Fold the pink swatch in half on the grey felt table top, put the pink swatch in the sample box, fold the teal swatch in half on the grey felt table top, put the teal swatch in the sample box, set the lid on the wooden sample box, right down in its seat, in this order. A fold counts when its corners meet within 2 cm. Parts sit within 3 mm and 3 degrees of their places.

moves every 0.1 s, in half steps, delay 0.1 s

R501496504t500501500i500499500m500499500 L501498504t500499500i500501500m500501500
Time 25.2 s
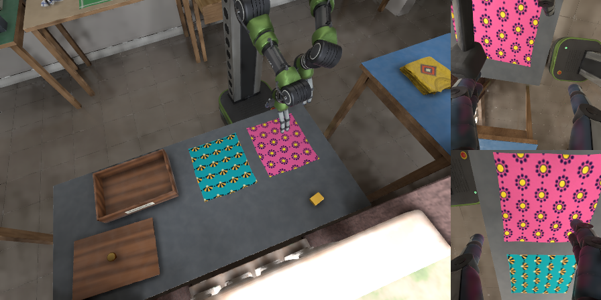C563 R544701387500600500543500410126t500425646i512574647m488574647e517615444 L566682409500600500457500590126t500575645i512426647m488426647e581604477

R500496500499498499500t500509500i500491500m500491500 L510496499496500501500t500491500i500509500m500509500
R500494492497496494500t500512500i500488500m500488500 L526496489493500504500t500488500i500512500m500512500
R499490482493492490500t500511500i500489500m500489500 L547494477484502507500t500489500i500511500m500511500
R501488472490490484500t500510499i500490499m500490499 L570492463479502509500t500489500i500511500m500511500
R499484465488486481500t500511500i500489500m500489500 L593490455473504509500t500489500i500511500m500511500
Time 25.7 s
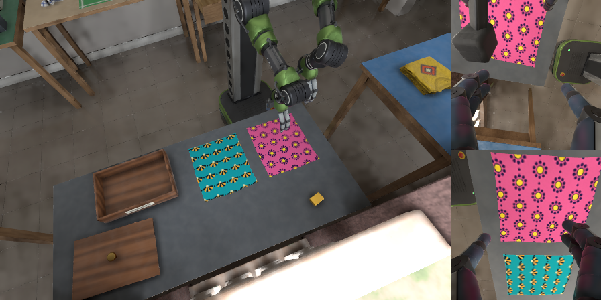C563 R545701384504600498546497411106t500438646i512561647m488561647e516615444 L571682406498600495457503590107t500563646i512439647m488439647e583605477

R498480458485482478500t500511500i500489500m500489500 L610486450469504511500t500489500i500511500m500511500
R497478453484480477500t500512500i500488500m500488500 L620482452464506509500t500489500i500511500m500511500
R494476453484478477500t500511500i500489500m500489500 L625480455463506508500t500489500i500511500m500511500
R492474455482478478500t500511500i500489500m500489500 L628478460463508505500t500489500i500511500m500511500
R491470456481476480500t500511500i500488500m500488500 L629476467463510502500t500489500i500511500m500511500
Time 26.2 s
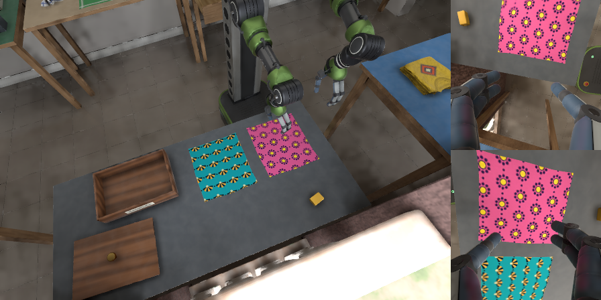C563 R544697374520597490555480419073t500455646i512544647m488544647e512616444 L594679395490596473460521589074t500546646i512455647m488455647e595607479

R492470457481476480500t500512500i500488500m500488500 L631474474463512499500t500488500i500512500m500512500
R491468459481474483500t500512500i500488500m500488500 L633472480463512496500t500488500i500512500m500512500
R491468462479472484500t500512500i500488500m500488500 L633470489463514494500t500488500i500512500m500512500
R489466463478470485500t500504499i500496499m500496499 L634468496463516491500t500496499i500503499m500503499
R488464467478468485500t500513496i500489497m500489497 L633466503463518488500t500487496i500510497m500510497
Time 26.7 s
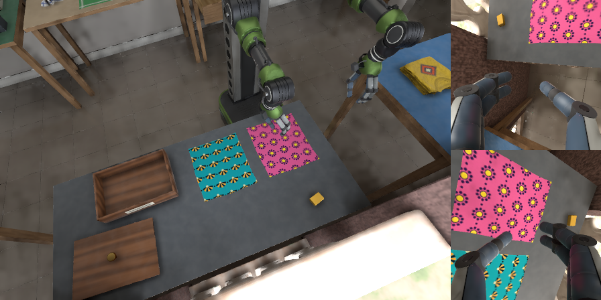C563 R543691365536592482565462434038t500472646i512527647m488527647e508618445 L621674389487586450468544584040t500529646i512472647m488472647e607611484

R491462470476464487500t500504499i500497499m500497499 L633466511465520487500t500497499i500502499m500502499
R491462476475460488500t500512497i500491498m500491498 L631466521465526481500t500489497i500509498m500509498
R492462480473456490500t500497501i500502501m500502501 L631464530465530475500t500502502i500501502m500501502
R493460487470448492500t500505499i500496500m500496500 L624466542465538470500t500495499i500504500m500504500
R497458494468438495500t500495503i500503502m500503502 L616466555465546464500t500487496i500510498m500510498
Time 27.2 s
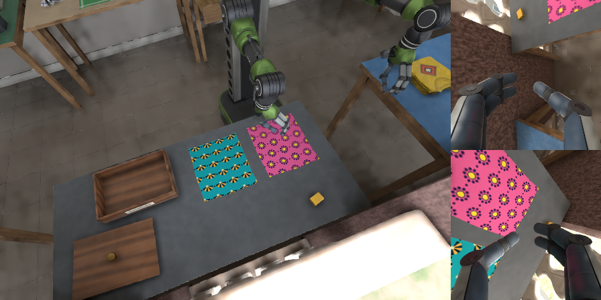C563 R542683359549584479576446462024t500480644i512521645m488521645e504621447 L648667391486572432489567574025t500521644i512478646m488478646e617615493

R505460509466430496500t500496502i500502501m500502501 L595472564470556457500t500503501i500499500m500499500
R512466521466426502500 L571478568474562453500i500496501m500496501
R519474537467424506500 L537490567480566450500
R524480549470424509500 L506500564485570450500
R530488560473426512500 L478510560493572452500
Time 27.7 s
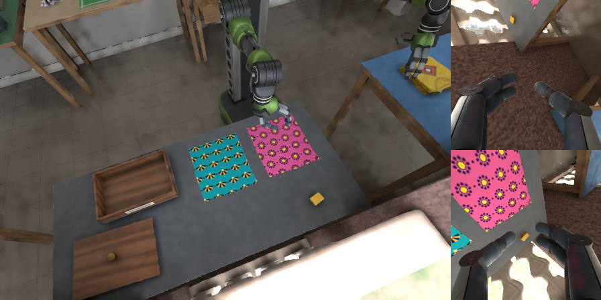C563 R544676362558580488581444516030t500476646i512523646m488523646e502626454 L664662404477564427539575553028t500523645i512478646m488478646e621622505

R534494567476426515500 L456516556497572453500
R537500573477426516500 L439524552501572455500
R537504579478428518500 L427528551504574455500
R536506584478430518500 L415530551507574458500
R535508588480430519500 L410532550509574458500
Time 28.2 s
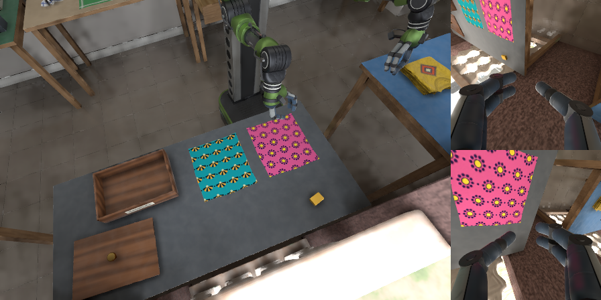C563 R551676376551586503564459565030t500476646i512523646m488523646e503632465 L654667415464573442581555520029t500524645i512477646m488477646e613630514

R533508590480430522500 L404532550509576458500
R532510591480432522500 L403532552511576459500
R529510591481432521500 L403530555511576459500
R526510591483434522500 L403530555511574459500
R522508592481434524500 L405528557512574458500
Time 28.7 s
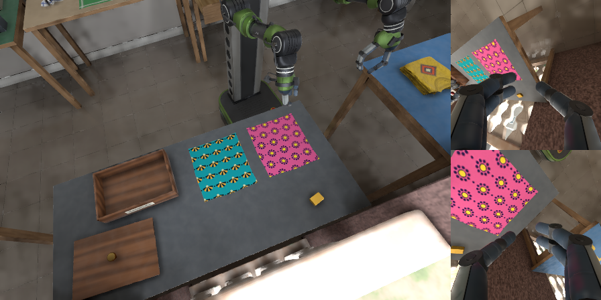C563 R558678395533594511529479593030t500476646i512523646m488523646e502637478 L634674426464588469592529474029t500524645i512477646m488477646e602636523

R521506591481434524500 L408524558514574459500
R517504589480436522500 L414520560514574459500
R514502587480436522500 L418516559511574459500
R508502581481440521500 L430512557509570461500
R506498569483448519500 L440506550508562465500
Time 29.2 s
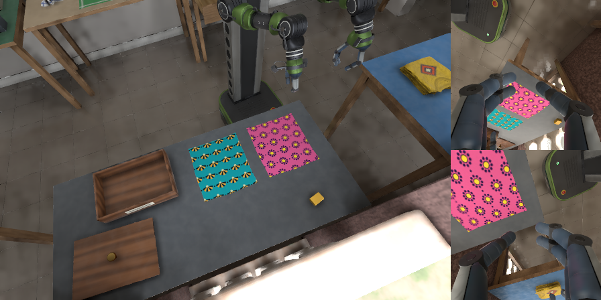C563 R561680413511599508485494599030t500476646i512523646m488523646e499640491 L616679438482598492572507431029t500524645i512477646m488477646e592640535

R503498555487458515500 L454502541508550470500
R502496540488468511500 L467500532506538477500
R501498527493478507500 L478500521503524486500
hold
L494500506501506499500
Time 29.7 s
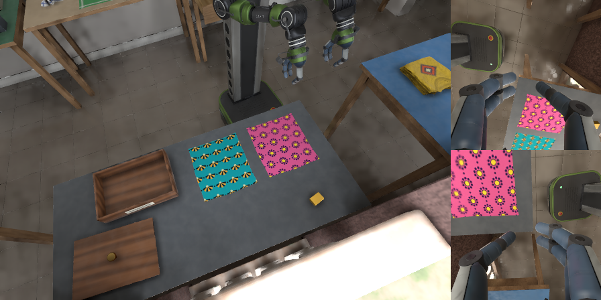C563 R561679422500600500460500592030t500476646i512523646m488523646e494641498 L609679445500600500548500412029t500524645i512477646m488477646e589642544

hold
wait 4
R498498504 L500498503
L498496504
hold
hold
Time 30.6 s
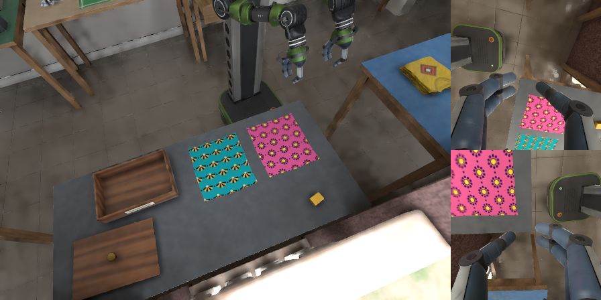C563 R561679423500600500459500591030t500476646i512523646m488523646e494641499 L608679446500600500547500411029t500524645i512477646m488477646e589642545

hold
hold
B503497499
B510491497
L499500499 B520482494
B529474491
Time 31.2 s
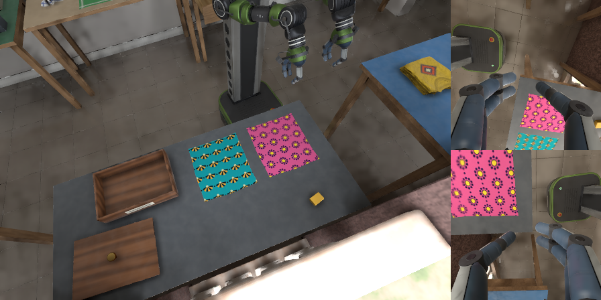C563 R560679422500600500460501592030t500476646i512523646m488523646e493641497 L608679444500600500546500411029t500524645i512477646m488477646e588642543

B536466488
B542461486
B546457486
B547457485
B545458486
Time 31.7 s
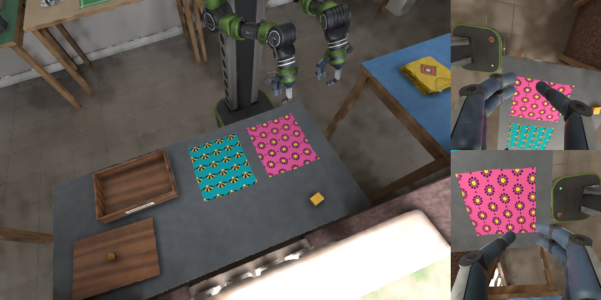C563 R546679393500600500464500593030t500476646i512523646m488523646e483641472 L594679414500600500542500409029t500524645i512477646m488477646e580642514

B541462487
B536466488
B529473490
B520481493
B510491497
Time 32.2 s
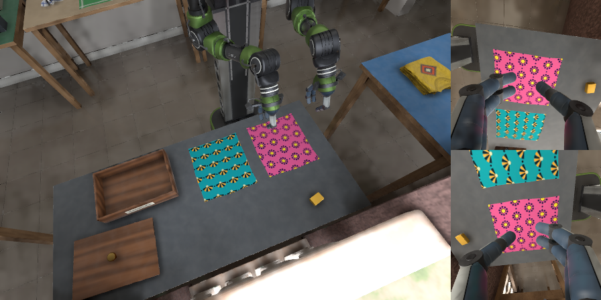C563 R530680365501600500468500595030t500476646i512523646m488523646e470642448 L579679383500600500538500407029t500524645i512477646m488477646e569642485

hold
hold
hold
hold
hold
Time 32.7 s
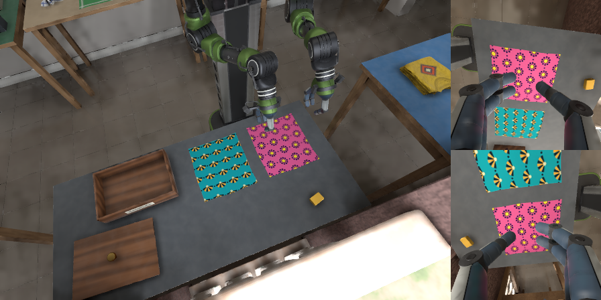C563 R529679364500600500469500595030t500476646i512523646m488523646e469642445 L578679382500600500538500407029t500524645i512477646m488477646e568642482

hold
hold
hold
hold
hold
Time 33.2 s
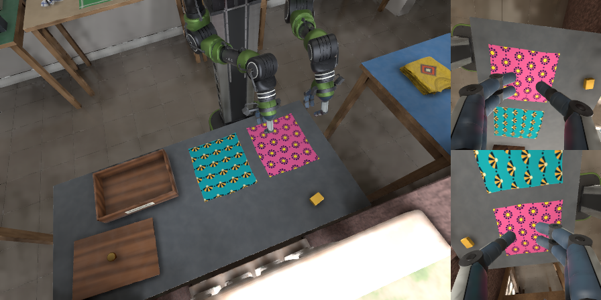C563 R528679362500600500469500595030t500476646i512523646m488523646e469642444 L577679380500600500537500407029t500524645i512477646m488477646e568642481

hold
hold
hold
R499502501 L499502501
R500512503e500514500 L498512504e500514500
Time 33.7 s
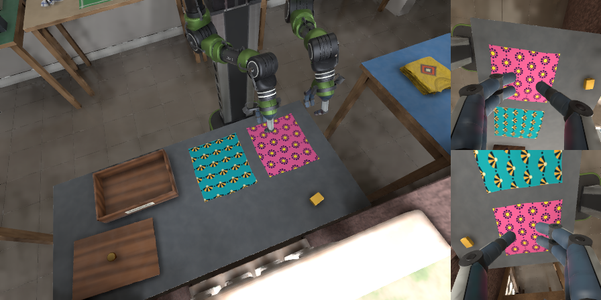C563 R528679362500600500469500595030t500476646i512523646m488523646e469641445 L578679380500600500537500407029t500524645i512477646m488477646e568642481

R498526504e500528500 L498526504e500528500
R500544503e500544500 L500544503e500544500
R499556501e500550500 L500556500e500550500
R499564501e500554500 L500564500e500554500
R499560501e500554500 L499560501e500554500
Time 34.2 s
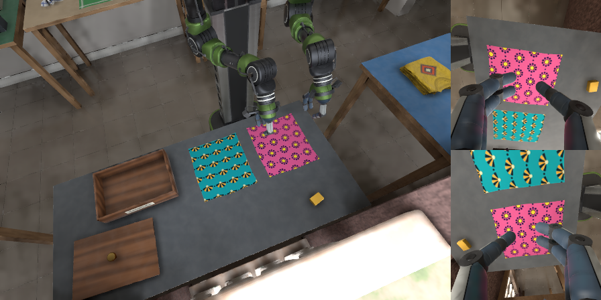C563 R528686363500600500469500595030t500476646i512523646m488523646e469647445 L578686381500600500537500407029t500524645i512477646m488477646e568647481

R500556503e500554500 L500556503e500554500
R500552503e501554499 L500552503e500554500
R500552503e501554499 L500552503e500554497
R499552501e501554499 L499552501e500554497
R499552501e501554499 L499552501e500554497
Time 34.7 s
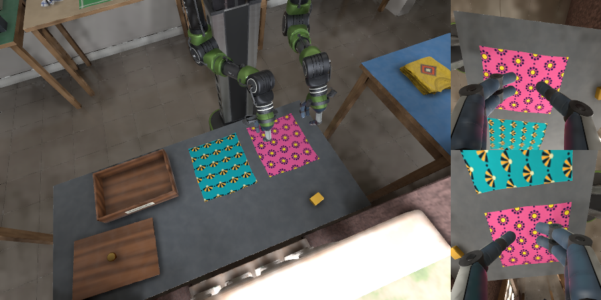C563 R528698363500600500469500595030t500476646i512523646m488523646e469658445 L578698381500600500537500407029t500524645i512477646m488477646e568659482

R499552501e501554499 L499552501e500554497
R500552503e501554499 L500552503e500554500
R500552503e501554499 L500552503e500554500
R500552503e501554499 L500552503e500554500
R499546501e501554499 L499546501e500554497
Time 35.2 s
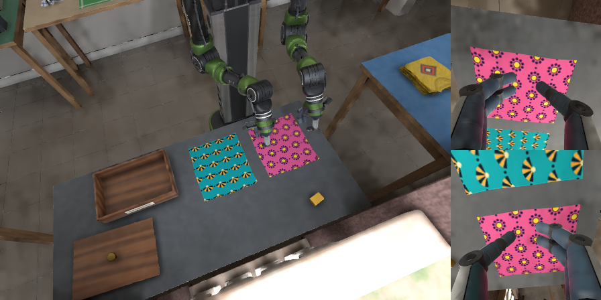C563 R528709363500600500469500595030t500476646i512523646m488523646e469670445 L578709381500600500537500407029t500524645i512477646m488477646e568670482

R499534501e503548497 L499534501e500548494
hold
hold
hold
hold
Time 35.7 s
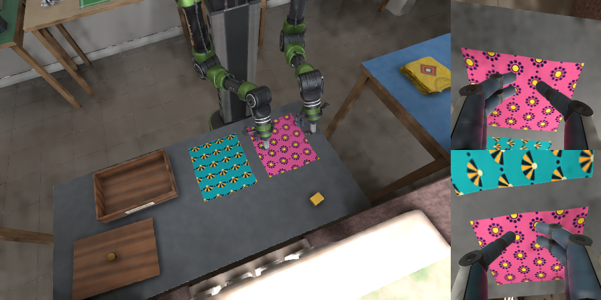C563 R528716363500600500469500595030t500476646i512523646m488523646e469678445 L578716381500600500537500407029t500524645i512477646m488477646e568678481

R507504485 L507504485
R518508464 L516508465
R531516437 L528516437
R541524416 L536524416
R544534405 L540534406
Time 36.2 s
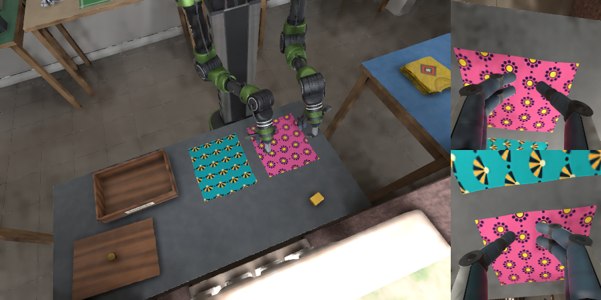C563 R531717358500600500469500595030t500476646i512523646m488523646e472677440 L580717376500600500537500407029t500524645i512477646m488477646e568678476

R544542405 L540544406
R537556420 L534556420499498499500
R530564438 L527566438
R518560464 L516560462
R507548482 L507546482
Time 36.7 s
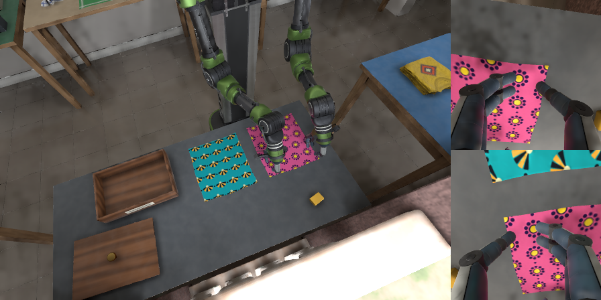C563 R540727340500600501469499595030t500476646i512523646m488523646e482673426 L587727358500600501538501408029t500524645i512477646m488477646e571674460

R503532494 L503532494
R500522500 L500520500
hold
L500508503
hold
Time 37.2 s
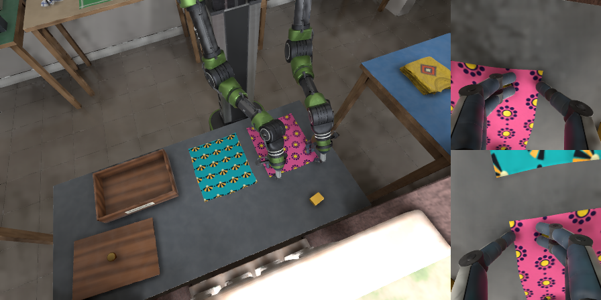C563 R541733337500600500469500595030t500476646i512523646m488523646e484672423 L589733355500600500538500408030t500524645i512477646m488477646e571673457

Li500500501m500500501
hold
Ri500500501 Li500500501m500500501
Rt500505500i500496501m500496501 Lt500496500i500504500m500504500
R500506503m500496500 L500506503
R500504503t500505500i500495500m500495500 Lt500496500i500505500m500504500
Rt500505500i500494500m500495500 L500504500t500496500m500504500
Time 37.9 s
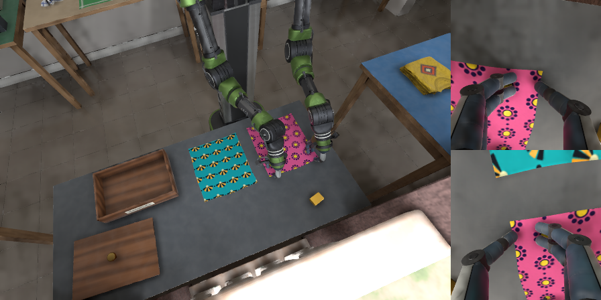C563 R541733337500600500469500595025t500480646i512522647m488521647e484672423 L589733355500600500538500408025t500521645i512479646m488478646e572673457

Rt500505500i500499500m500495500 Lt500496500i500505500m500504500
Rt500505500m500495500 Lt500496500m500499500
Rt500505500m500495500 Lt500496500i500505500m500499500
Rt500505500m500494500 Lt500496500i500505500
Rt500505500m500499500 Lt500496500i500501500
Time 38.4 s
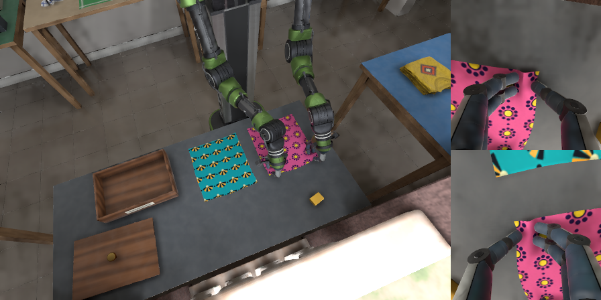C563 R541733337500600500469500595015t500487646i512521647m488517647e484672423 L589733355500600500538500408018t500516645i512482647m488480646e572673457

Rt500505500 Lt500496500
Rt500506500 Lt500496500i500499500
Rt500506500 Lt500495500
Rt500506500
Rt500507499 Lt500495500
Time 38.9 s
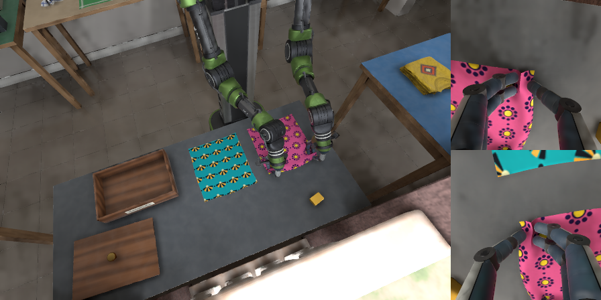C563 R541733337501600500469501595009t500493646i512521647m488518647e484672423 L589733355500600500538500408013t500510645i512481646m488479646e571673457

Rt500510495i500492498m500491497 Lt500495500
Rt500518489i500484495m500484494 Lt500495500
Rt500523484i500478492m500478491 Lt500495500
Rt500519487i500483493 Lt500496498i500504499m500504499
Rm500482493 Lt500487492i500512496m500512496
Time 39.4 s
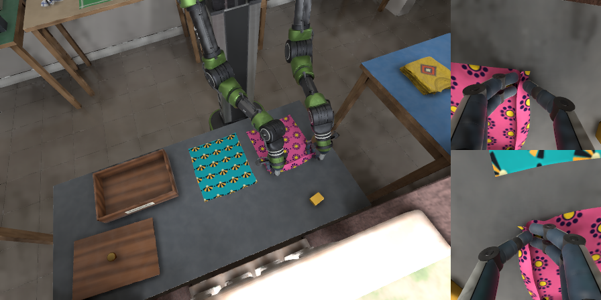C563 R541734337500600500469500595000t500502642i512513645m488512645e484672423 L589733355500600500538500408006t500503645i512481646m488479646e572673457

Lt500480487i500520493m500519494
Lt500481487i500519493m500518494
L500502503m500516494
hold
hold
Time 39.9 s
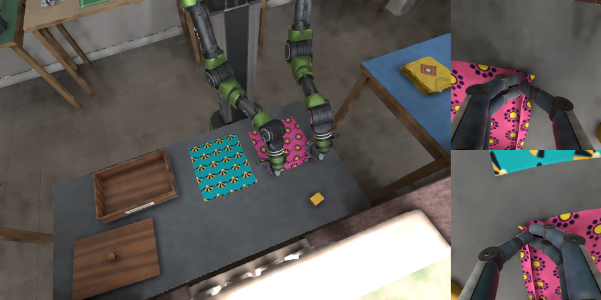C563 R541734337501600500469500595000t500502642i512513645m488511645e484672423 L589734355500600500538500408000t500498642i512486645m488486645e571673457

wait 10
R497488503 L500488506
R496474507 L498474510
R491454517 L494454520
R485442531 L489442532
R482444542 L485444542
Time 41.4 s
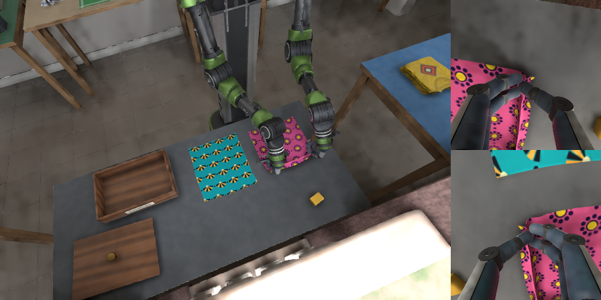C563 R541729338501600500469500595000t500502642i512513645m488511645e483673424 L588729356500600500538500408000t500498642i512486645m488486644e571673458

R482454542 L486454544
R487472532 L489470532
L495484518
hold
hold
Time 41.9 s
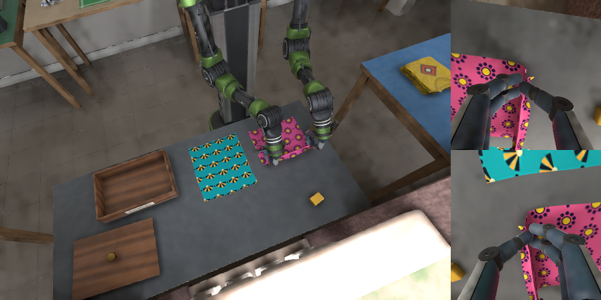C563 R538722345501600500469501595000t500502642i512513645m488511645e480675430 L586722362500600500538500408000t500498642i512487645m488486644e570675464

hold
hold
hold
hold
hold
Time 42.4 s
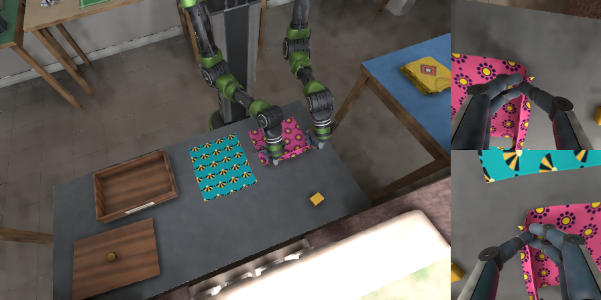C563 R538722345501600500469500595000t500502642i512513645m488511645e480675430 L586722362500600500538500408000t500498642i512487645m488486644e570675464

R493484515497500500500 L495484518497500500500
R487468532493500498500 L489468535494500497500
R476452562489500497500 L479454565487500495500
R467448587485498495500 L471448589485500493500
R461462607480500494500 L464462610482500493500
R458484618480500494500 L461484618482500493500
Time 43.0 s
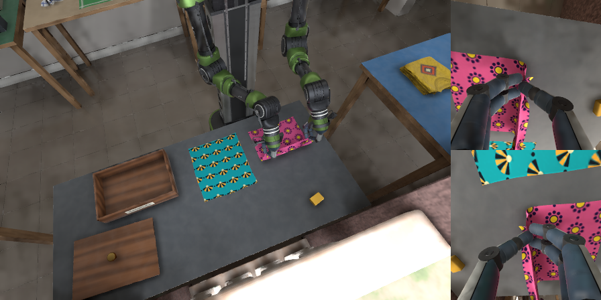C563 R536716352502600495469506595000t500502642i512513645m488511645e474677438 L583716370502600494538494408000t500498642i512487645m488486644e569677475

R457518617479500492500 L461518618479500492500
R460544608479500492500 L462544611479500492500
R464566593479500492500 L468566594479500492500
R472574574480500494500 L474574577482502493500
R479570553483498494500 L483570555483502494500
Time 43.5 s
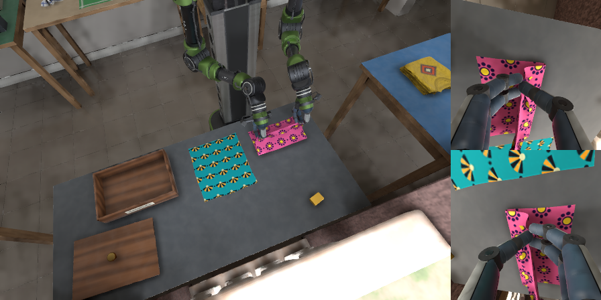C563 R528720374507598480470522593000t500502642i512513645m488511645e454677459 L575720392508598480538478410000t500497642i512487645m488486644e569677505

R487558535487498495500 L488558537486502494500
R491538520492498497500 L492538521
L497520511496500498500
hold
hold
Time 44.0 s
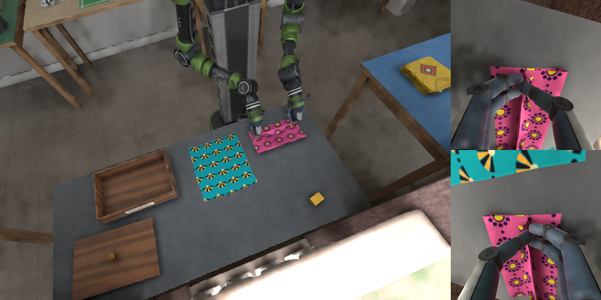C563 R525730381511595471470531590000t500502642i512513645m488511645e445675464 L573730399511595471536469412000t500497642i512487645m488486644e571674515

hold
Rt500517489m500484493 Lt500483489
Rt500506495i500493497m500493496 Lt500495496i500508497m500506498
Rt500483502i500508501m500509500 Lt500518503i500492501m500492501
Rt500467504i500519502m500518502 Lt500531504i500482502m500482502
Rt500466503i500521502m500523502 Lt500531504i500479502m500479502
Rt500477501i500514501 Lt500524502i500485501m500486502
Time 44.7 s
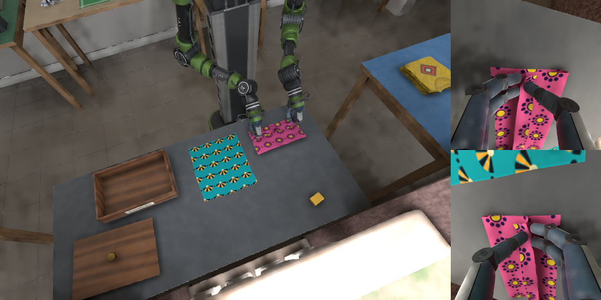C563 R525731381511595471470531590013t500488644i512519645m488517645e445675465 L573731399511595471536469412013t500511644i512481646m488480645e571674516

Rt500490500m500508500 Lt500512500i500493500m500494500
Lt500505500i500498500
hold
R498500504508502503500 L500500503508500503500
R497500506520502506500 L500500506518500507500
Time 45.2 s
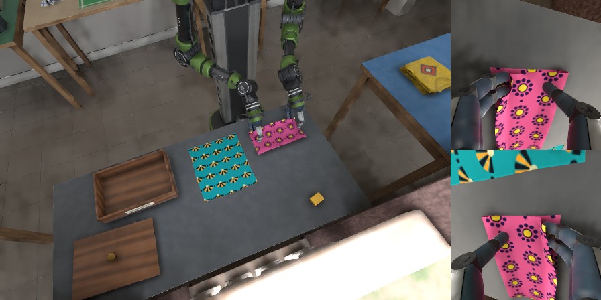C563 R525731381511595471470531590050t500466645i512533646m488533646e445675465 L573731399511595471536469412050t500534646i512467647m488467646e571674516

R496500510529500511500 L498500510529500511500
R494500514537500512500 L495500515537500512500
R492500521539500515500 L491500522541500514500
R488500528541500516500 L489498529541500516500
R484500538534498512500 L486498541532500513500
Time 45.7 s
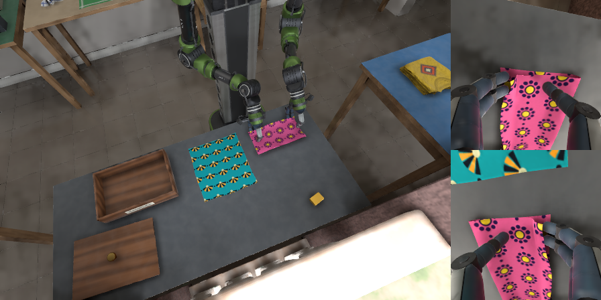C563 R524731384504599490469511595050t500466646i512533646m488533646e450677462 L572731402504599490538489408050t500534646i512467647m488467646e569676510

R481500546524498508500 L483500549522500509500
R478504552513500505500 L480504555
R479506550 L482506553
R484510541 L488510542503500500500
R490510527 L492512527
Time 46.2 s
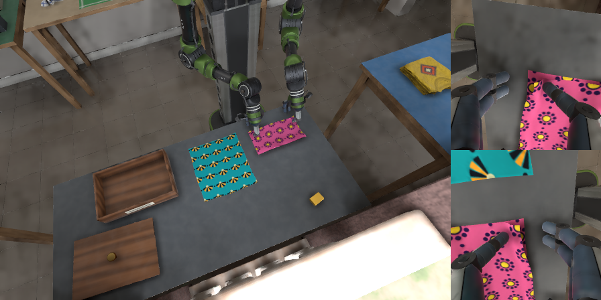C563 R520732393498600506468493595050t500466646i512533646m488533646e450677462 L569732412498600506538506408050t500534646i512467647m488467646e569676511

R495508513
hold
Rt500501500
Rt500502500
hold
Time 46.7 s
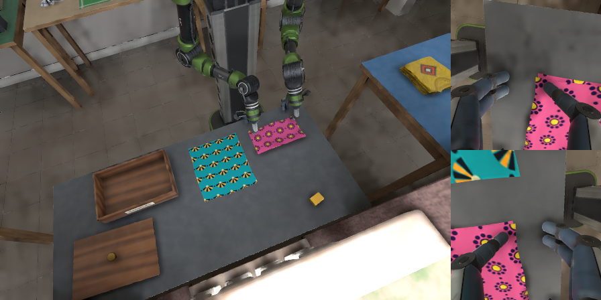C563 R519733396498600506469494595051t500465645i512533646m488533646e448676464 L568733415498600506538506408051t500535646i512467647m488467646e570675513

hold
R499500501 L498500504t500498500
R499492501 L500492503
R500468497500500500500t500503500 L500468497500502500500
R506444486496500498500t500502500 L505444485497500500500
R516428459494500497500t500499500 L512430458493500498500t500501500
R524430433494500497500t500499500 L523430431493500498500t500501500
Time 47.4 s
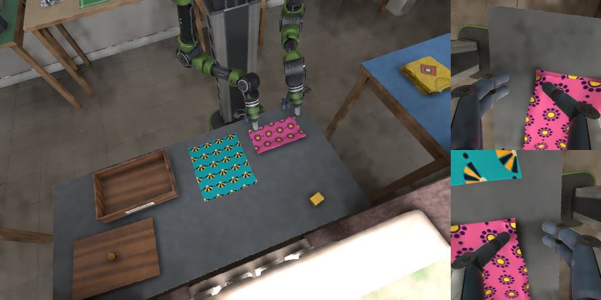C563 R519727395498600505469495595049t500467645i512533646m488533646e448676463 L568727413498600505538506408049t500533646i512467647m488467646e570675513

R533448407494500497500 L530446404494500497500
R538468395 L535466389494500497500
R539486393494500500500 L533486388
R536496402 L532498397496500498500
R529502420 L526502417
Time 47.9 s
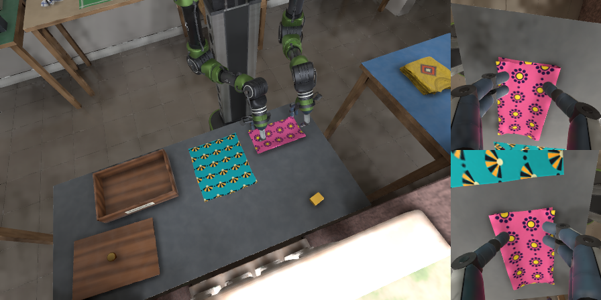C563 R526719375499600502469498595050t500466645i512533646m488533646e461678454 L575719393499600502538502408050t500534646i512467647m488467646e568678496

R521502441496500498500 L517502440
R512502466 L509502463
R505500485
hold
hold
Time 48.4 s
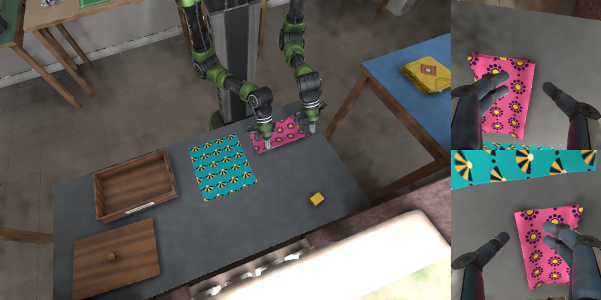C563 R530720365500600500469500595050t500466645i512533646m488533646e468678446 L578720383500600501538501408050t500534646i512467647m488467646e568678484

R499498501500500500500
hold
hold
Lt500508500i500511501m500510501
R500500503 Li500509502m500508502
Li500510501m500509502
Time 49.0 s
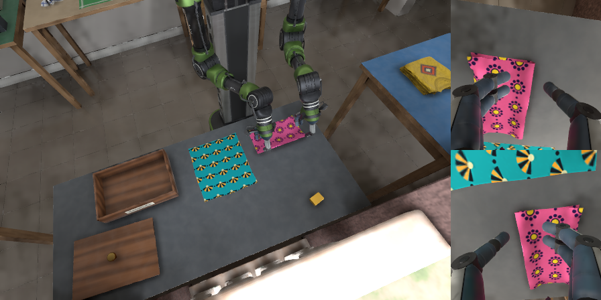C563 R530719365500600500469500595050t500466645i512533646m488533646e468678446 L578720383500600500538500408050t500538646i512471647m488471647e568678484

Li500512500m500510501
Li500513499m500512499
Li500512498m500513498
Lm500510498
Li500504499m500506499
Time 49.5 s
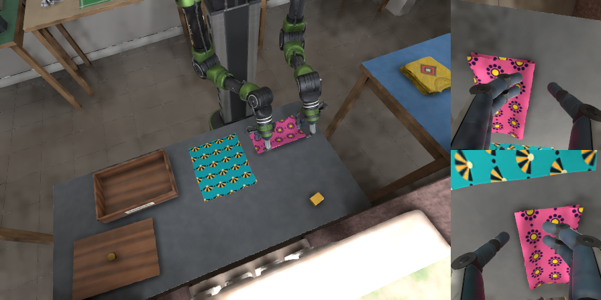C563 R530720365500600500469500595050t500466645i512533646m488533646e468678446 L578720383500600500538500408038t500542646i512488647m488486647e568678484

hold
hold
Rt500492500i500491501m500490501
Ri500492502m500491502
Rt500493500i500491502m500491502
Ri500490501m500489500
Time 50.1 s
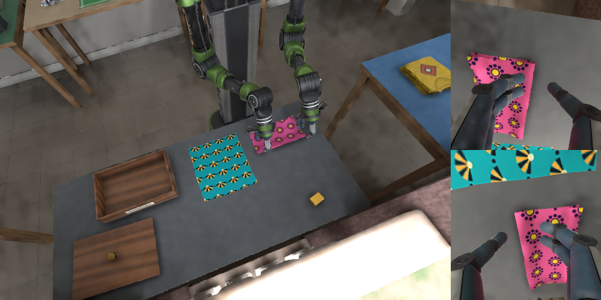C563 R530720365500600500469500595049t500461645i512528647m488527648e468678446 L578720383500600500538500408034t500542646i512490646m488490647e568678484

Ri500488499m500488499
Ri500487498m500487498
hold
Ri500494499
hold
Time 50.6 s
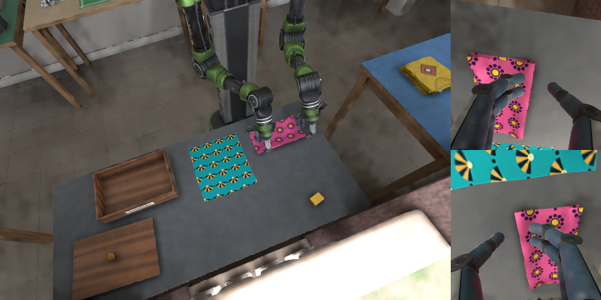C563 R530720365500600500469500595037t500458645i512512647m488512647e468678446 L578720383500600500538500408034t500542646i512490646m488490647e568678484

hold
R501516501 L498516504
R501534501 L496534504499500499500
R503554503 L494554506
R503564503 L494562506
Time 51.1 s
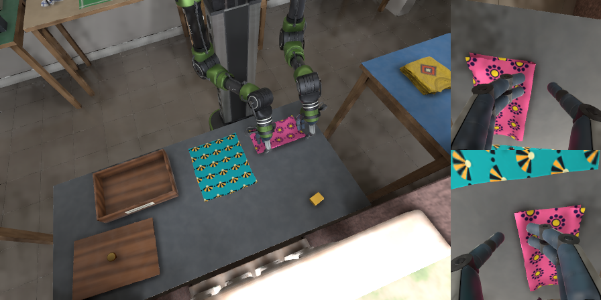C563 R530722365500600500469500595035t500458645i512510646m488510647e468678446 L578722383500600500538500408034t500542646i512490646m488490647e568678484

R500558503 L497556506
R499544501 L500544503
R499528501 L499528501
R499518501 L500518500
hold
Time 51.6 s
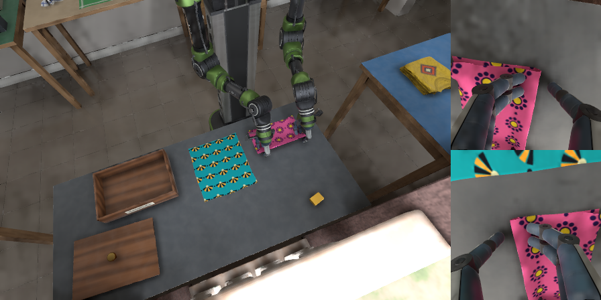C563 R530733365500600500469500595035t500458645i512509646m488510647e467678446 L577733383500600500538500408034t500542646i512490646m488490647e568678486

hold
hold
R500504500 L500504500
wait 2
Lt500482500
Lt500483501
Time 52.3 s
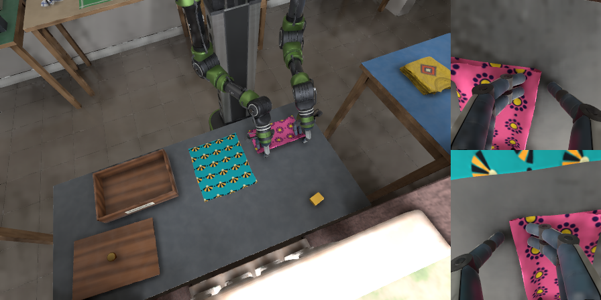C563 R530733365500600500469500595034t500458645i512509646m488509646e468678446 L577733383500600500538500408034t500542646i512491646m488491646e568678486

Lt500478497
Lt500479495
Lt500477493
Lt500482495
Lt500484495
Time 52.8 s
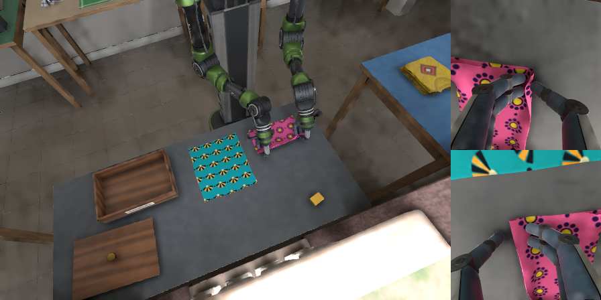C563 R530733365500600500469500595034t500458645i512509646m488509646e468678446 L577733383500600500538500408004t500512642i512491646m488491646e568678486

Lt500486495
Lt500489496
hold
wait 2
Rt500506500
Rt500517501
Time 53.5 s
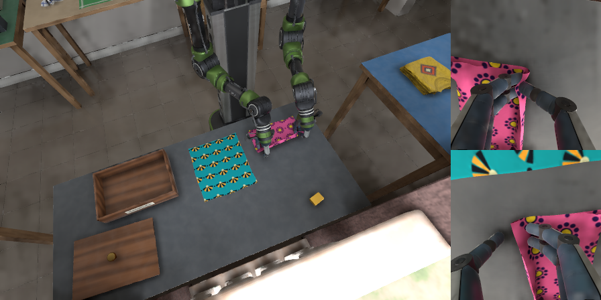C563 R530733365500600500469500595034t500458645i512509646m488509646e468678446 L577733383500600500538500408000t500498639i512488647m488487647e568678486

Rt500519500
Rt500522497
Rt500525491
Rt500525490
Rt500518494
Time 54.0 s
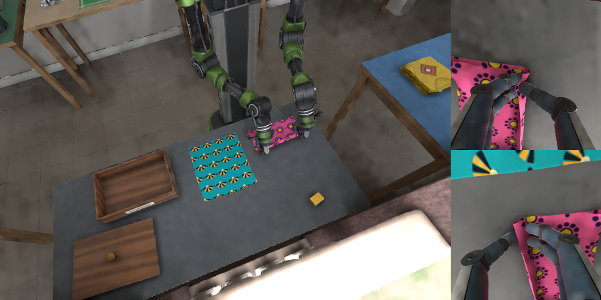C563 R531733365500600500469500595008t500484643i512509646m488509646e468678446 L577733383500600500538500408000t500498639i512488647m488487647e568678486

Rt500514497
Rt500512498
hold
Rt500508497
hold
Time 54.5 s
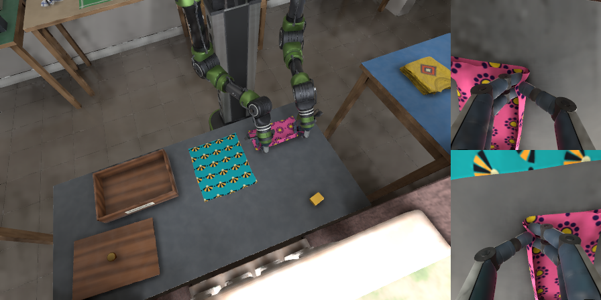C563 R531733365500600500469500595000t500502639i512512647m488512647e468678446 L577733383500600500538500408000t500498639i512488647m488487647e568678486

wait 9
R496488510 L498488510
R493468518 L495466518
R488436531 L491436531
R485410542 L485410542
R482396551 L481398552
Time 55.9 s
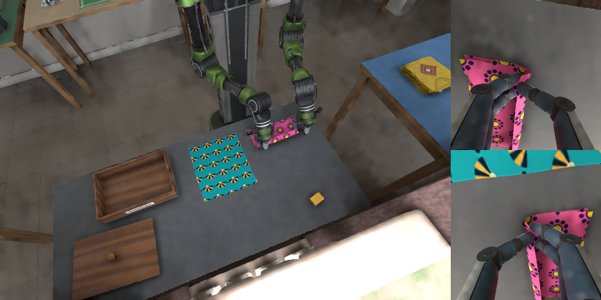C563 R530727368500600500469500595000t500504639i512513648m488513647e466678448 L576727386500600500538500408000t500496638i512488647m488487648e568678488

R479392553 L479392553
R481392552 L482392553
R481392549 L483392549
R484390544 L483390546
R485388539 L485390542
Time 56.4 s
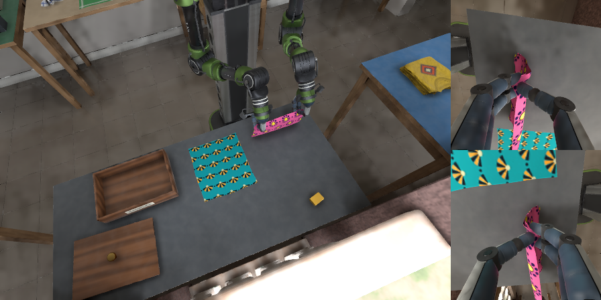C563 R526705378500600499469501595000t500504639i512513648m488513648e462678452 L572705396500600499538499408000t500496638i512488647m488487648e568678494

R488392531 L489392532
R492400524 L491400522
R495416515 L494416514
R497436508 L497436508
R498460504 L498460504
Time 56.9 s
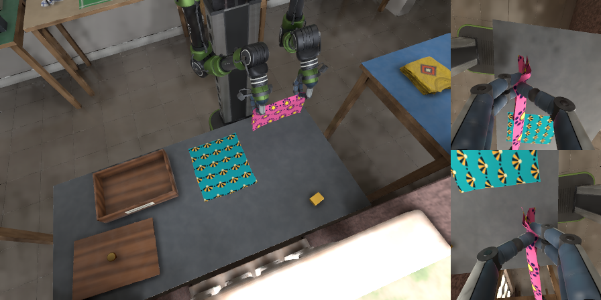C563 R524684383500600499469501595000t500504639i512513648m488513648e466678449 L570684401500600499538499408000t500496638i512488647m488487648e568678489

L500480503
hold
hold
hold
hold
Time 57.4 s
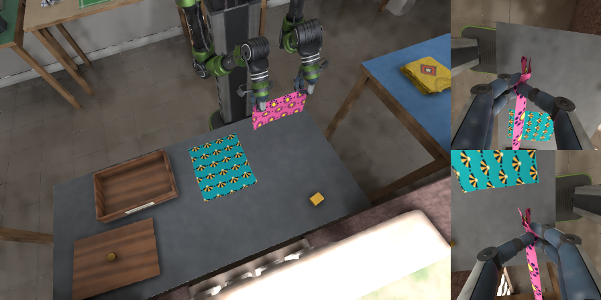C563 R524681384500600500469500595000t500504639i512513648m488513648e468678446 L570681402500600500538500408000t500496638i512488647m488487648e568678486

hold
hold
hold
hold
hold
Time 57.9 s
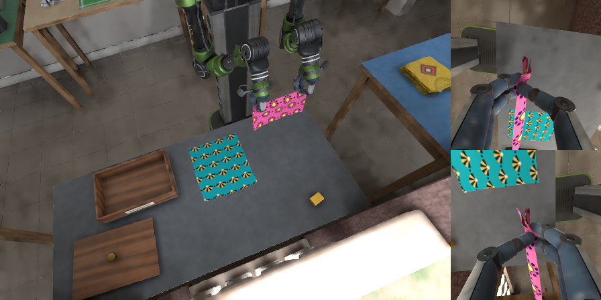C563 R524681383500600500469500595000t500504639i512513648m488513648e468678446 L570681402500600500538500408000t500496638i512488647m488487648e568678486

hold
hold
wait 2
B500497500
B500491500
B500485500
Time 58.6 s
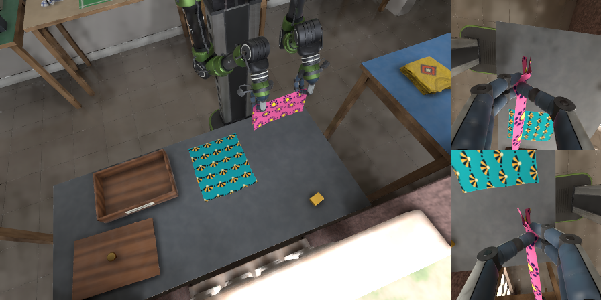C563 R524681383500600500469500595000t500504639i512513648m488513648e468678446 L570681402500600500538500408000t500496638i512488647m488487648e567678486

B500478500
B500472500
B499466500
B499461500
B500456501
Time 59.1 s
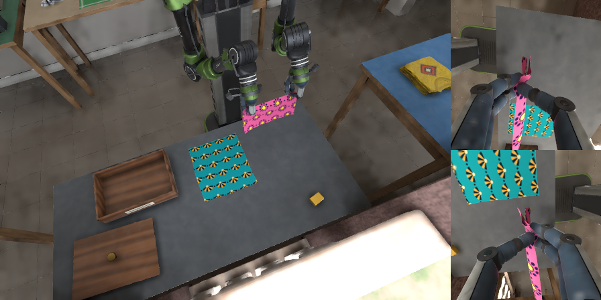C563 R512681379500600500469500595000t500504639i512513648m488513648e456678442 L558681397500600500538500408000t500496638i512488647m488487648e555678481

B500451501
B499446500
B499442500
B500438500
B500435500
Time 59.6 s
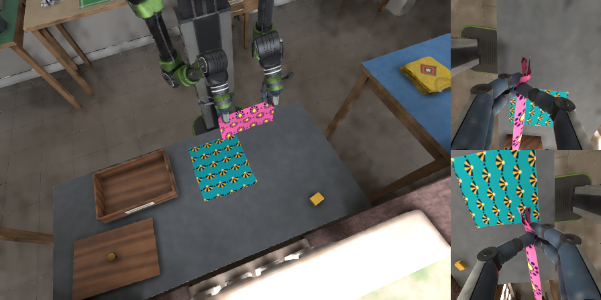C563 R486681370500600500468500595000t500504639i512513648m488513648e430678433 L533681388500600500538500408000t500496638i512488647m488487648e530678473

B499433500
B499431501
B500429501
B500428500
B499428500
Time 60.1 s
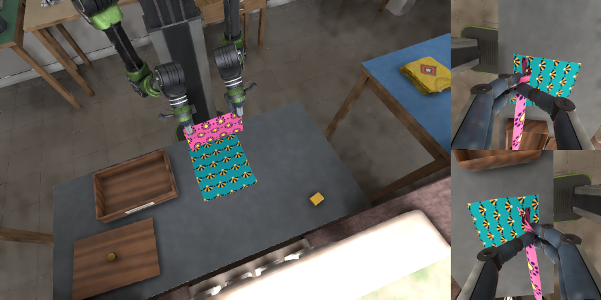C563 R452681358500600500468500595000t500504639i512513648m488513648e396678420 L498681376500600500539500408000t500496638i512488647m488487648e495678460

B499428501
B499428501
B499429500
B499432500
B500434500
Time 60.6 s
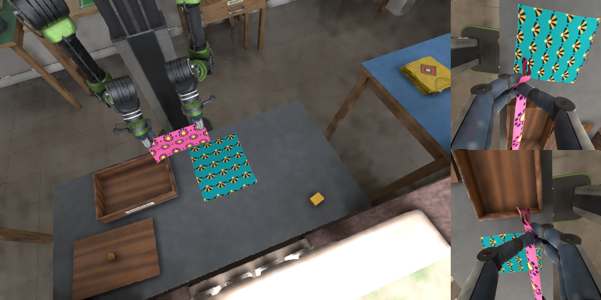C563 R415681345500600500468500595000t500504639i512513648m488513648e359678407 L461681363500600500539500408000t500496638i512488647m488487648e458678447

B500437500
B500441500
B499445501
B499449501
B499453500
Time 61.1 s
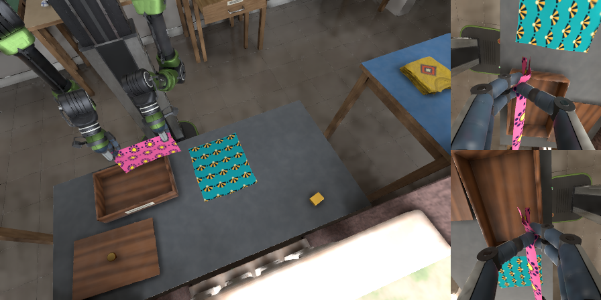C563 R384681333500600500468500595000t500504639i512513648m488513648e328678396 L430681352500600500539500408000t500496638i512488647m488487648e427678436

B500458500
B500464500
B500470500
B500476500
B500482500
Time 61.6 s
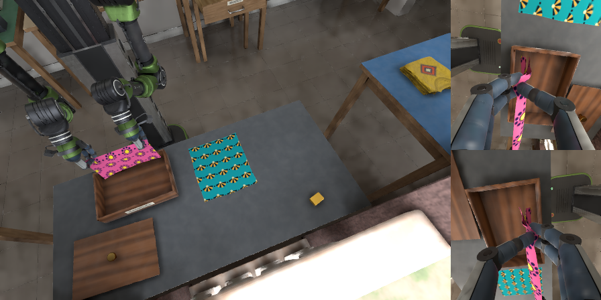C563 R363681326500600500468500595000t500504639i512513648m488513648e308678389 L410681345501600500539500408000t500496638i512488647m488487648e407678429

B500489500
B500495500
hold
hold
hold
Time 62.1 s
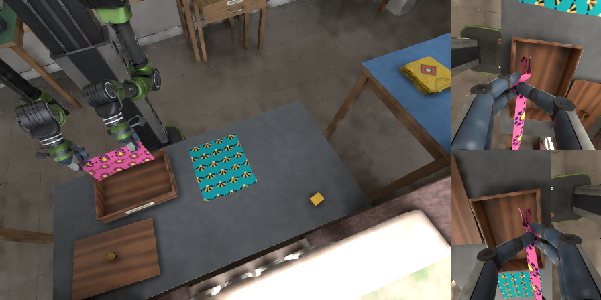C563 R359681324500600500468500595000t500504639i512513648m488513648e303678387 L405681343500600500539500408000t500496638i512488647m488487648e402678427

hold
hold
hold
R497510511 L497510508
R494522520 L495524515
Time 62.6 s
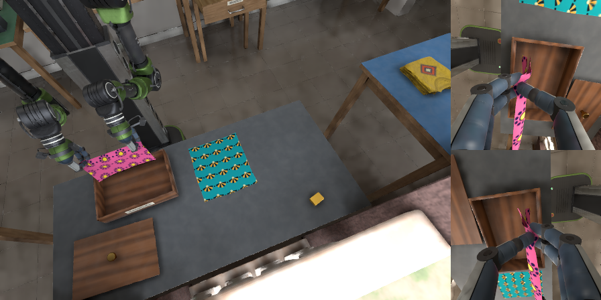C563 R359681324500600500468500595000t500504639i512513648m488513648e303678387 L405681343500600500539500408000t500496638i512488647m488487648e402678427

R492546524 L494546520
R491566522 L494566520
R493582518 L494582514
R494588511 L496588510
R500588500503500500500 L500588500501500501500
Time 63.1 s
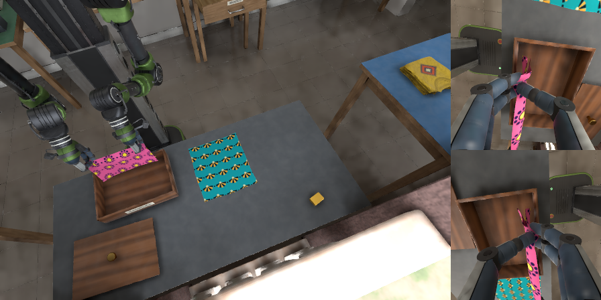C563 R358691328500600500468500595000t500504639i512513648m488513648e296678393 L404691346500600500539500408000t500496638i512488647m488487648e403678436

R503586489 L504586490503500503500
R511578471504500502500 L512578472506500503500
R517572454506500503500 L518570455506500503500
R522564442507500502500 L521562441506500503500
R524558435507500502500 L524560435506500503500
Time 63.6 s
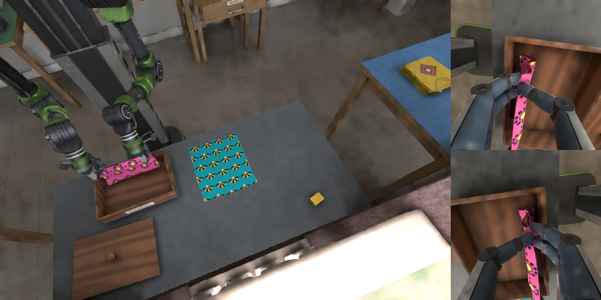C563 R359708325499600503468497595000t500504639i512513648m488513648e294678395 L405708342499600503539503408000t500496638i512488647m488487648e402678439

R524556435 L525558434504500502500
R524554435504500502500 L524554435504500502500
R521552441504500502500 L522550440504500502500
R520546445504500502500 L521546447504500502500
R517538454 L518538455
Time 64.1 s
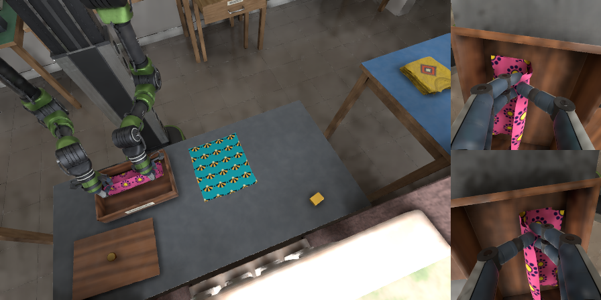C563 R364720311497600508468492594000t500504638i512513648m488513648e303678386 L410720329497600508539508408000t500496638i512487647m488487648e402678426

R514530462501500501500 L514530462
R509522472 L512522472500500500500
R506516480 L509516480
R503510489500500500500 L504510490500500500500
L502504496
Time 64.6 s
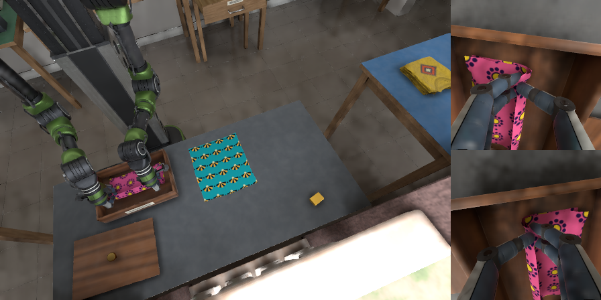C563 R367727303496599510468490594000t500504638i512513648m488513648e308677380 L414727321496599509539510408000t500496638i512487647m488487648e403678418

hold
L500498500500500500500
hold
hold
R500496500t500473508i500505499m500505499 Lt500528509i500494499m500495499
Rt500463507i500513498m500514498 L500496500t500538508i500486498m500487498
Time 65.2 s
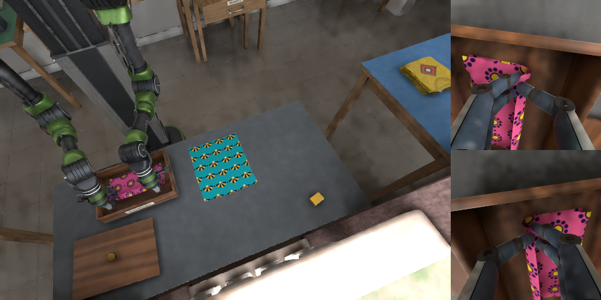C563 R367728302496599510468490594000t500504639i512513648m488513648e308677380 L414728320496599510539510408000t500496638i512487647m488487648e403677417

R501490499t500461506i500515499m500515499 L500490500t500540507i500485499m500485499
R500484500t500486501i500509500m500509500 L500484500t500514501i500491500m500491500
R500472500499500499500t500501500m500502501 L499472501t500500499i500498501m500498501
R500456503497500497500i500499500 L499456501499500499500t500494499m500501500
R498434507494500497500t500505500i500499500m500499500 L497434506496500498500t500495500m500501500
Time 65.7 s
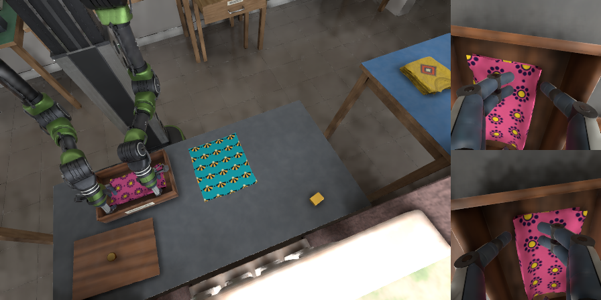C563 R367725302496600509468490594038t500471646i512526646m488525647e309677379 L414725320496599509539510408038t500530646i512475647m488475647e403677416

R495414513493500498500 L495412513492500497500t500497500
R493400518492500497500 L494400520492500497500
R490398524492500497500 L491398525492500497500
R488404528492500497500 L490404527492500497500
R489414529493500498500 L489414529492500497500
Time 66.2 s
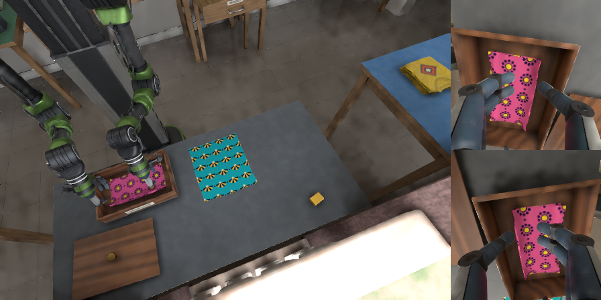C563 R366707305499600504468496595033t500474646i512525646m488525647e307677381 L413707322498600504539504408034t500526645i512475647m488475647e403678418

R489430529494500497500 L488430528494500497500
R491448525496500498500 L491448525
R494470517 L494470517499500499500
R497484508
L498494504
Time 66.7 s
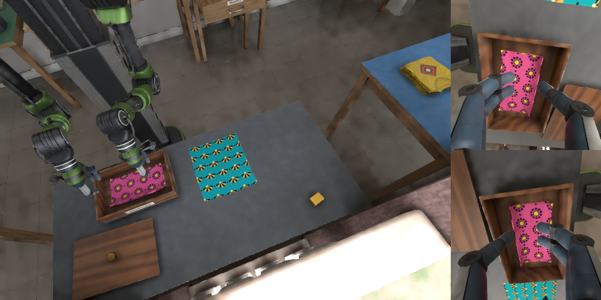C563 R365695309500600500468500595033t500474646i512525646m488525647e306678383 L411695327500600500539500408034t500526645i512475647m488475647e402678420

hold
L499498501
hold
B500502500
B500509500
B500518500
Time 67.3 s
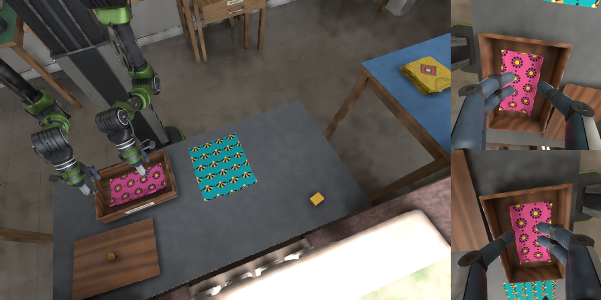C563 R365694309500600500468500595033t500474646i512525646m488525647e307678383 L411694327500600500539500408034t500526645i512475647m488475647e403678420

B500528500
B501536500
B501545499
B500552499
B500557499
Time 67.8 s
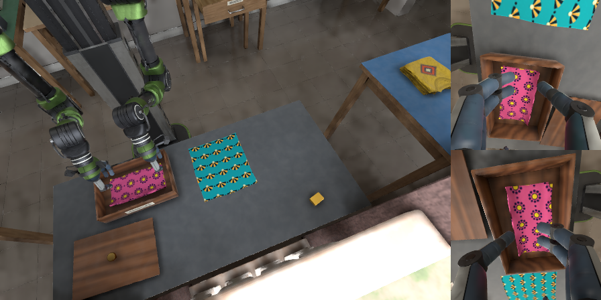C563 R380694315500600500468500595033t500474646i512525646m488525647e322678388 L426694332500600500539500408034t500526645i512475647m488475647e418678426

B501561500
B501565500
B500567500
B501568499
B501567499
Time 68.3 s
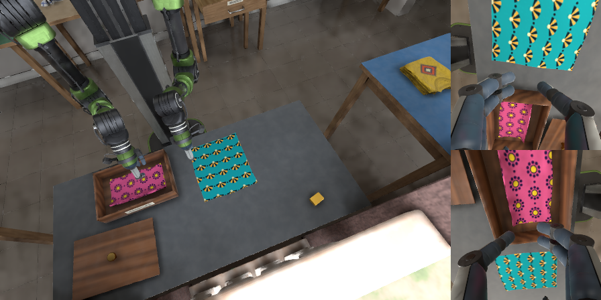C563 R411694326500600500468500595033t500474646i512525646m488525647e353678399 L458694344500600500539500408034t500526645i512475647m488475647e449678437

B501565499
B500561500
B500556500
B500550500
B501543500
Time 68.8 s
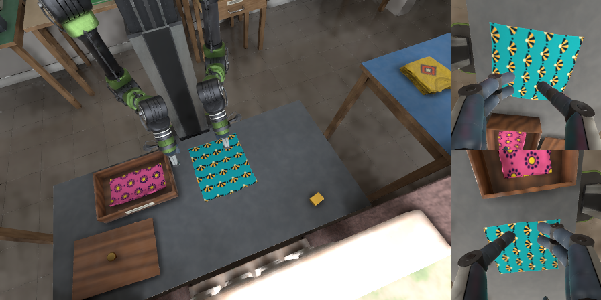C563 R443694338500600500468500595033t500474646i512525646m488525647e385678411 L490695355500600500538500408034t500526645i512475647m488475647e481678448

B501535500
B500526499
B500516499
B500507500
hold
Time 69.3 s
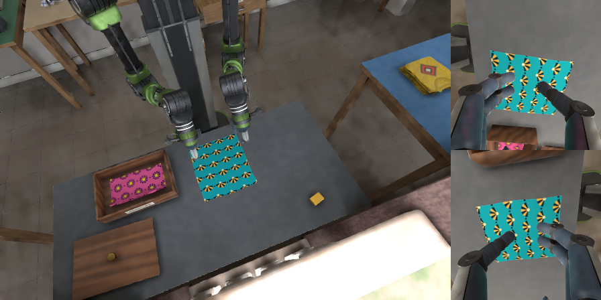C563 R460694343500600500469500595033t500474646i512525646m488525647e401678417 L506695361500600500538500408034t500526645i512475647m488475647e497678454

hold
hold
hold
hold
R505504485t500503499i500499500m500499500 L507504485t500498500i500502500m500501500
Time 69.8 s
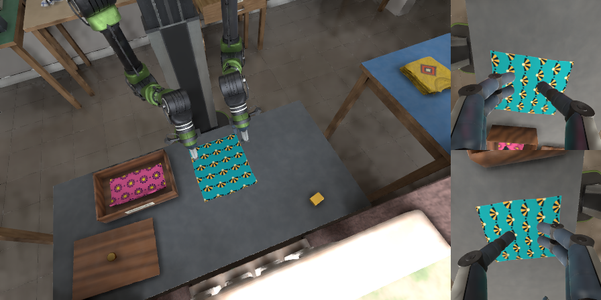C563 R459694343500600500469500595033t500474646i512525646m488525647e401678417 L506694361500600500538500408034t500526645i512475647m488475647e498678454

R509512463t500506498i500497499m500496499 L511512465t500494499i500505499m500504499
R516524432t500502499i500499500m500499500 L518524435t500498500i500502500m500502500
R522534413t500499500i500499500m500499500 L526534414
R525546401 L529546403i500499500
R526554400t500498501 L529554403t500501500i500499500
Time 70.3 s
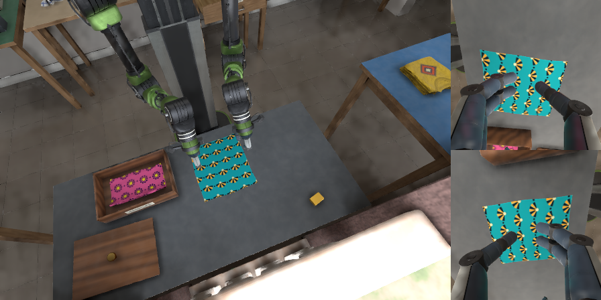C563 R462698334500600500468500595029t500478645i512523646m488523646e405677411 L509698352500600501538500408028t500523645i512478647m488477646e498677447

R525564407 L527564410
R522574416 L524574418
R518588430 L521588433
R514598442 L517598445
R509604461 L514604462
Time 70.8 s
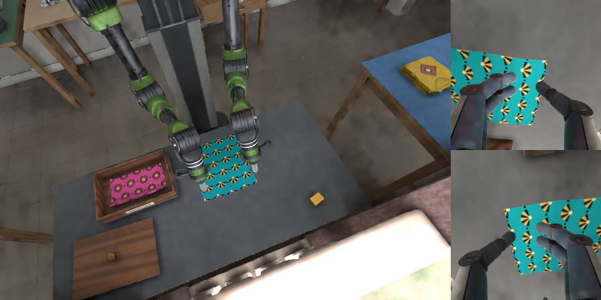C563 R467712315500600501469499595030t500476646i512523646m488523646e412673400 L514712333500600501538501408029t500524645i512477647m488477646e500673433

R505602476 L508602476
R502582490 L503582489
R500558497 L500558497
R499534501 L499536501
R500522503 L500522503
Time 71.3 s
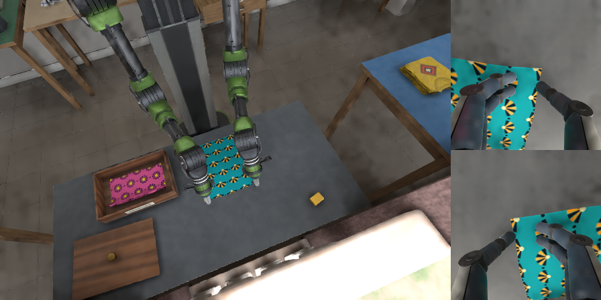C563 R468731309500600500469499595030t500476646i512523646m488523646e413672397 L516731327500600501538501408029t500524645i512477647m488477646e501672430

R500512503 L500512503
hold
hold
hold
Rt500505500i500496500m500496500 Lt500496500i500504500m500504500
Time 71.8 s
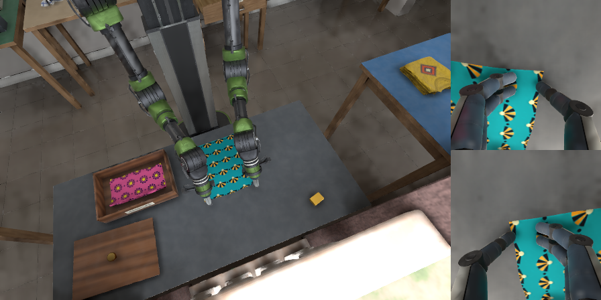C563 R468733309500600500469500595030t500476645i512523646m488523646e413672397 L516733327500600500538500408029t500524645i512477646m488477646e501672430

hold
Rt500505500m500496500 Lt500496500
Rt500505500i500496500m500496500 Lt500496500i500505500m500505500
Rt500505500i500496500m500496500 Lt500496500
Rt500505500i500496500m500496500 Lt500496500i500505500m500505500
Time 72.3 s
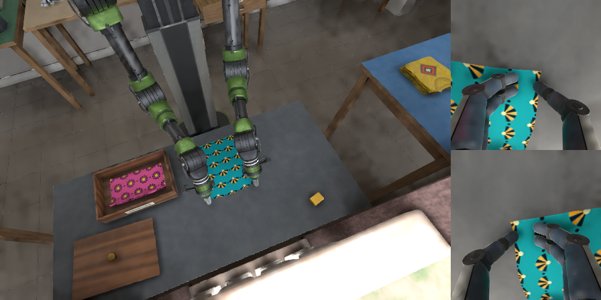C563 R469733309500600500469500595021t500481646i512519646m488519646e414672397 L516733328500600500538500408021t500519645i512481646m488481646e501672429

Rt500505500i500496500m500496500 Lt500495500i500505500m500505500
Rt500505500i500496500m500495500 Li500505500
Rt500505500i500496500 Lt500495500i500505500m500505500
Rt500505500i500496500m500495500 Lt500495500i500505500m500505500
Rt500506500i500496500m500495500 Lt500495500i500505500m500505500
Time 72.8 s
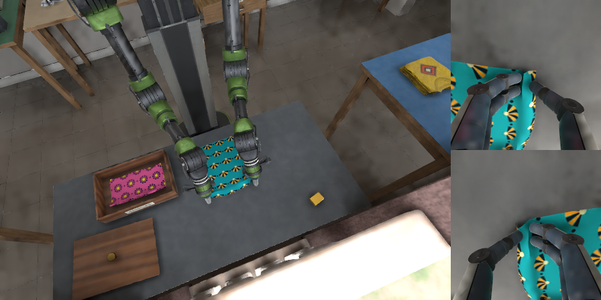C563 R469733309500600500469501595009t500487646i512513646m488513646e414672397 L516733327500600500538500408010t500512645i512486647m488486647e501672429

Rt500506500i500496500m500495500 Lt500495500i500505500m500505500
Rt500506500i500495500m500495500 Lt500495500i500505500m500505500
Rt500506500i500495500m500495500 Lt500495500i500505500m500505500
Rt500506499i500495500m500495500 Lt500495500i500505500m500505500
Rt500506499i500495500m500494500 Lt500495500i500506500m500506500
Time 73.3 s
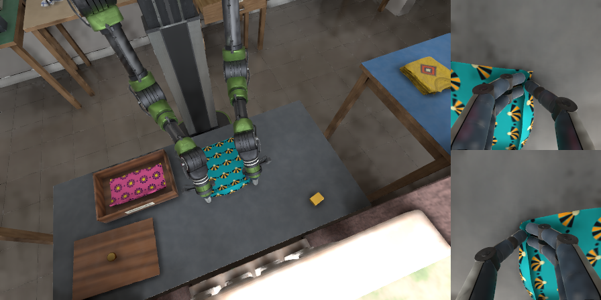C563 R469733309500600499469501595000t500493647i512508647m488508647e414672397 L516733327500600500538500408000t500506646i512490647m488491647e501672430

Rt500503499i500494500m500493499 Lt500498499i500501499m500506499
Ri500493499m500497499 Lm500505499
Rt500509496i500494497m500493497 Lt500487494i500511496m500510496
Rt500520490i500487493m500485493 Lt500478488i500518492m500517492
Rt500528484i500480489m500478489 Lt500472483i500523489m500523488
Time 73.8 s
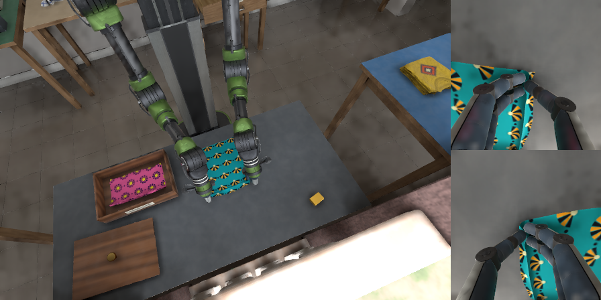C563 R469733309500600499468501595000t500493647i512506648m488507648e414672397 L516733327500600500538500408000t500505646i512491647m488492647e501672430

Rt500530481i500478488m500476487 Lt500473483m500522488
Rt500529482
R496506504
Rm500478488 Lm500521489
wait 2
R494492506 L500492506
R493478510 L498476510
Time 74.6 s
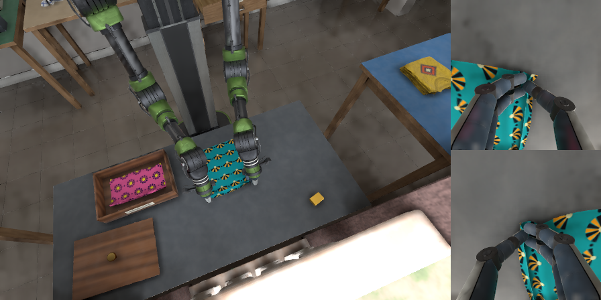C563 R469733309501600499468501595000t500495646i512506647m488505647e414672397 L516733327500600500538500408000t500504645i512493647m488493647e501672429

R488456520 L495456521
R485442531 L491442534
R484444541 L488444545
R482454542 L488454545
R485470531 L492472532
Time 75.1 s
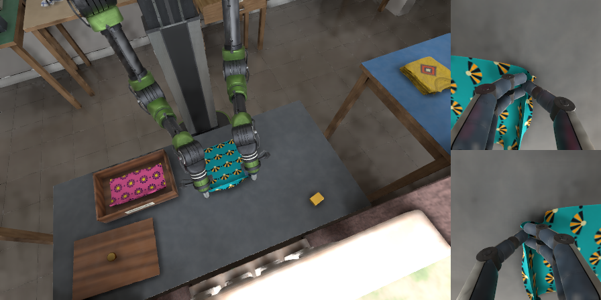C563 R467725313501600500468500595000t500495646i512506647m488505647e411673401 L514725331500600499538500408000t500504645i512493647m488493647e500674434

L497486517
hold
L501498504
hold
hold
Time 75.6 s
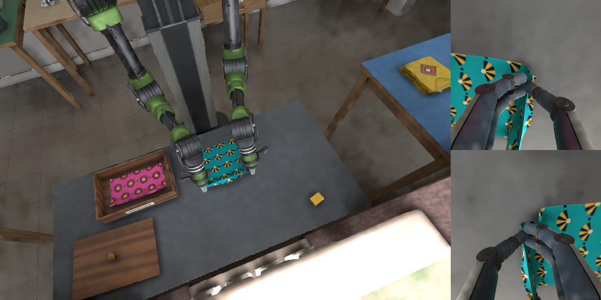C563 R466722317500600500468500595000t500495646i512506647m488505647e410674403 L513722335500600500538500408000t500504645i512493647m488493647e500675437

hold
hold
R493486515497500500500 L497484517497500500500
R487470532493500498500 L492468532494500497500
R478454560489500497500 L482452562489500497500
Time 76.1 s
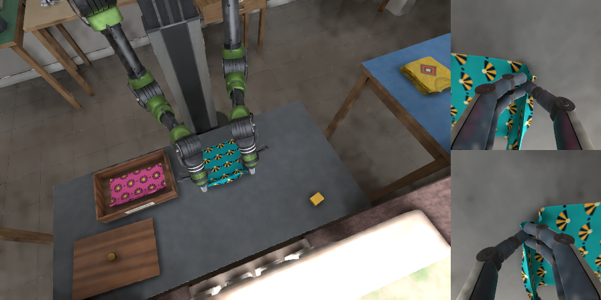C563 R466721317501600500468500595000t500495646i512506647m488505647e409675404 L513722335500600500538500408000t500504645i512493647m488493647e499675438

R469448583485500495500 L473448587485498493500
R461462604480500494500 L467462607482498493500
R458484612480500494500 L465486617480500491500
R458518612479500492500 L464518615479500492500
R461546604479500492500 L467546607479500492500
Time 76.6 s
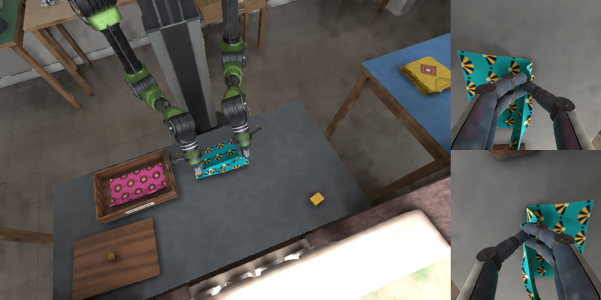C563 R460714333504599489468512594000t500495646i512506647m488505647e398678421 L507714351504599489538488408000t500503645i512493647m488493647e498678458

R466566588479500492500 L471566591480500491500
R472574572480500494500 L477574574482500493500
R479570550483500494500 L485568553483500494500
R485558534486500497500 L491558537486500494500
R490538518 L495538521
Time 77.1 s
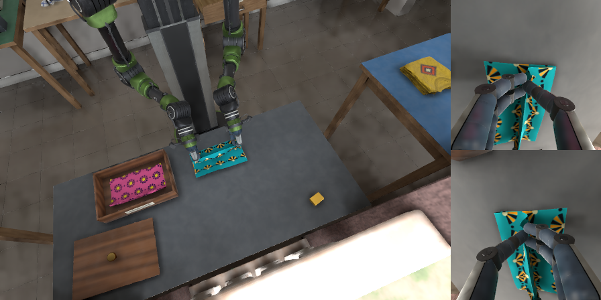C563 R454726350510596475470527591000t500495646i512506647m488505647e380676438 L501726368509596475537473411000t500503645i512493647m488493647e500676483

R493520510496498498500
hold
hold
L503500503500500500500
hold
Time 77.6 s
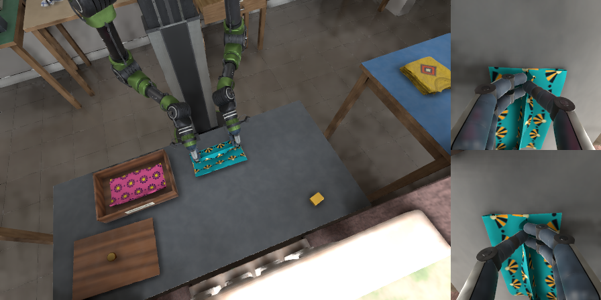C563 R454730352511595471469531590000t500495646i512506647m488505647e377676440 L501730370511595471537469412000t500503645i512493647m488493647e501675487

hold
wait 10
Rt500523485i500483490m500483490 Lt500479487i500517491m500517491
Rt500503495i500500497m500500497 Lt500499496i500501497m500500497
Rt500485499i500517499m500517499 Lt500519500i500486500m500486500
Rt500472500i500524500m500523500 Lt500525501i500479500m500479500
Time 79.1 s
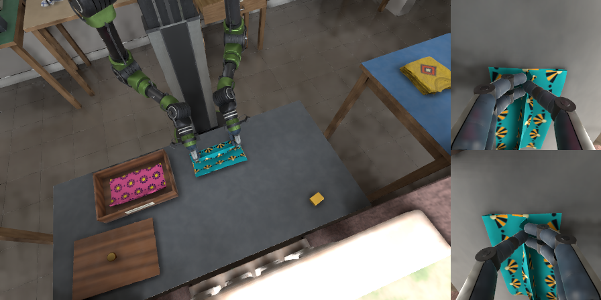C563 R454730352512595471469531590000t500494644i512507646m488506646e376676440 L501731370510595471537469412000t500505644i512492646m488492646e501675487

Rt500470501i500526501m500527501 Lt500530501i500474501m500474501
Rt500481501i500516501m500517501 Lt500518500i500484500m500483500
Rt500493500i500507500m500508500 Lt500508500i500492500
Lm500498500
R500498503504502502500 L500500503504500502500
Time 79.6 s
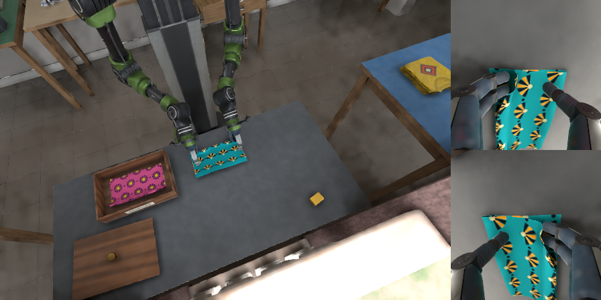C563 R453730352511595471469531590051t500465645i512533647m488533647e376675440 L501731370511595471537469412050t500534645i512467646m488467646e501675487

R500500503513502505500 L498500504513500505500
R497500506524502510500 L497500508522500509500
R494500511532500513500 L495500513534500512500
R493500518539500515500 L495500521539500515500
R490500527542500515500 L492500527542500515500
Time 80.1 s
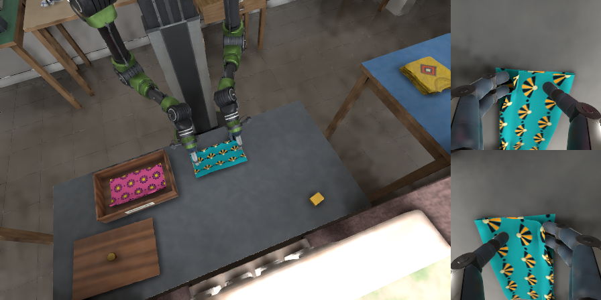C563 R452731353505599484469517594051t500465645i512533647m488533646e380676438 L501731372506599484538483409050t500534646i512467647m488467646e500676484

R487498535538498514500 L488500537538500514500
R482498545528498509500 L483500546528500509500
R479502550517498506500 L482500553517500506500
R479504553508500503500 L482504556
R481508546 L483508549
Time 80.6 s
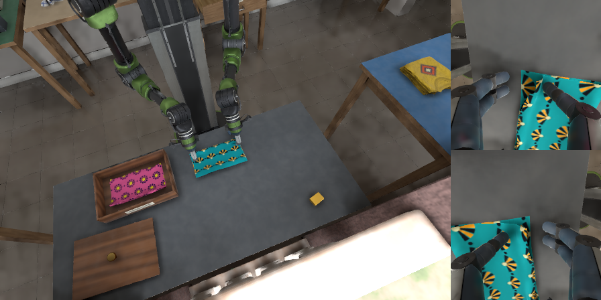C563 R449731362498600505468494595051t500465645i512533647m488533646e383677435 L498731381498600505539506408050t500534646i512467647m488467646e499677479

R487510532 L489512535
R493512518 L494510520
R497508508
hold
Rt500501500 Lt500499500
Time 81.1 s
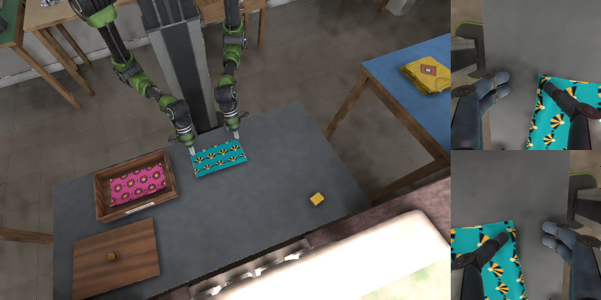C563 R447733367498600506468494595051t500465645i512533647m488533646e379676439 L496733386498600506539506408051t500535645i512467647m488467646e500676485

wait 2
R496502501t500501501 L496504504t500498500
R494502500t500502501 L493504504
R492504500 L490504504
R490504498 L489502505
R492500500 L490498504t500498500
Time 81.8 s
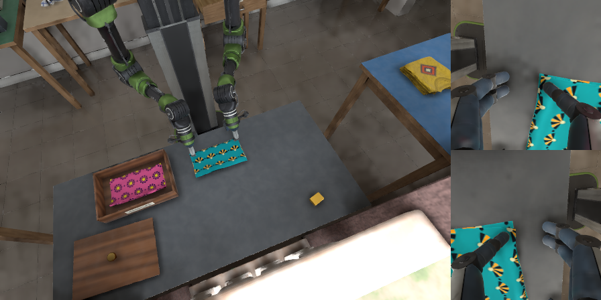C563 R446732367498600506468494595050t500466646i512533647m488533646e379676439 L495733386498600505539506408051t500535645i512467647m488467646e500676485

R492490500 L494490503
R497468494500500500500 L499468496
R505442485497500500500 L505442485497502500500
R518428458493500498500t500499499 L515430458496500498500t500501500
R530430433493500498500 L527430430493500498500
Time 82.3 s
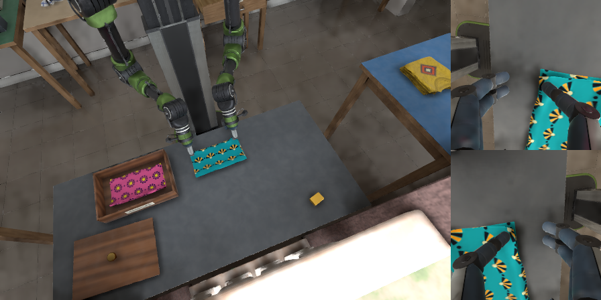C563 R446728366498600506468494595049t500467646i512533647m488533646e379676439 L494729386498600506539506408049t500533645i512467647m488467646e500676484

R540448409493500498500 L536448402493500498500
R545468396496500498500 L542468388494500497500
R545486393496500498500 L542486388494500497500
R542496402496500498500 L537496398
R534502423 L530502416
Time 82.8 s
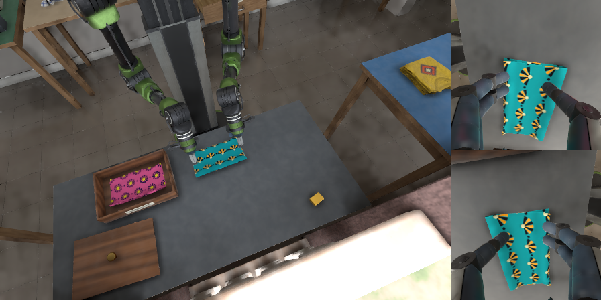C563 R453719348499600502468498595050t500466645i512533647m488533646e392678427 L501719367499600502539502408050t500534645i512467647m488467646e498678467

R527502444 L523502437
R515502466 L515502464
hold
hold
L499498501
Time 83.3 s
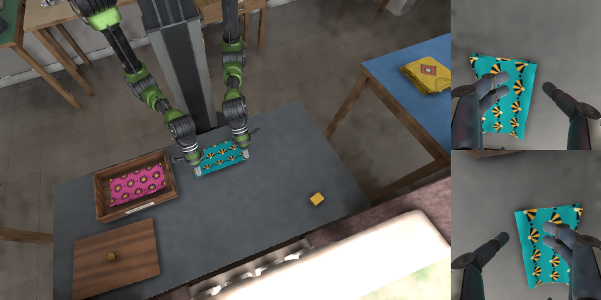C563 R459719336499600501468499595050t500466645i512533647m488533646e399678418 L506720354499600501539501408050t500534645i512467647m488467646e498678456

R500498503499500499500
hold
hold
Lt500508500i500511501m500510501
Li500509502m500508502
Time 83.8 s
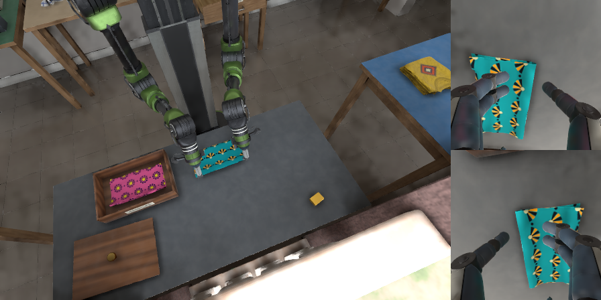C563 R459719336500600500468500595050t500466645i512533647m488533646e399678419 L506719354500600500539500408050t500534645i512467647m488467646e498678456

Li500509502m500509502
Li500511500m500511500
Li500513499m500512499
Li500513498m500513498
hold
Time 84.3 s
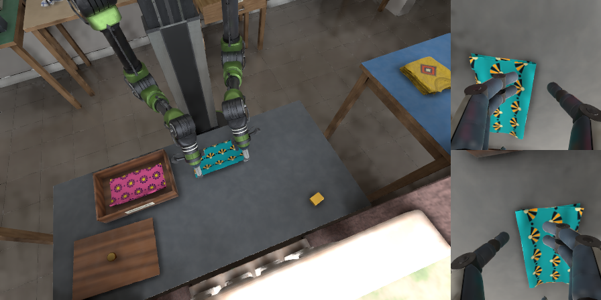C563 R459719336500600500468500595050t500466645i512533647m488533646e399678419 L506719354500600500539500408043t500542645i512482648m488481648e498678456

hold
hold
hold
Rt500492500i500489501m500490501
Ri500491502m500492502
Ri500491502m500491502
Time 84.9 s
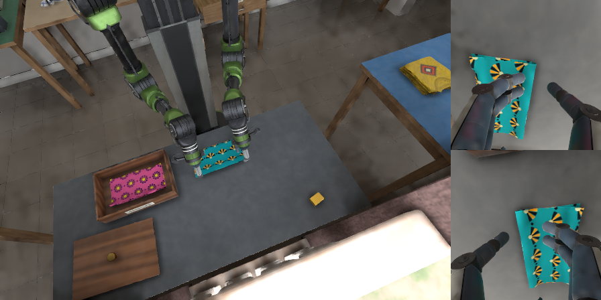C563 R459719336500600500468500595050t500465645i512531647m488532647e399678419 L506719354500600500539500408034t500542645i512490647m488490647e498678456

Ri500489500m500489500
Ri500487498m500488499
Ri500487498m500487498
hold
hold
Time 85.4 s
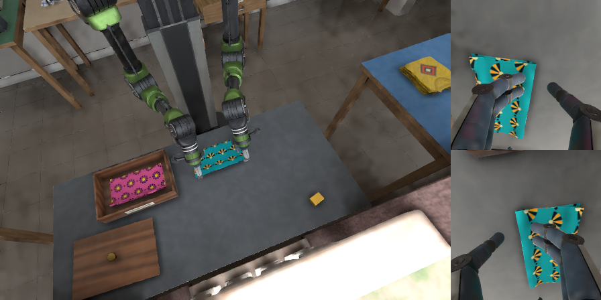C563 R459719336500600500468500595039t500458645i512514647m488515647e399678419 L506719354500600500539500408034t500542645i512490647m488490647e498678456

hold
hold
R500516503 L497516500499500499500
R500536503 L494534500
R500556506 L493556501
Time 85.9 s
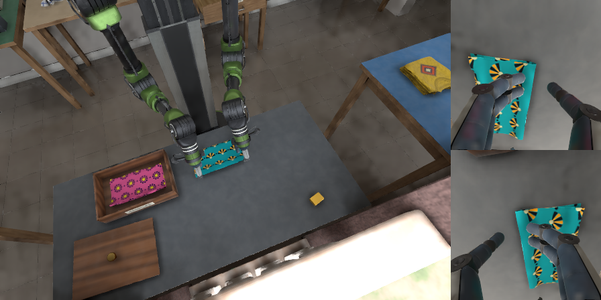C563 R459721336500600500468500595035t500458645i512510647m488510646e399678419 L506721354500600500539500408034t500542645i512490647m488490647e498678456

R498566504 L494564503
R500558503 L497558503
R500544503 L499544501
R500528503 L499528501
R499518501 L499518501
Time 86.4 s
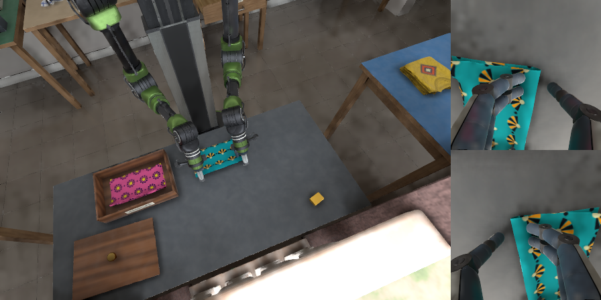C563 R459732336500600500468500595035t500458645i512510647m488510646e398678420 L505732354500600500539500408034t500542645i512490647m488490647e498678457

R499510501
hold
L500504500
L500504500
hold
hold
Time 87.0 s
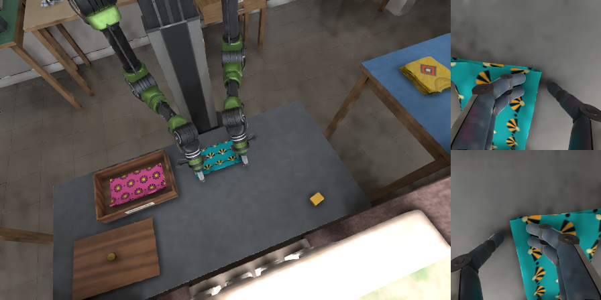C563 R459733336500600500468500595034t500458645i512509646m488510646e398678420 L505733354500600500539500408034t500542645i512491646m488491646e498678457

Lt500482500
Lt500484501
Lt500479498
Lt500479496
Lt500478493
Lt500481494
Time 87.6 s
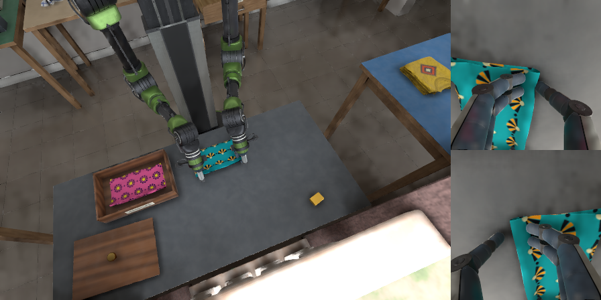C563 R459733336500600500468500595034t500458645i512509646m488510646e398678420 L505733354500600500539500408011t500519644i512491646m488491646e498678457

Lt500483495
Lt500485495
hold
hold
hold
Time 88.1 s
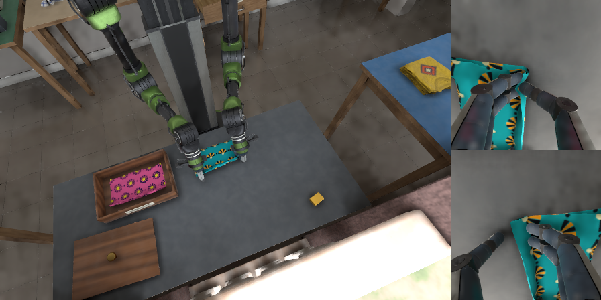C563 R459733336500600500468500595034t500458645i512509646m488510646e398678420 L505733354500600499539499408000t500498639i512488647m488488647e498678456

Lt500494497
Rt500517501
Rt500516502
Rt500521498
Rt500524493
Rt500525491
Rt500521492
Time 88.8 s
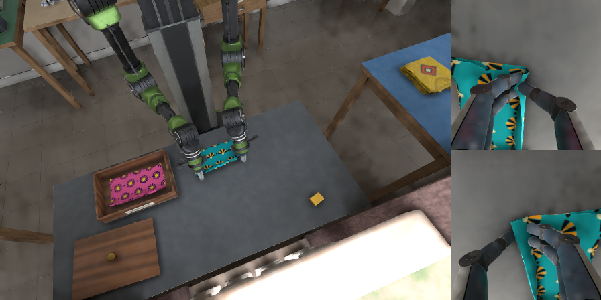C563 R459733336500600500468500595012t500481644i512509646m488510646e398678420 L505733354500600500539499408000t500498639i512488647m488488647e498678456

Rt500516496
Rt500514497
hold
hold
hold
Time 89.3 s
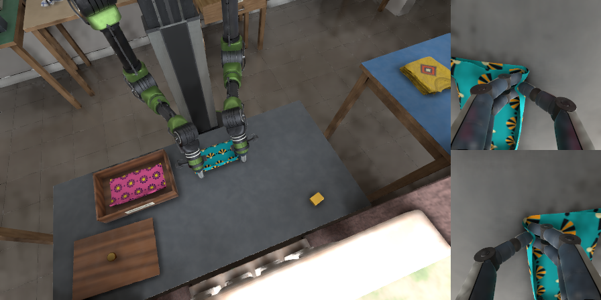C563 R459733336500600500468500595000t500501639i512512647m488512647e398678419 L505733354500600499539499408000t500498639i512488647m488488647e498678456

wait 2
R496488510 L497488511
R493466518 L494466520
R488434531 L489434532
R484408544 L485408542
R481396552 L482396553
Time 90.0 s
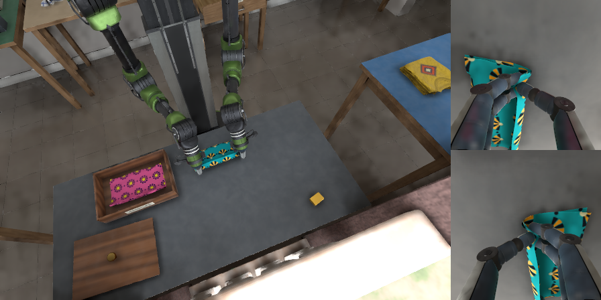C563 R458727339500600500468500595000t500504638i512513648m488513647e397678421 L504727357500600500539500408000t500496638i512487647m488487647e497678459

R479392556 L480392555
R479392556 L480392555
R480392555 L482392553
R482390551 L482390551
R483390546 L483390549
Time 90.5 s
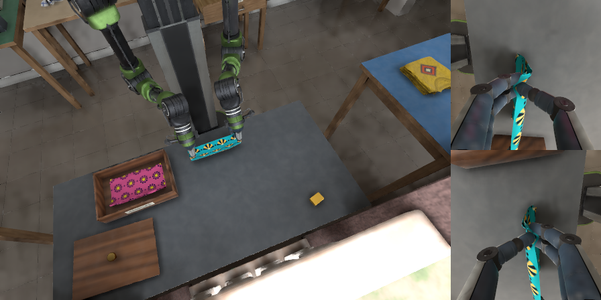C563 R454705350500600499468501595000t500504638i512513648m488513647e393678426 L500705368500600499539499408000t500496638i512487647m488487647e498678465

R486394541 L485394542
R488402534 L488402534
R492418524 L492418524
R495436515 L495436515
R497460508 L497460508
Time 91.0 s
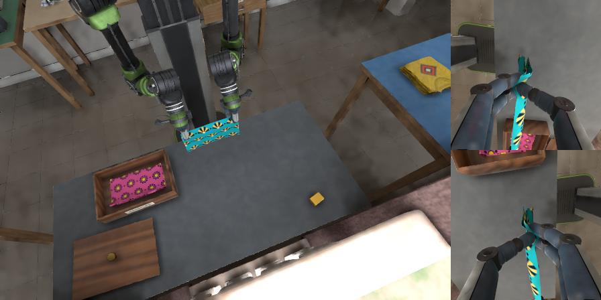C563 R451684357500600499468501595000t500504638i512513648m488513647e395678424 L498684375500600499539499408000t500496638i512487647m488487647e497678462

hold
hold
hold
hold
hold
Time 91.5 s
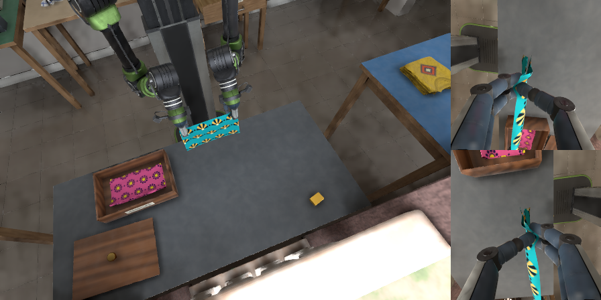C563 R451681358500600500468500595000t500504638i512513648m488513647e397678422 L497681375500600500539500408000t500496638i512487647m488487647e497678459

hold
hold
hold
hold
hold
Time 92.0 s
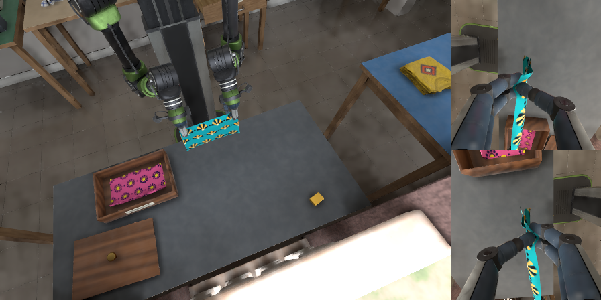C563 R451681358500600500468500595000t500504638i512513648m488513647e397678422 L497681375500600500539500408000t500496638i512487647m488487647e497678459

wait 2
B500499500
B500494500
B500486500
B500476501
B500466501
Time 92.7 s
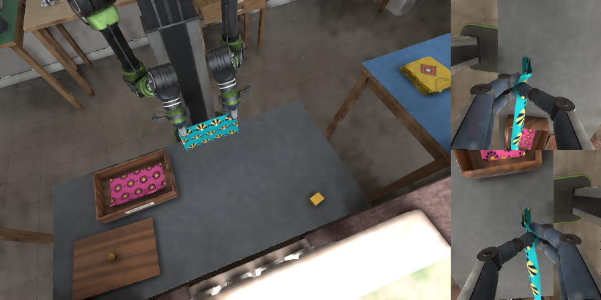C563 R450681357500600500468500595000t500504638i512513648m488513647e395678421 L496681375500600500539500408000t500496638i512487647m488487647e495678458

B500457501
B501450501
B501445501
B500440501
B500436501
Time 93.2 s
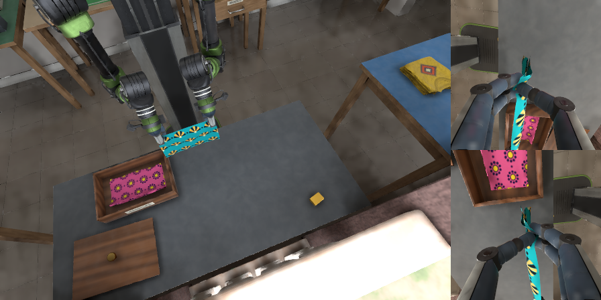C563 R427681348500600500468500595000t500504638i512513648m488513647e373678413 L473681366500600500539500408000t500496638i512487647m488487647e472678450

B501433501
B501433501
B500433502
B500435502
B501439501
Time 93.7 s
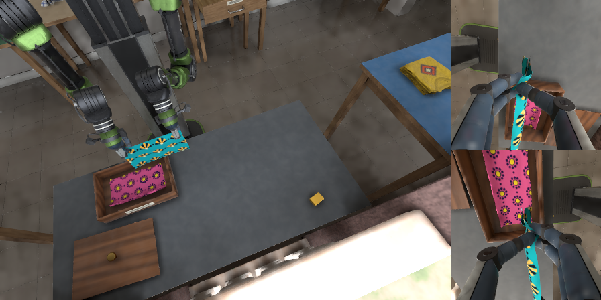C563 R394681336500600500467500594000t500504638i512513648m488513647e339678400 L440681354500600500539500408000t500496638i512487647m488487647e439678438

B501444501
B500450501
B500458501
B500466500
B500474500
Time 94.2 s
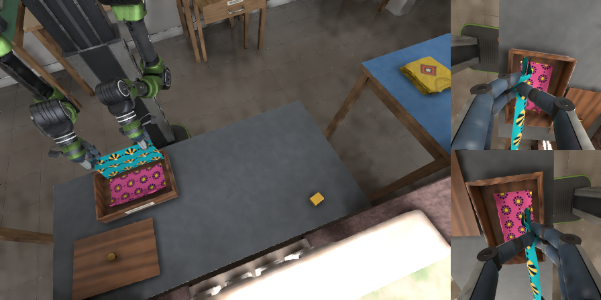C563 R367681325500600500467500594000t500504638i512513648m488513647e313678389 L413681344500600500540500408000t500496638i512487647m488487647e412678428

B500484500
B500494501
hold
hold
hold
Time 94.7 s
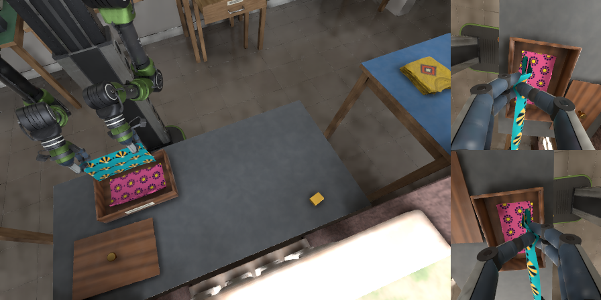C563 R360681323500600500466500594000t500504638i512513648m488513647e306678386 L406681341500600500540500408000t500496638i512487647m488487647e405678426

hold
hold
R490504513 L491504508
R487514524500502500500 L488514520500502500500
R484536532 L487536527
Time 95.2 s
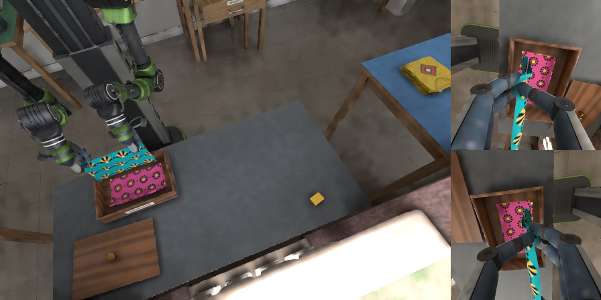C563 R360681323500600500466500594000t500504638i512513648m488513647e305678387 L406681342500600500540500408000t500496638i512487647m488487647e405678426

R484560532500502500500 L487560527500502500500
R487578524 L490578521
R491588514 L493588513
R497590503 L497590503501500501500
R502590493503500500500 L503588492
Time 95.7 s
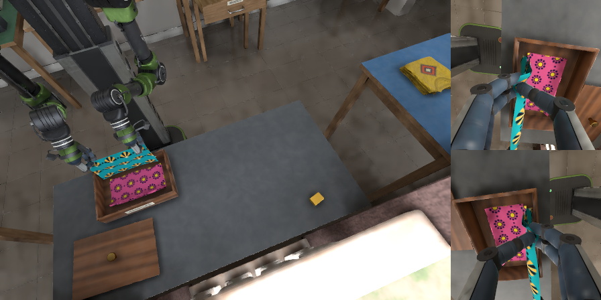C563 R358693328500600500468500595000t500504638i512513648m488513647e296678396 L404693346500600500539500408000t500495638i512487647m488487647e406678437

R510580473504500502500 L510580473504500502500
R516572456507500502500 L518572455506500503500
R521564441507500502500 L522564442506500503500
R524560435507502502500 L524558435506500503500
R525556431506500503500 L525556431506500503500
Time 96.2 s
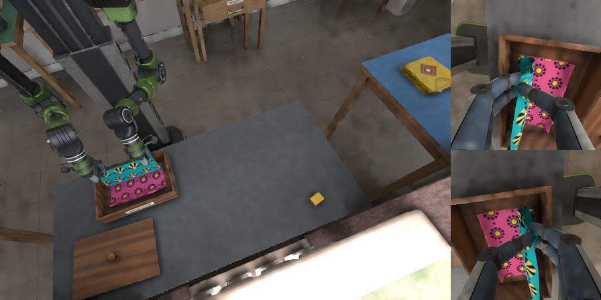C563 R360710322499600504468496594000t500504638i512513648m488513647e297678395 L406710340499600504539504408000t500495638i512487648m488487647e406678436

R525552431504500502500 L525552431506500503500
R524548435504500502500 L525548437504500502500
R521542441 L522542442503500500500
R518534449501500501500 L519534451503500500500
R515526461501500501500 L515526458
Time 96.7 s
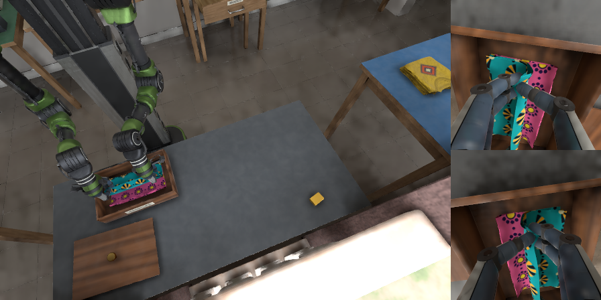C563 R365721308497600508468491594000t500504638i512513648m488513647e306678385 L411721326497600508539509408000t500495638i512487648m488487647e406678423

R512520469 L512518469501500501500
R508514479 L508514479
R505506487500500500500 L505506487
hold
L500500500
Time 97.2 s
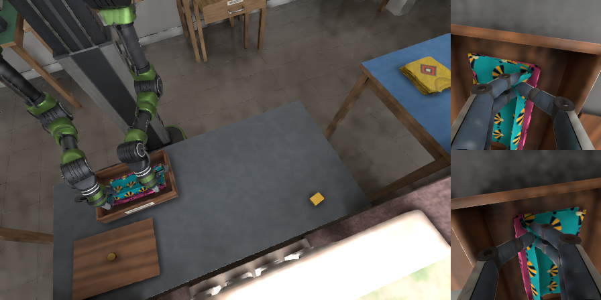C563 R368725302496599509468490594000t500504638i512513648m488513647e310677380 L414725319496599510539511408000t500495638i512487648m488487647e406677416

hold
hold
R500498500t500473508i500505499m500505499 L500498500t500528509i500495499m500495499
R500496500t500463508i500514498m500513499 L500496500t500538508i500486498m500487498
R500492500t500460506i500515499m500515499 L500490500t500540507i500485499m500485499
R500484500t500485501i500509500m500509500 L500484500t500514501i500491500m500491500
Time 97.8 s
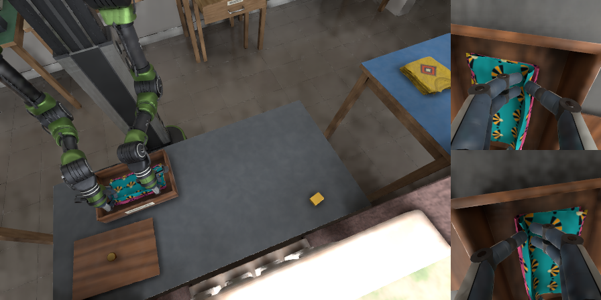C563 R368725301496599509468490594014t500485645i512517647m488517646e310677380 L414725319496599510539510408015t500515645i512484646m488483646e406677415

R500472500t500501499i500502500m500502500 L500472500499500499500t500499500i500498501m500497501
R500458503499500499500 L500458503t500492499
R497438506496500498500t500505500i500499500 L497436506496500498500t500495499i500501500m500501500
R497418511493500496500 L496418510494500497500
R494406517492500497500 L494408517492500497500
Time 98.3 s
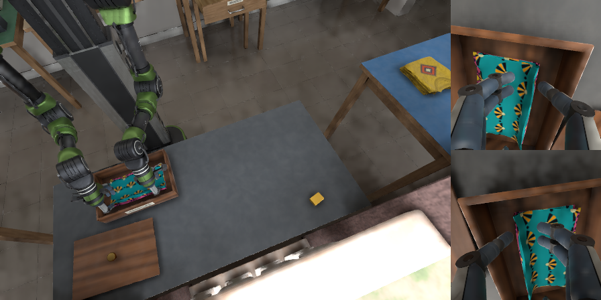C563 R368719301497600509468491594035t500473645i512525646m488525646e311677379 L414719319497600509539509408034t500526646i512475647m488475647e406677415

R491404522492500497500t500501500 L492404524490500496500
R488412528492500497500 L489410529492500497500
R488422531492500497500 L488420531492500497500
R488436531 L489438529494500497500
R491452525496500498500 L491454525496500498500
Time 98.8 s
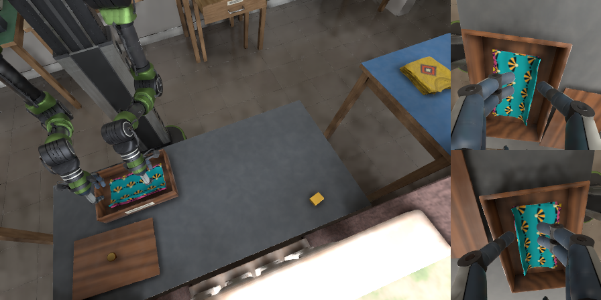C563 R366701305500600502468498595033t500474646i512525646m488524646e309678382 L413700323499600502539502408033t500526645i512476646m488475646e406678418

R494472517 L493472518
hold
R498494504
hold
hold
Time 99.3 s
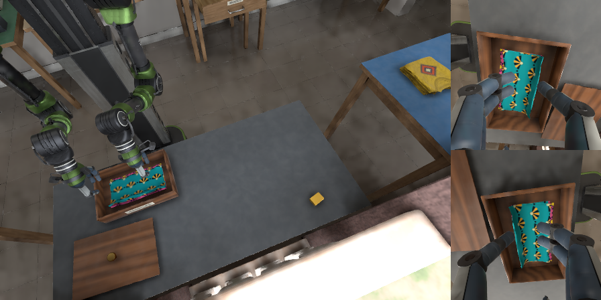C563 R365695308500600500468500595033t500474646i512525646m488524646e308678383 L411694326500600500539500408033t500526645i512476646m488475646e405678419

hold
R505498482t500491500i500509500m500509500 L503498503t500509500i500491500m500491500
R509496458500502500500 L506498503499498499500t500517500i500482500m500483500
R516494421500504500500t500492500i500508500m500508500 L511498506499496499500t500524500i500476500m500476500
R522492396499506501500 L515498507500492500500t500521500i500479500m500479500
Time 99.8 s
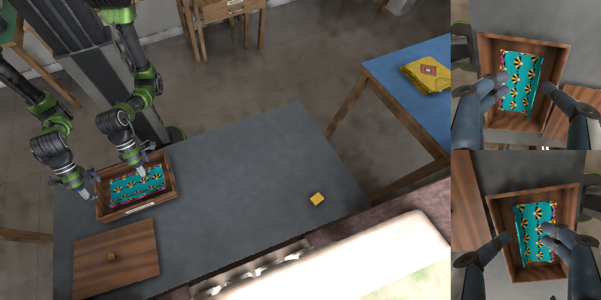C563 R366694304500600500468500595047t500467646i512532646m488531646e310678381 L412694326500600500539500408055t500537645i512465647m488465647e405678419

R525492379499508501500 L518498510500490500500
R527494372499508499500 L520496512500490500500
R525496370499508499500 L522496515500490500500
R525502370499508499500 L524496516500488500500
R527508372497510500500 L528496518500486500500i500499500
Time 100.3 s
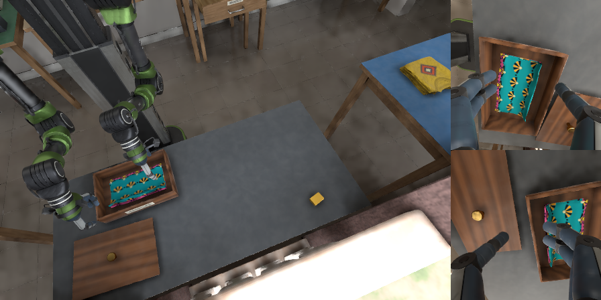C563 R372694279500600501473499596052t500465646i512534646m488534646e321672363 L416694328500600500546500411089t500554645i512448647m488448647e406678420

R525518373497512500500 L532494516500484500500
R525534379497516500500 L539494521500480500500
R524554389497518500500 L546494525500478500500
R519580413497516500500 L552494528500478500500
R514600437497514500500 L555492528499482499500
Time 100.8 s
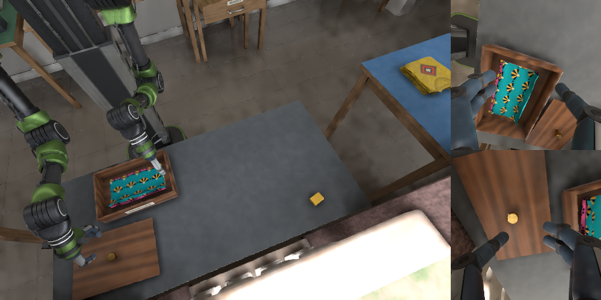C563 R377700253499600501483499599052t500465646i512534646m488534646e330662345 L424693332500600500557500418089t500554645i512447647m488448647e406678422

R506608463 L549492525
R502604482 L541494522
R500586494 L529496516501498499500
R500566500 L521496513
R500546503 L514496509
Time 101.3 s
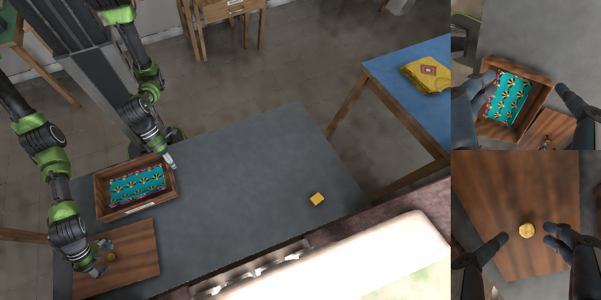C563 R378721246499600500488499599052t500465646i512534646m488534646e333657338 L433692336500600500562500422089t500554645i512447647m488448647e406678424

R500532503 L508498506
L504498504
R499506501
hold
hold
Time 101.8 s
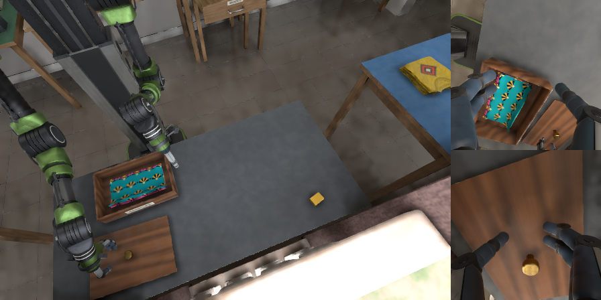C563 R379726246500600500488500599052t500465646i512534646m488534646e333656338 L435692337500600500562500422089t500554645i512447647m488448647e407678424

hold
hold
R501484504
R506466503
R521446508
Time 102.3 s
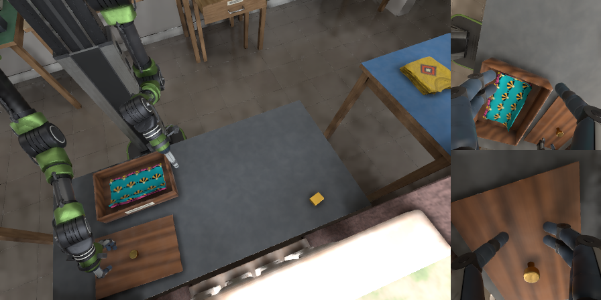C563 R379725246500600500488500599052t500465646i512534646m488534646e333656338 L435692337500600500562500422089t500554645i512447647m488448647e407678424

R539438509
R562450513500498500500
R576472516
R578506514
R568532513
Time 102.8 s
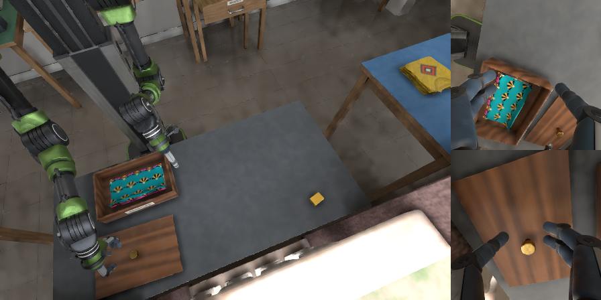C563 R389716248500600500487500599052t500465646i512534646m488534646e337654337 L435692337500600500562500422089t500554645i512447647m488448647e407678424

R548544509
R527544508
R511536506
R504526504
R500514503
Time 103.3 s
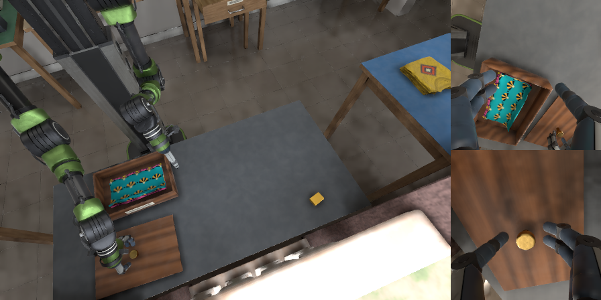C563 R397725250499600500487500599052t500465646i512534646m488534646e344648334 L435692337500600500562500422089t500554645i512447647m488448647e407678424

hold
hold
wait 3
R499484501
R500468503
R503444503
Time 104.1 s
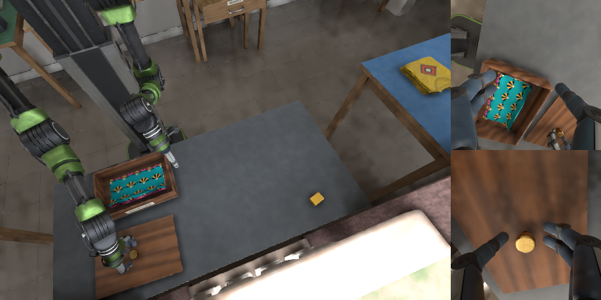C563 R397726249500600500487500599052t500465646i512534646m488534646e345647334 L435692337500600500562500422089t500554645i512447647m488448647e407678424

R507434504
R510466504501498499500
R511512503
R510540502
R504546502500500500500
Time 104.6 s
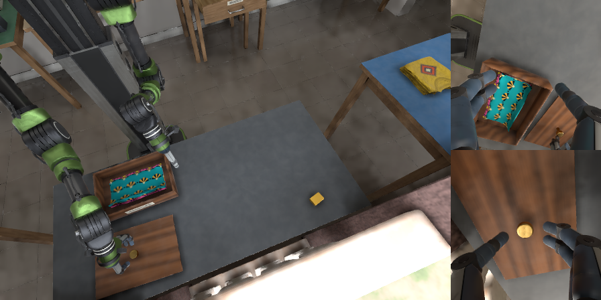C563 R399718250500600500487500599052t500465646i512534646m488534646e345648335 L435692337500600500562500422089t500554645i512447647m488448647e407678424

R501534501
R498526504
hold
hold
R499500501
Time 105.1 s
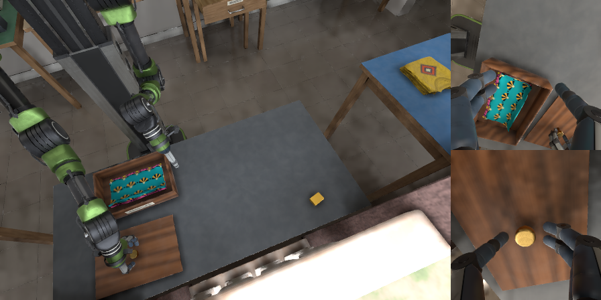C563 R400726250500600500487500599052t500465646i512534646m488534646e347644333 L435692337500600500562500422089t500554645i512447647m488448647e407678424

hold
hold
hold
Rt500516500i500490501m500490501
Rt500518499i500482496m500482496
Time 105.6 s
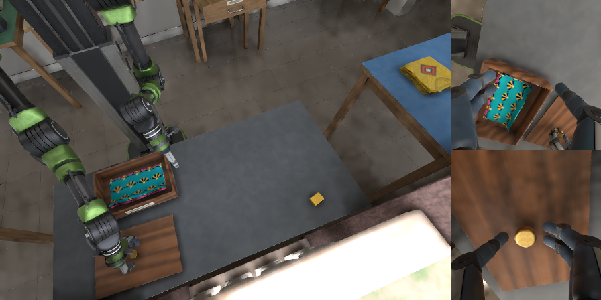C563 R400726250500600500487500599052t500465646i512534646m488534646e347644332 L435692337500600500562500422089t500554645i512447647m488448647e407678424

Rt500522495i500482496m500482496
Rt500523492i500482494m500482494
Rt500524489i500483493m500483493
Rt500524489i500483493
Ri500484493
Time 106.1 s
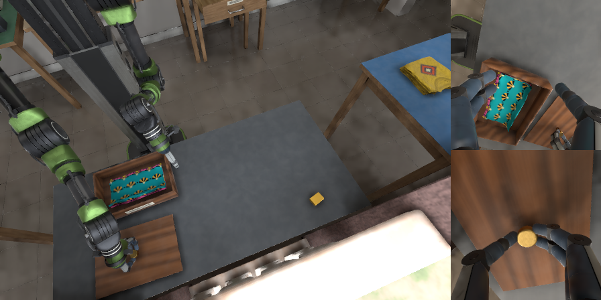C563 R400726249500600500487500599021t500481644i512517643m488520644e347644332 L435692337500600500562500422089t500554645i512447647m488448647e407678424

Rt500524489
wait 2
R497482503
R498466504
R498442504
R498420507499498499500
R495398521
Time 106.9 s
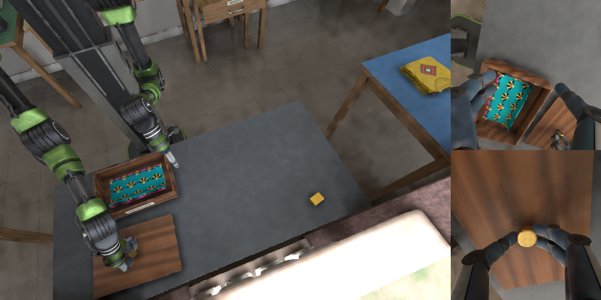C563 R400723250500600500487500599021t500481644i512518643m488520644e346646334 L435692337500600500562500422089t500554645i512447647m488448647e407678425

R492386538
R487394565500496500500
R484414590
R481438613
R479456623501498501500
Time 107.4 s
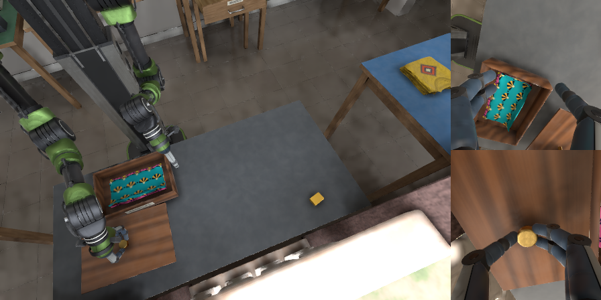C563 R398703259501600499485501599021t500481644i512518643m488520644e341656343 L435692337500600500562500422089t500554645i512447647m488448647e406678425

R476472628501498501500
R478482630
R476490631503498500500
R478496630
R476502631501498501500
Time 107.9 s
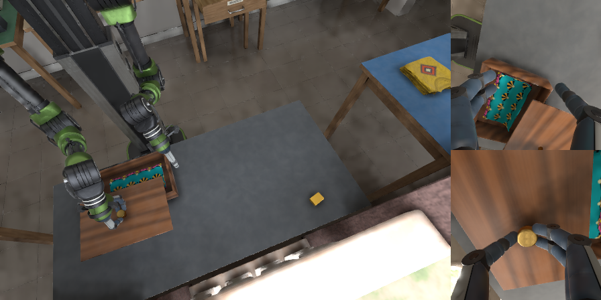C563 R394698284501600499483501599021t500481644i512518643m488520644e332668360 L435692337500600500562500422089t500554645i512447647m488448647e407678424

R478506630501498501500
R479512628500496500500
R478520621
R482526597
R486530569501498501500
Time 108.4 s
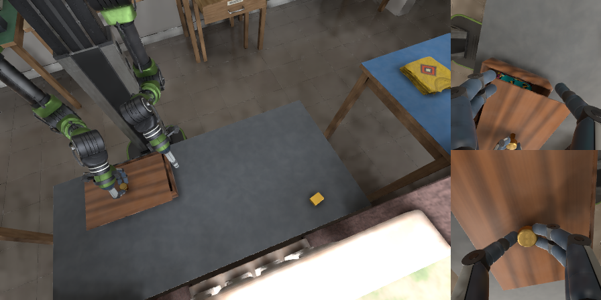C563 R389700310501600499481501598021t500481644i512518643m488520644e321675376 L435692337500600500562500422089t500554645i512447647m488448647e407678424

R492528538
R497524520
R498514507
R500504503501500499500
R499498501
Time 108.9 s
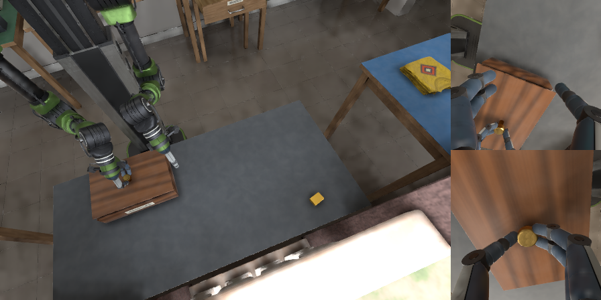C563 R388706319500600500480500598021t500481644i512518643m488520644e316677381 L435692337500600500562500422089t500554645i512447647m488448647e407678424

hold
hold
R499498501
R499500501
R499504501
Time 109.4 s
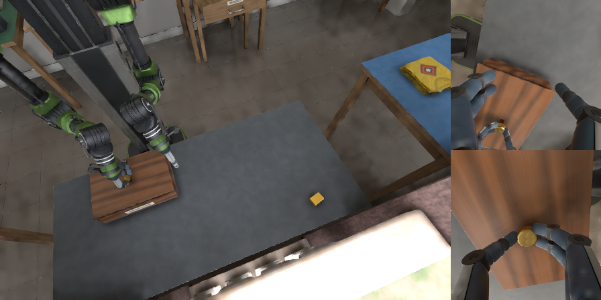C563 R388706319500600500481500598021t500481644i512518643m488520644e315677381 L435692337500600500562500422089t500554645i512447647m488448647e407678424

R499506501
R497508503
R497510503
R499510501
R499510501
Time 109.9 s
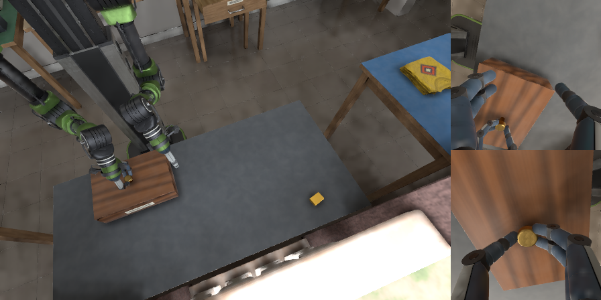C563 R388708319500600500481500598021t500481644i512518643m488520644e315677382 L435692337500600500562500422089t500554645i512447647m488448647e407678424

R499508501
R500506503
R500502503
hold
hold
R500502503t500512495i500492497m500491497
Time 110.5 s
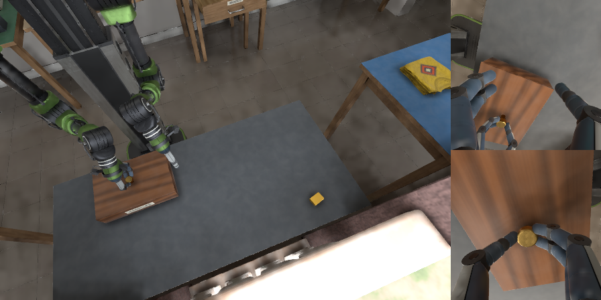C563 R388711319500600500481500598022t500481645i512518643m488520644e314677382 L434692337500600500562500422089t500554645i512447647m488448647e407678424

R500500503t500499500i500499500m500499500
Rt500498500i500501500m500501500
Rt500498500i500503500m500503500
R500498500t500497500i500504500m500504500
R499494501t500491500i500509501m500509501
R499480501t500490500i500512502
R496462501i500508503m500505502
R490440498t500497501
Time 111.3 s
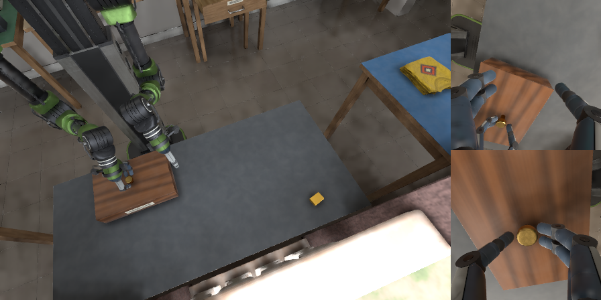C563 R388710319500600500481500598039t500471645i512527645m488528645e314677382 L435692337500600500562500422089t500554645i512447647m488448647e407678424

R483422497m500501501
R473412492
R465410489
R458418485
R454430483
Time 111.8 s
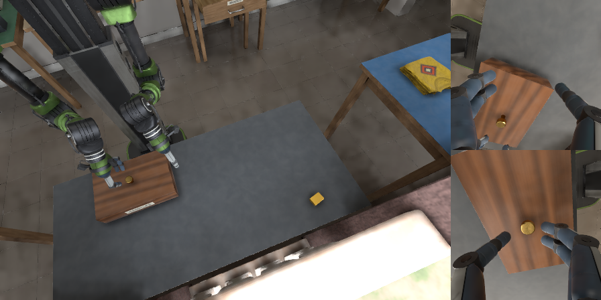C563 R384695318501600500481500598046t500468646i512531647m488530646e317677380 L435692337500600500562500422089t500554645i512447647m488448647e407678424

R456446486
R465460489
R477476494
hold
hold
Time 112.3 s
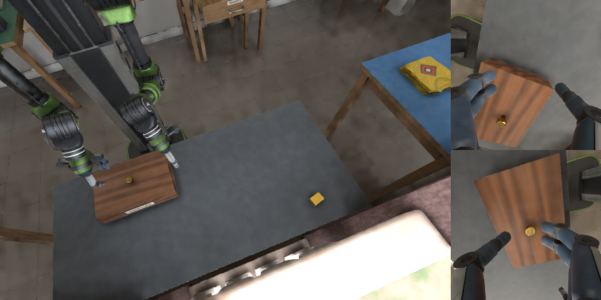C563 R377684315501600500480500598046t500468646i512531647m488530646e317676378 L435692337500600500562500422089t500554645i512447647m488448647e407678424

hold
hold
hold
hold
hold
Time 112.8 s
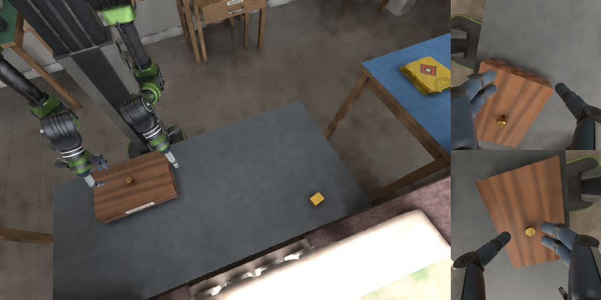C563 R376684315500600500481500598046t500468646i512531647m488530646e317676377 L435692337500600500562500422089t500554645i512447647m488448647e407678424

hold
hold
hold
hold
hold
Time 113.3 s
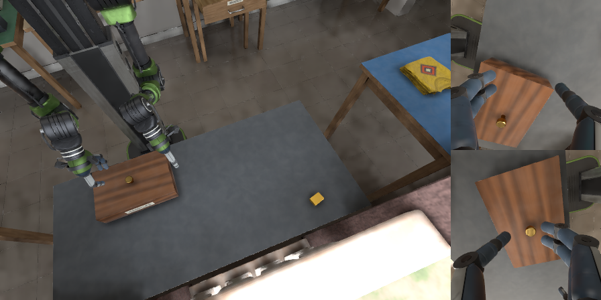C563 R376684315500600500481500598046t500468646i512531647m488530646e317676377 L435692337500600500562500422089t500554645i512447647m488448647e407678424

done
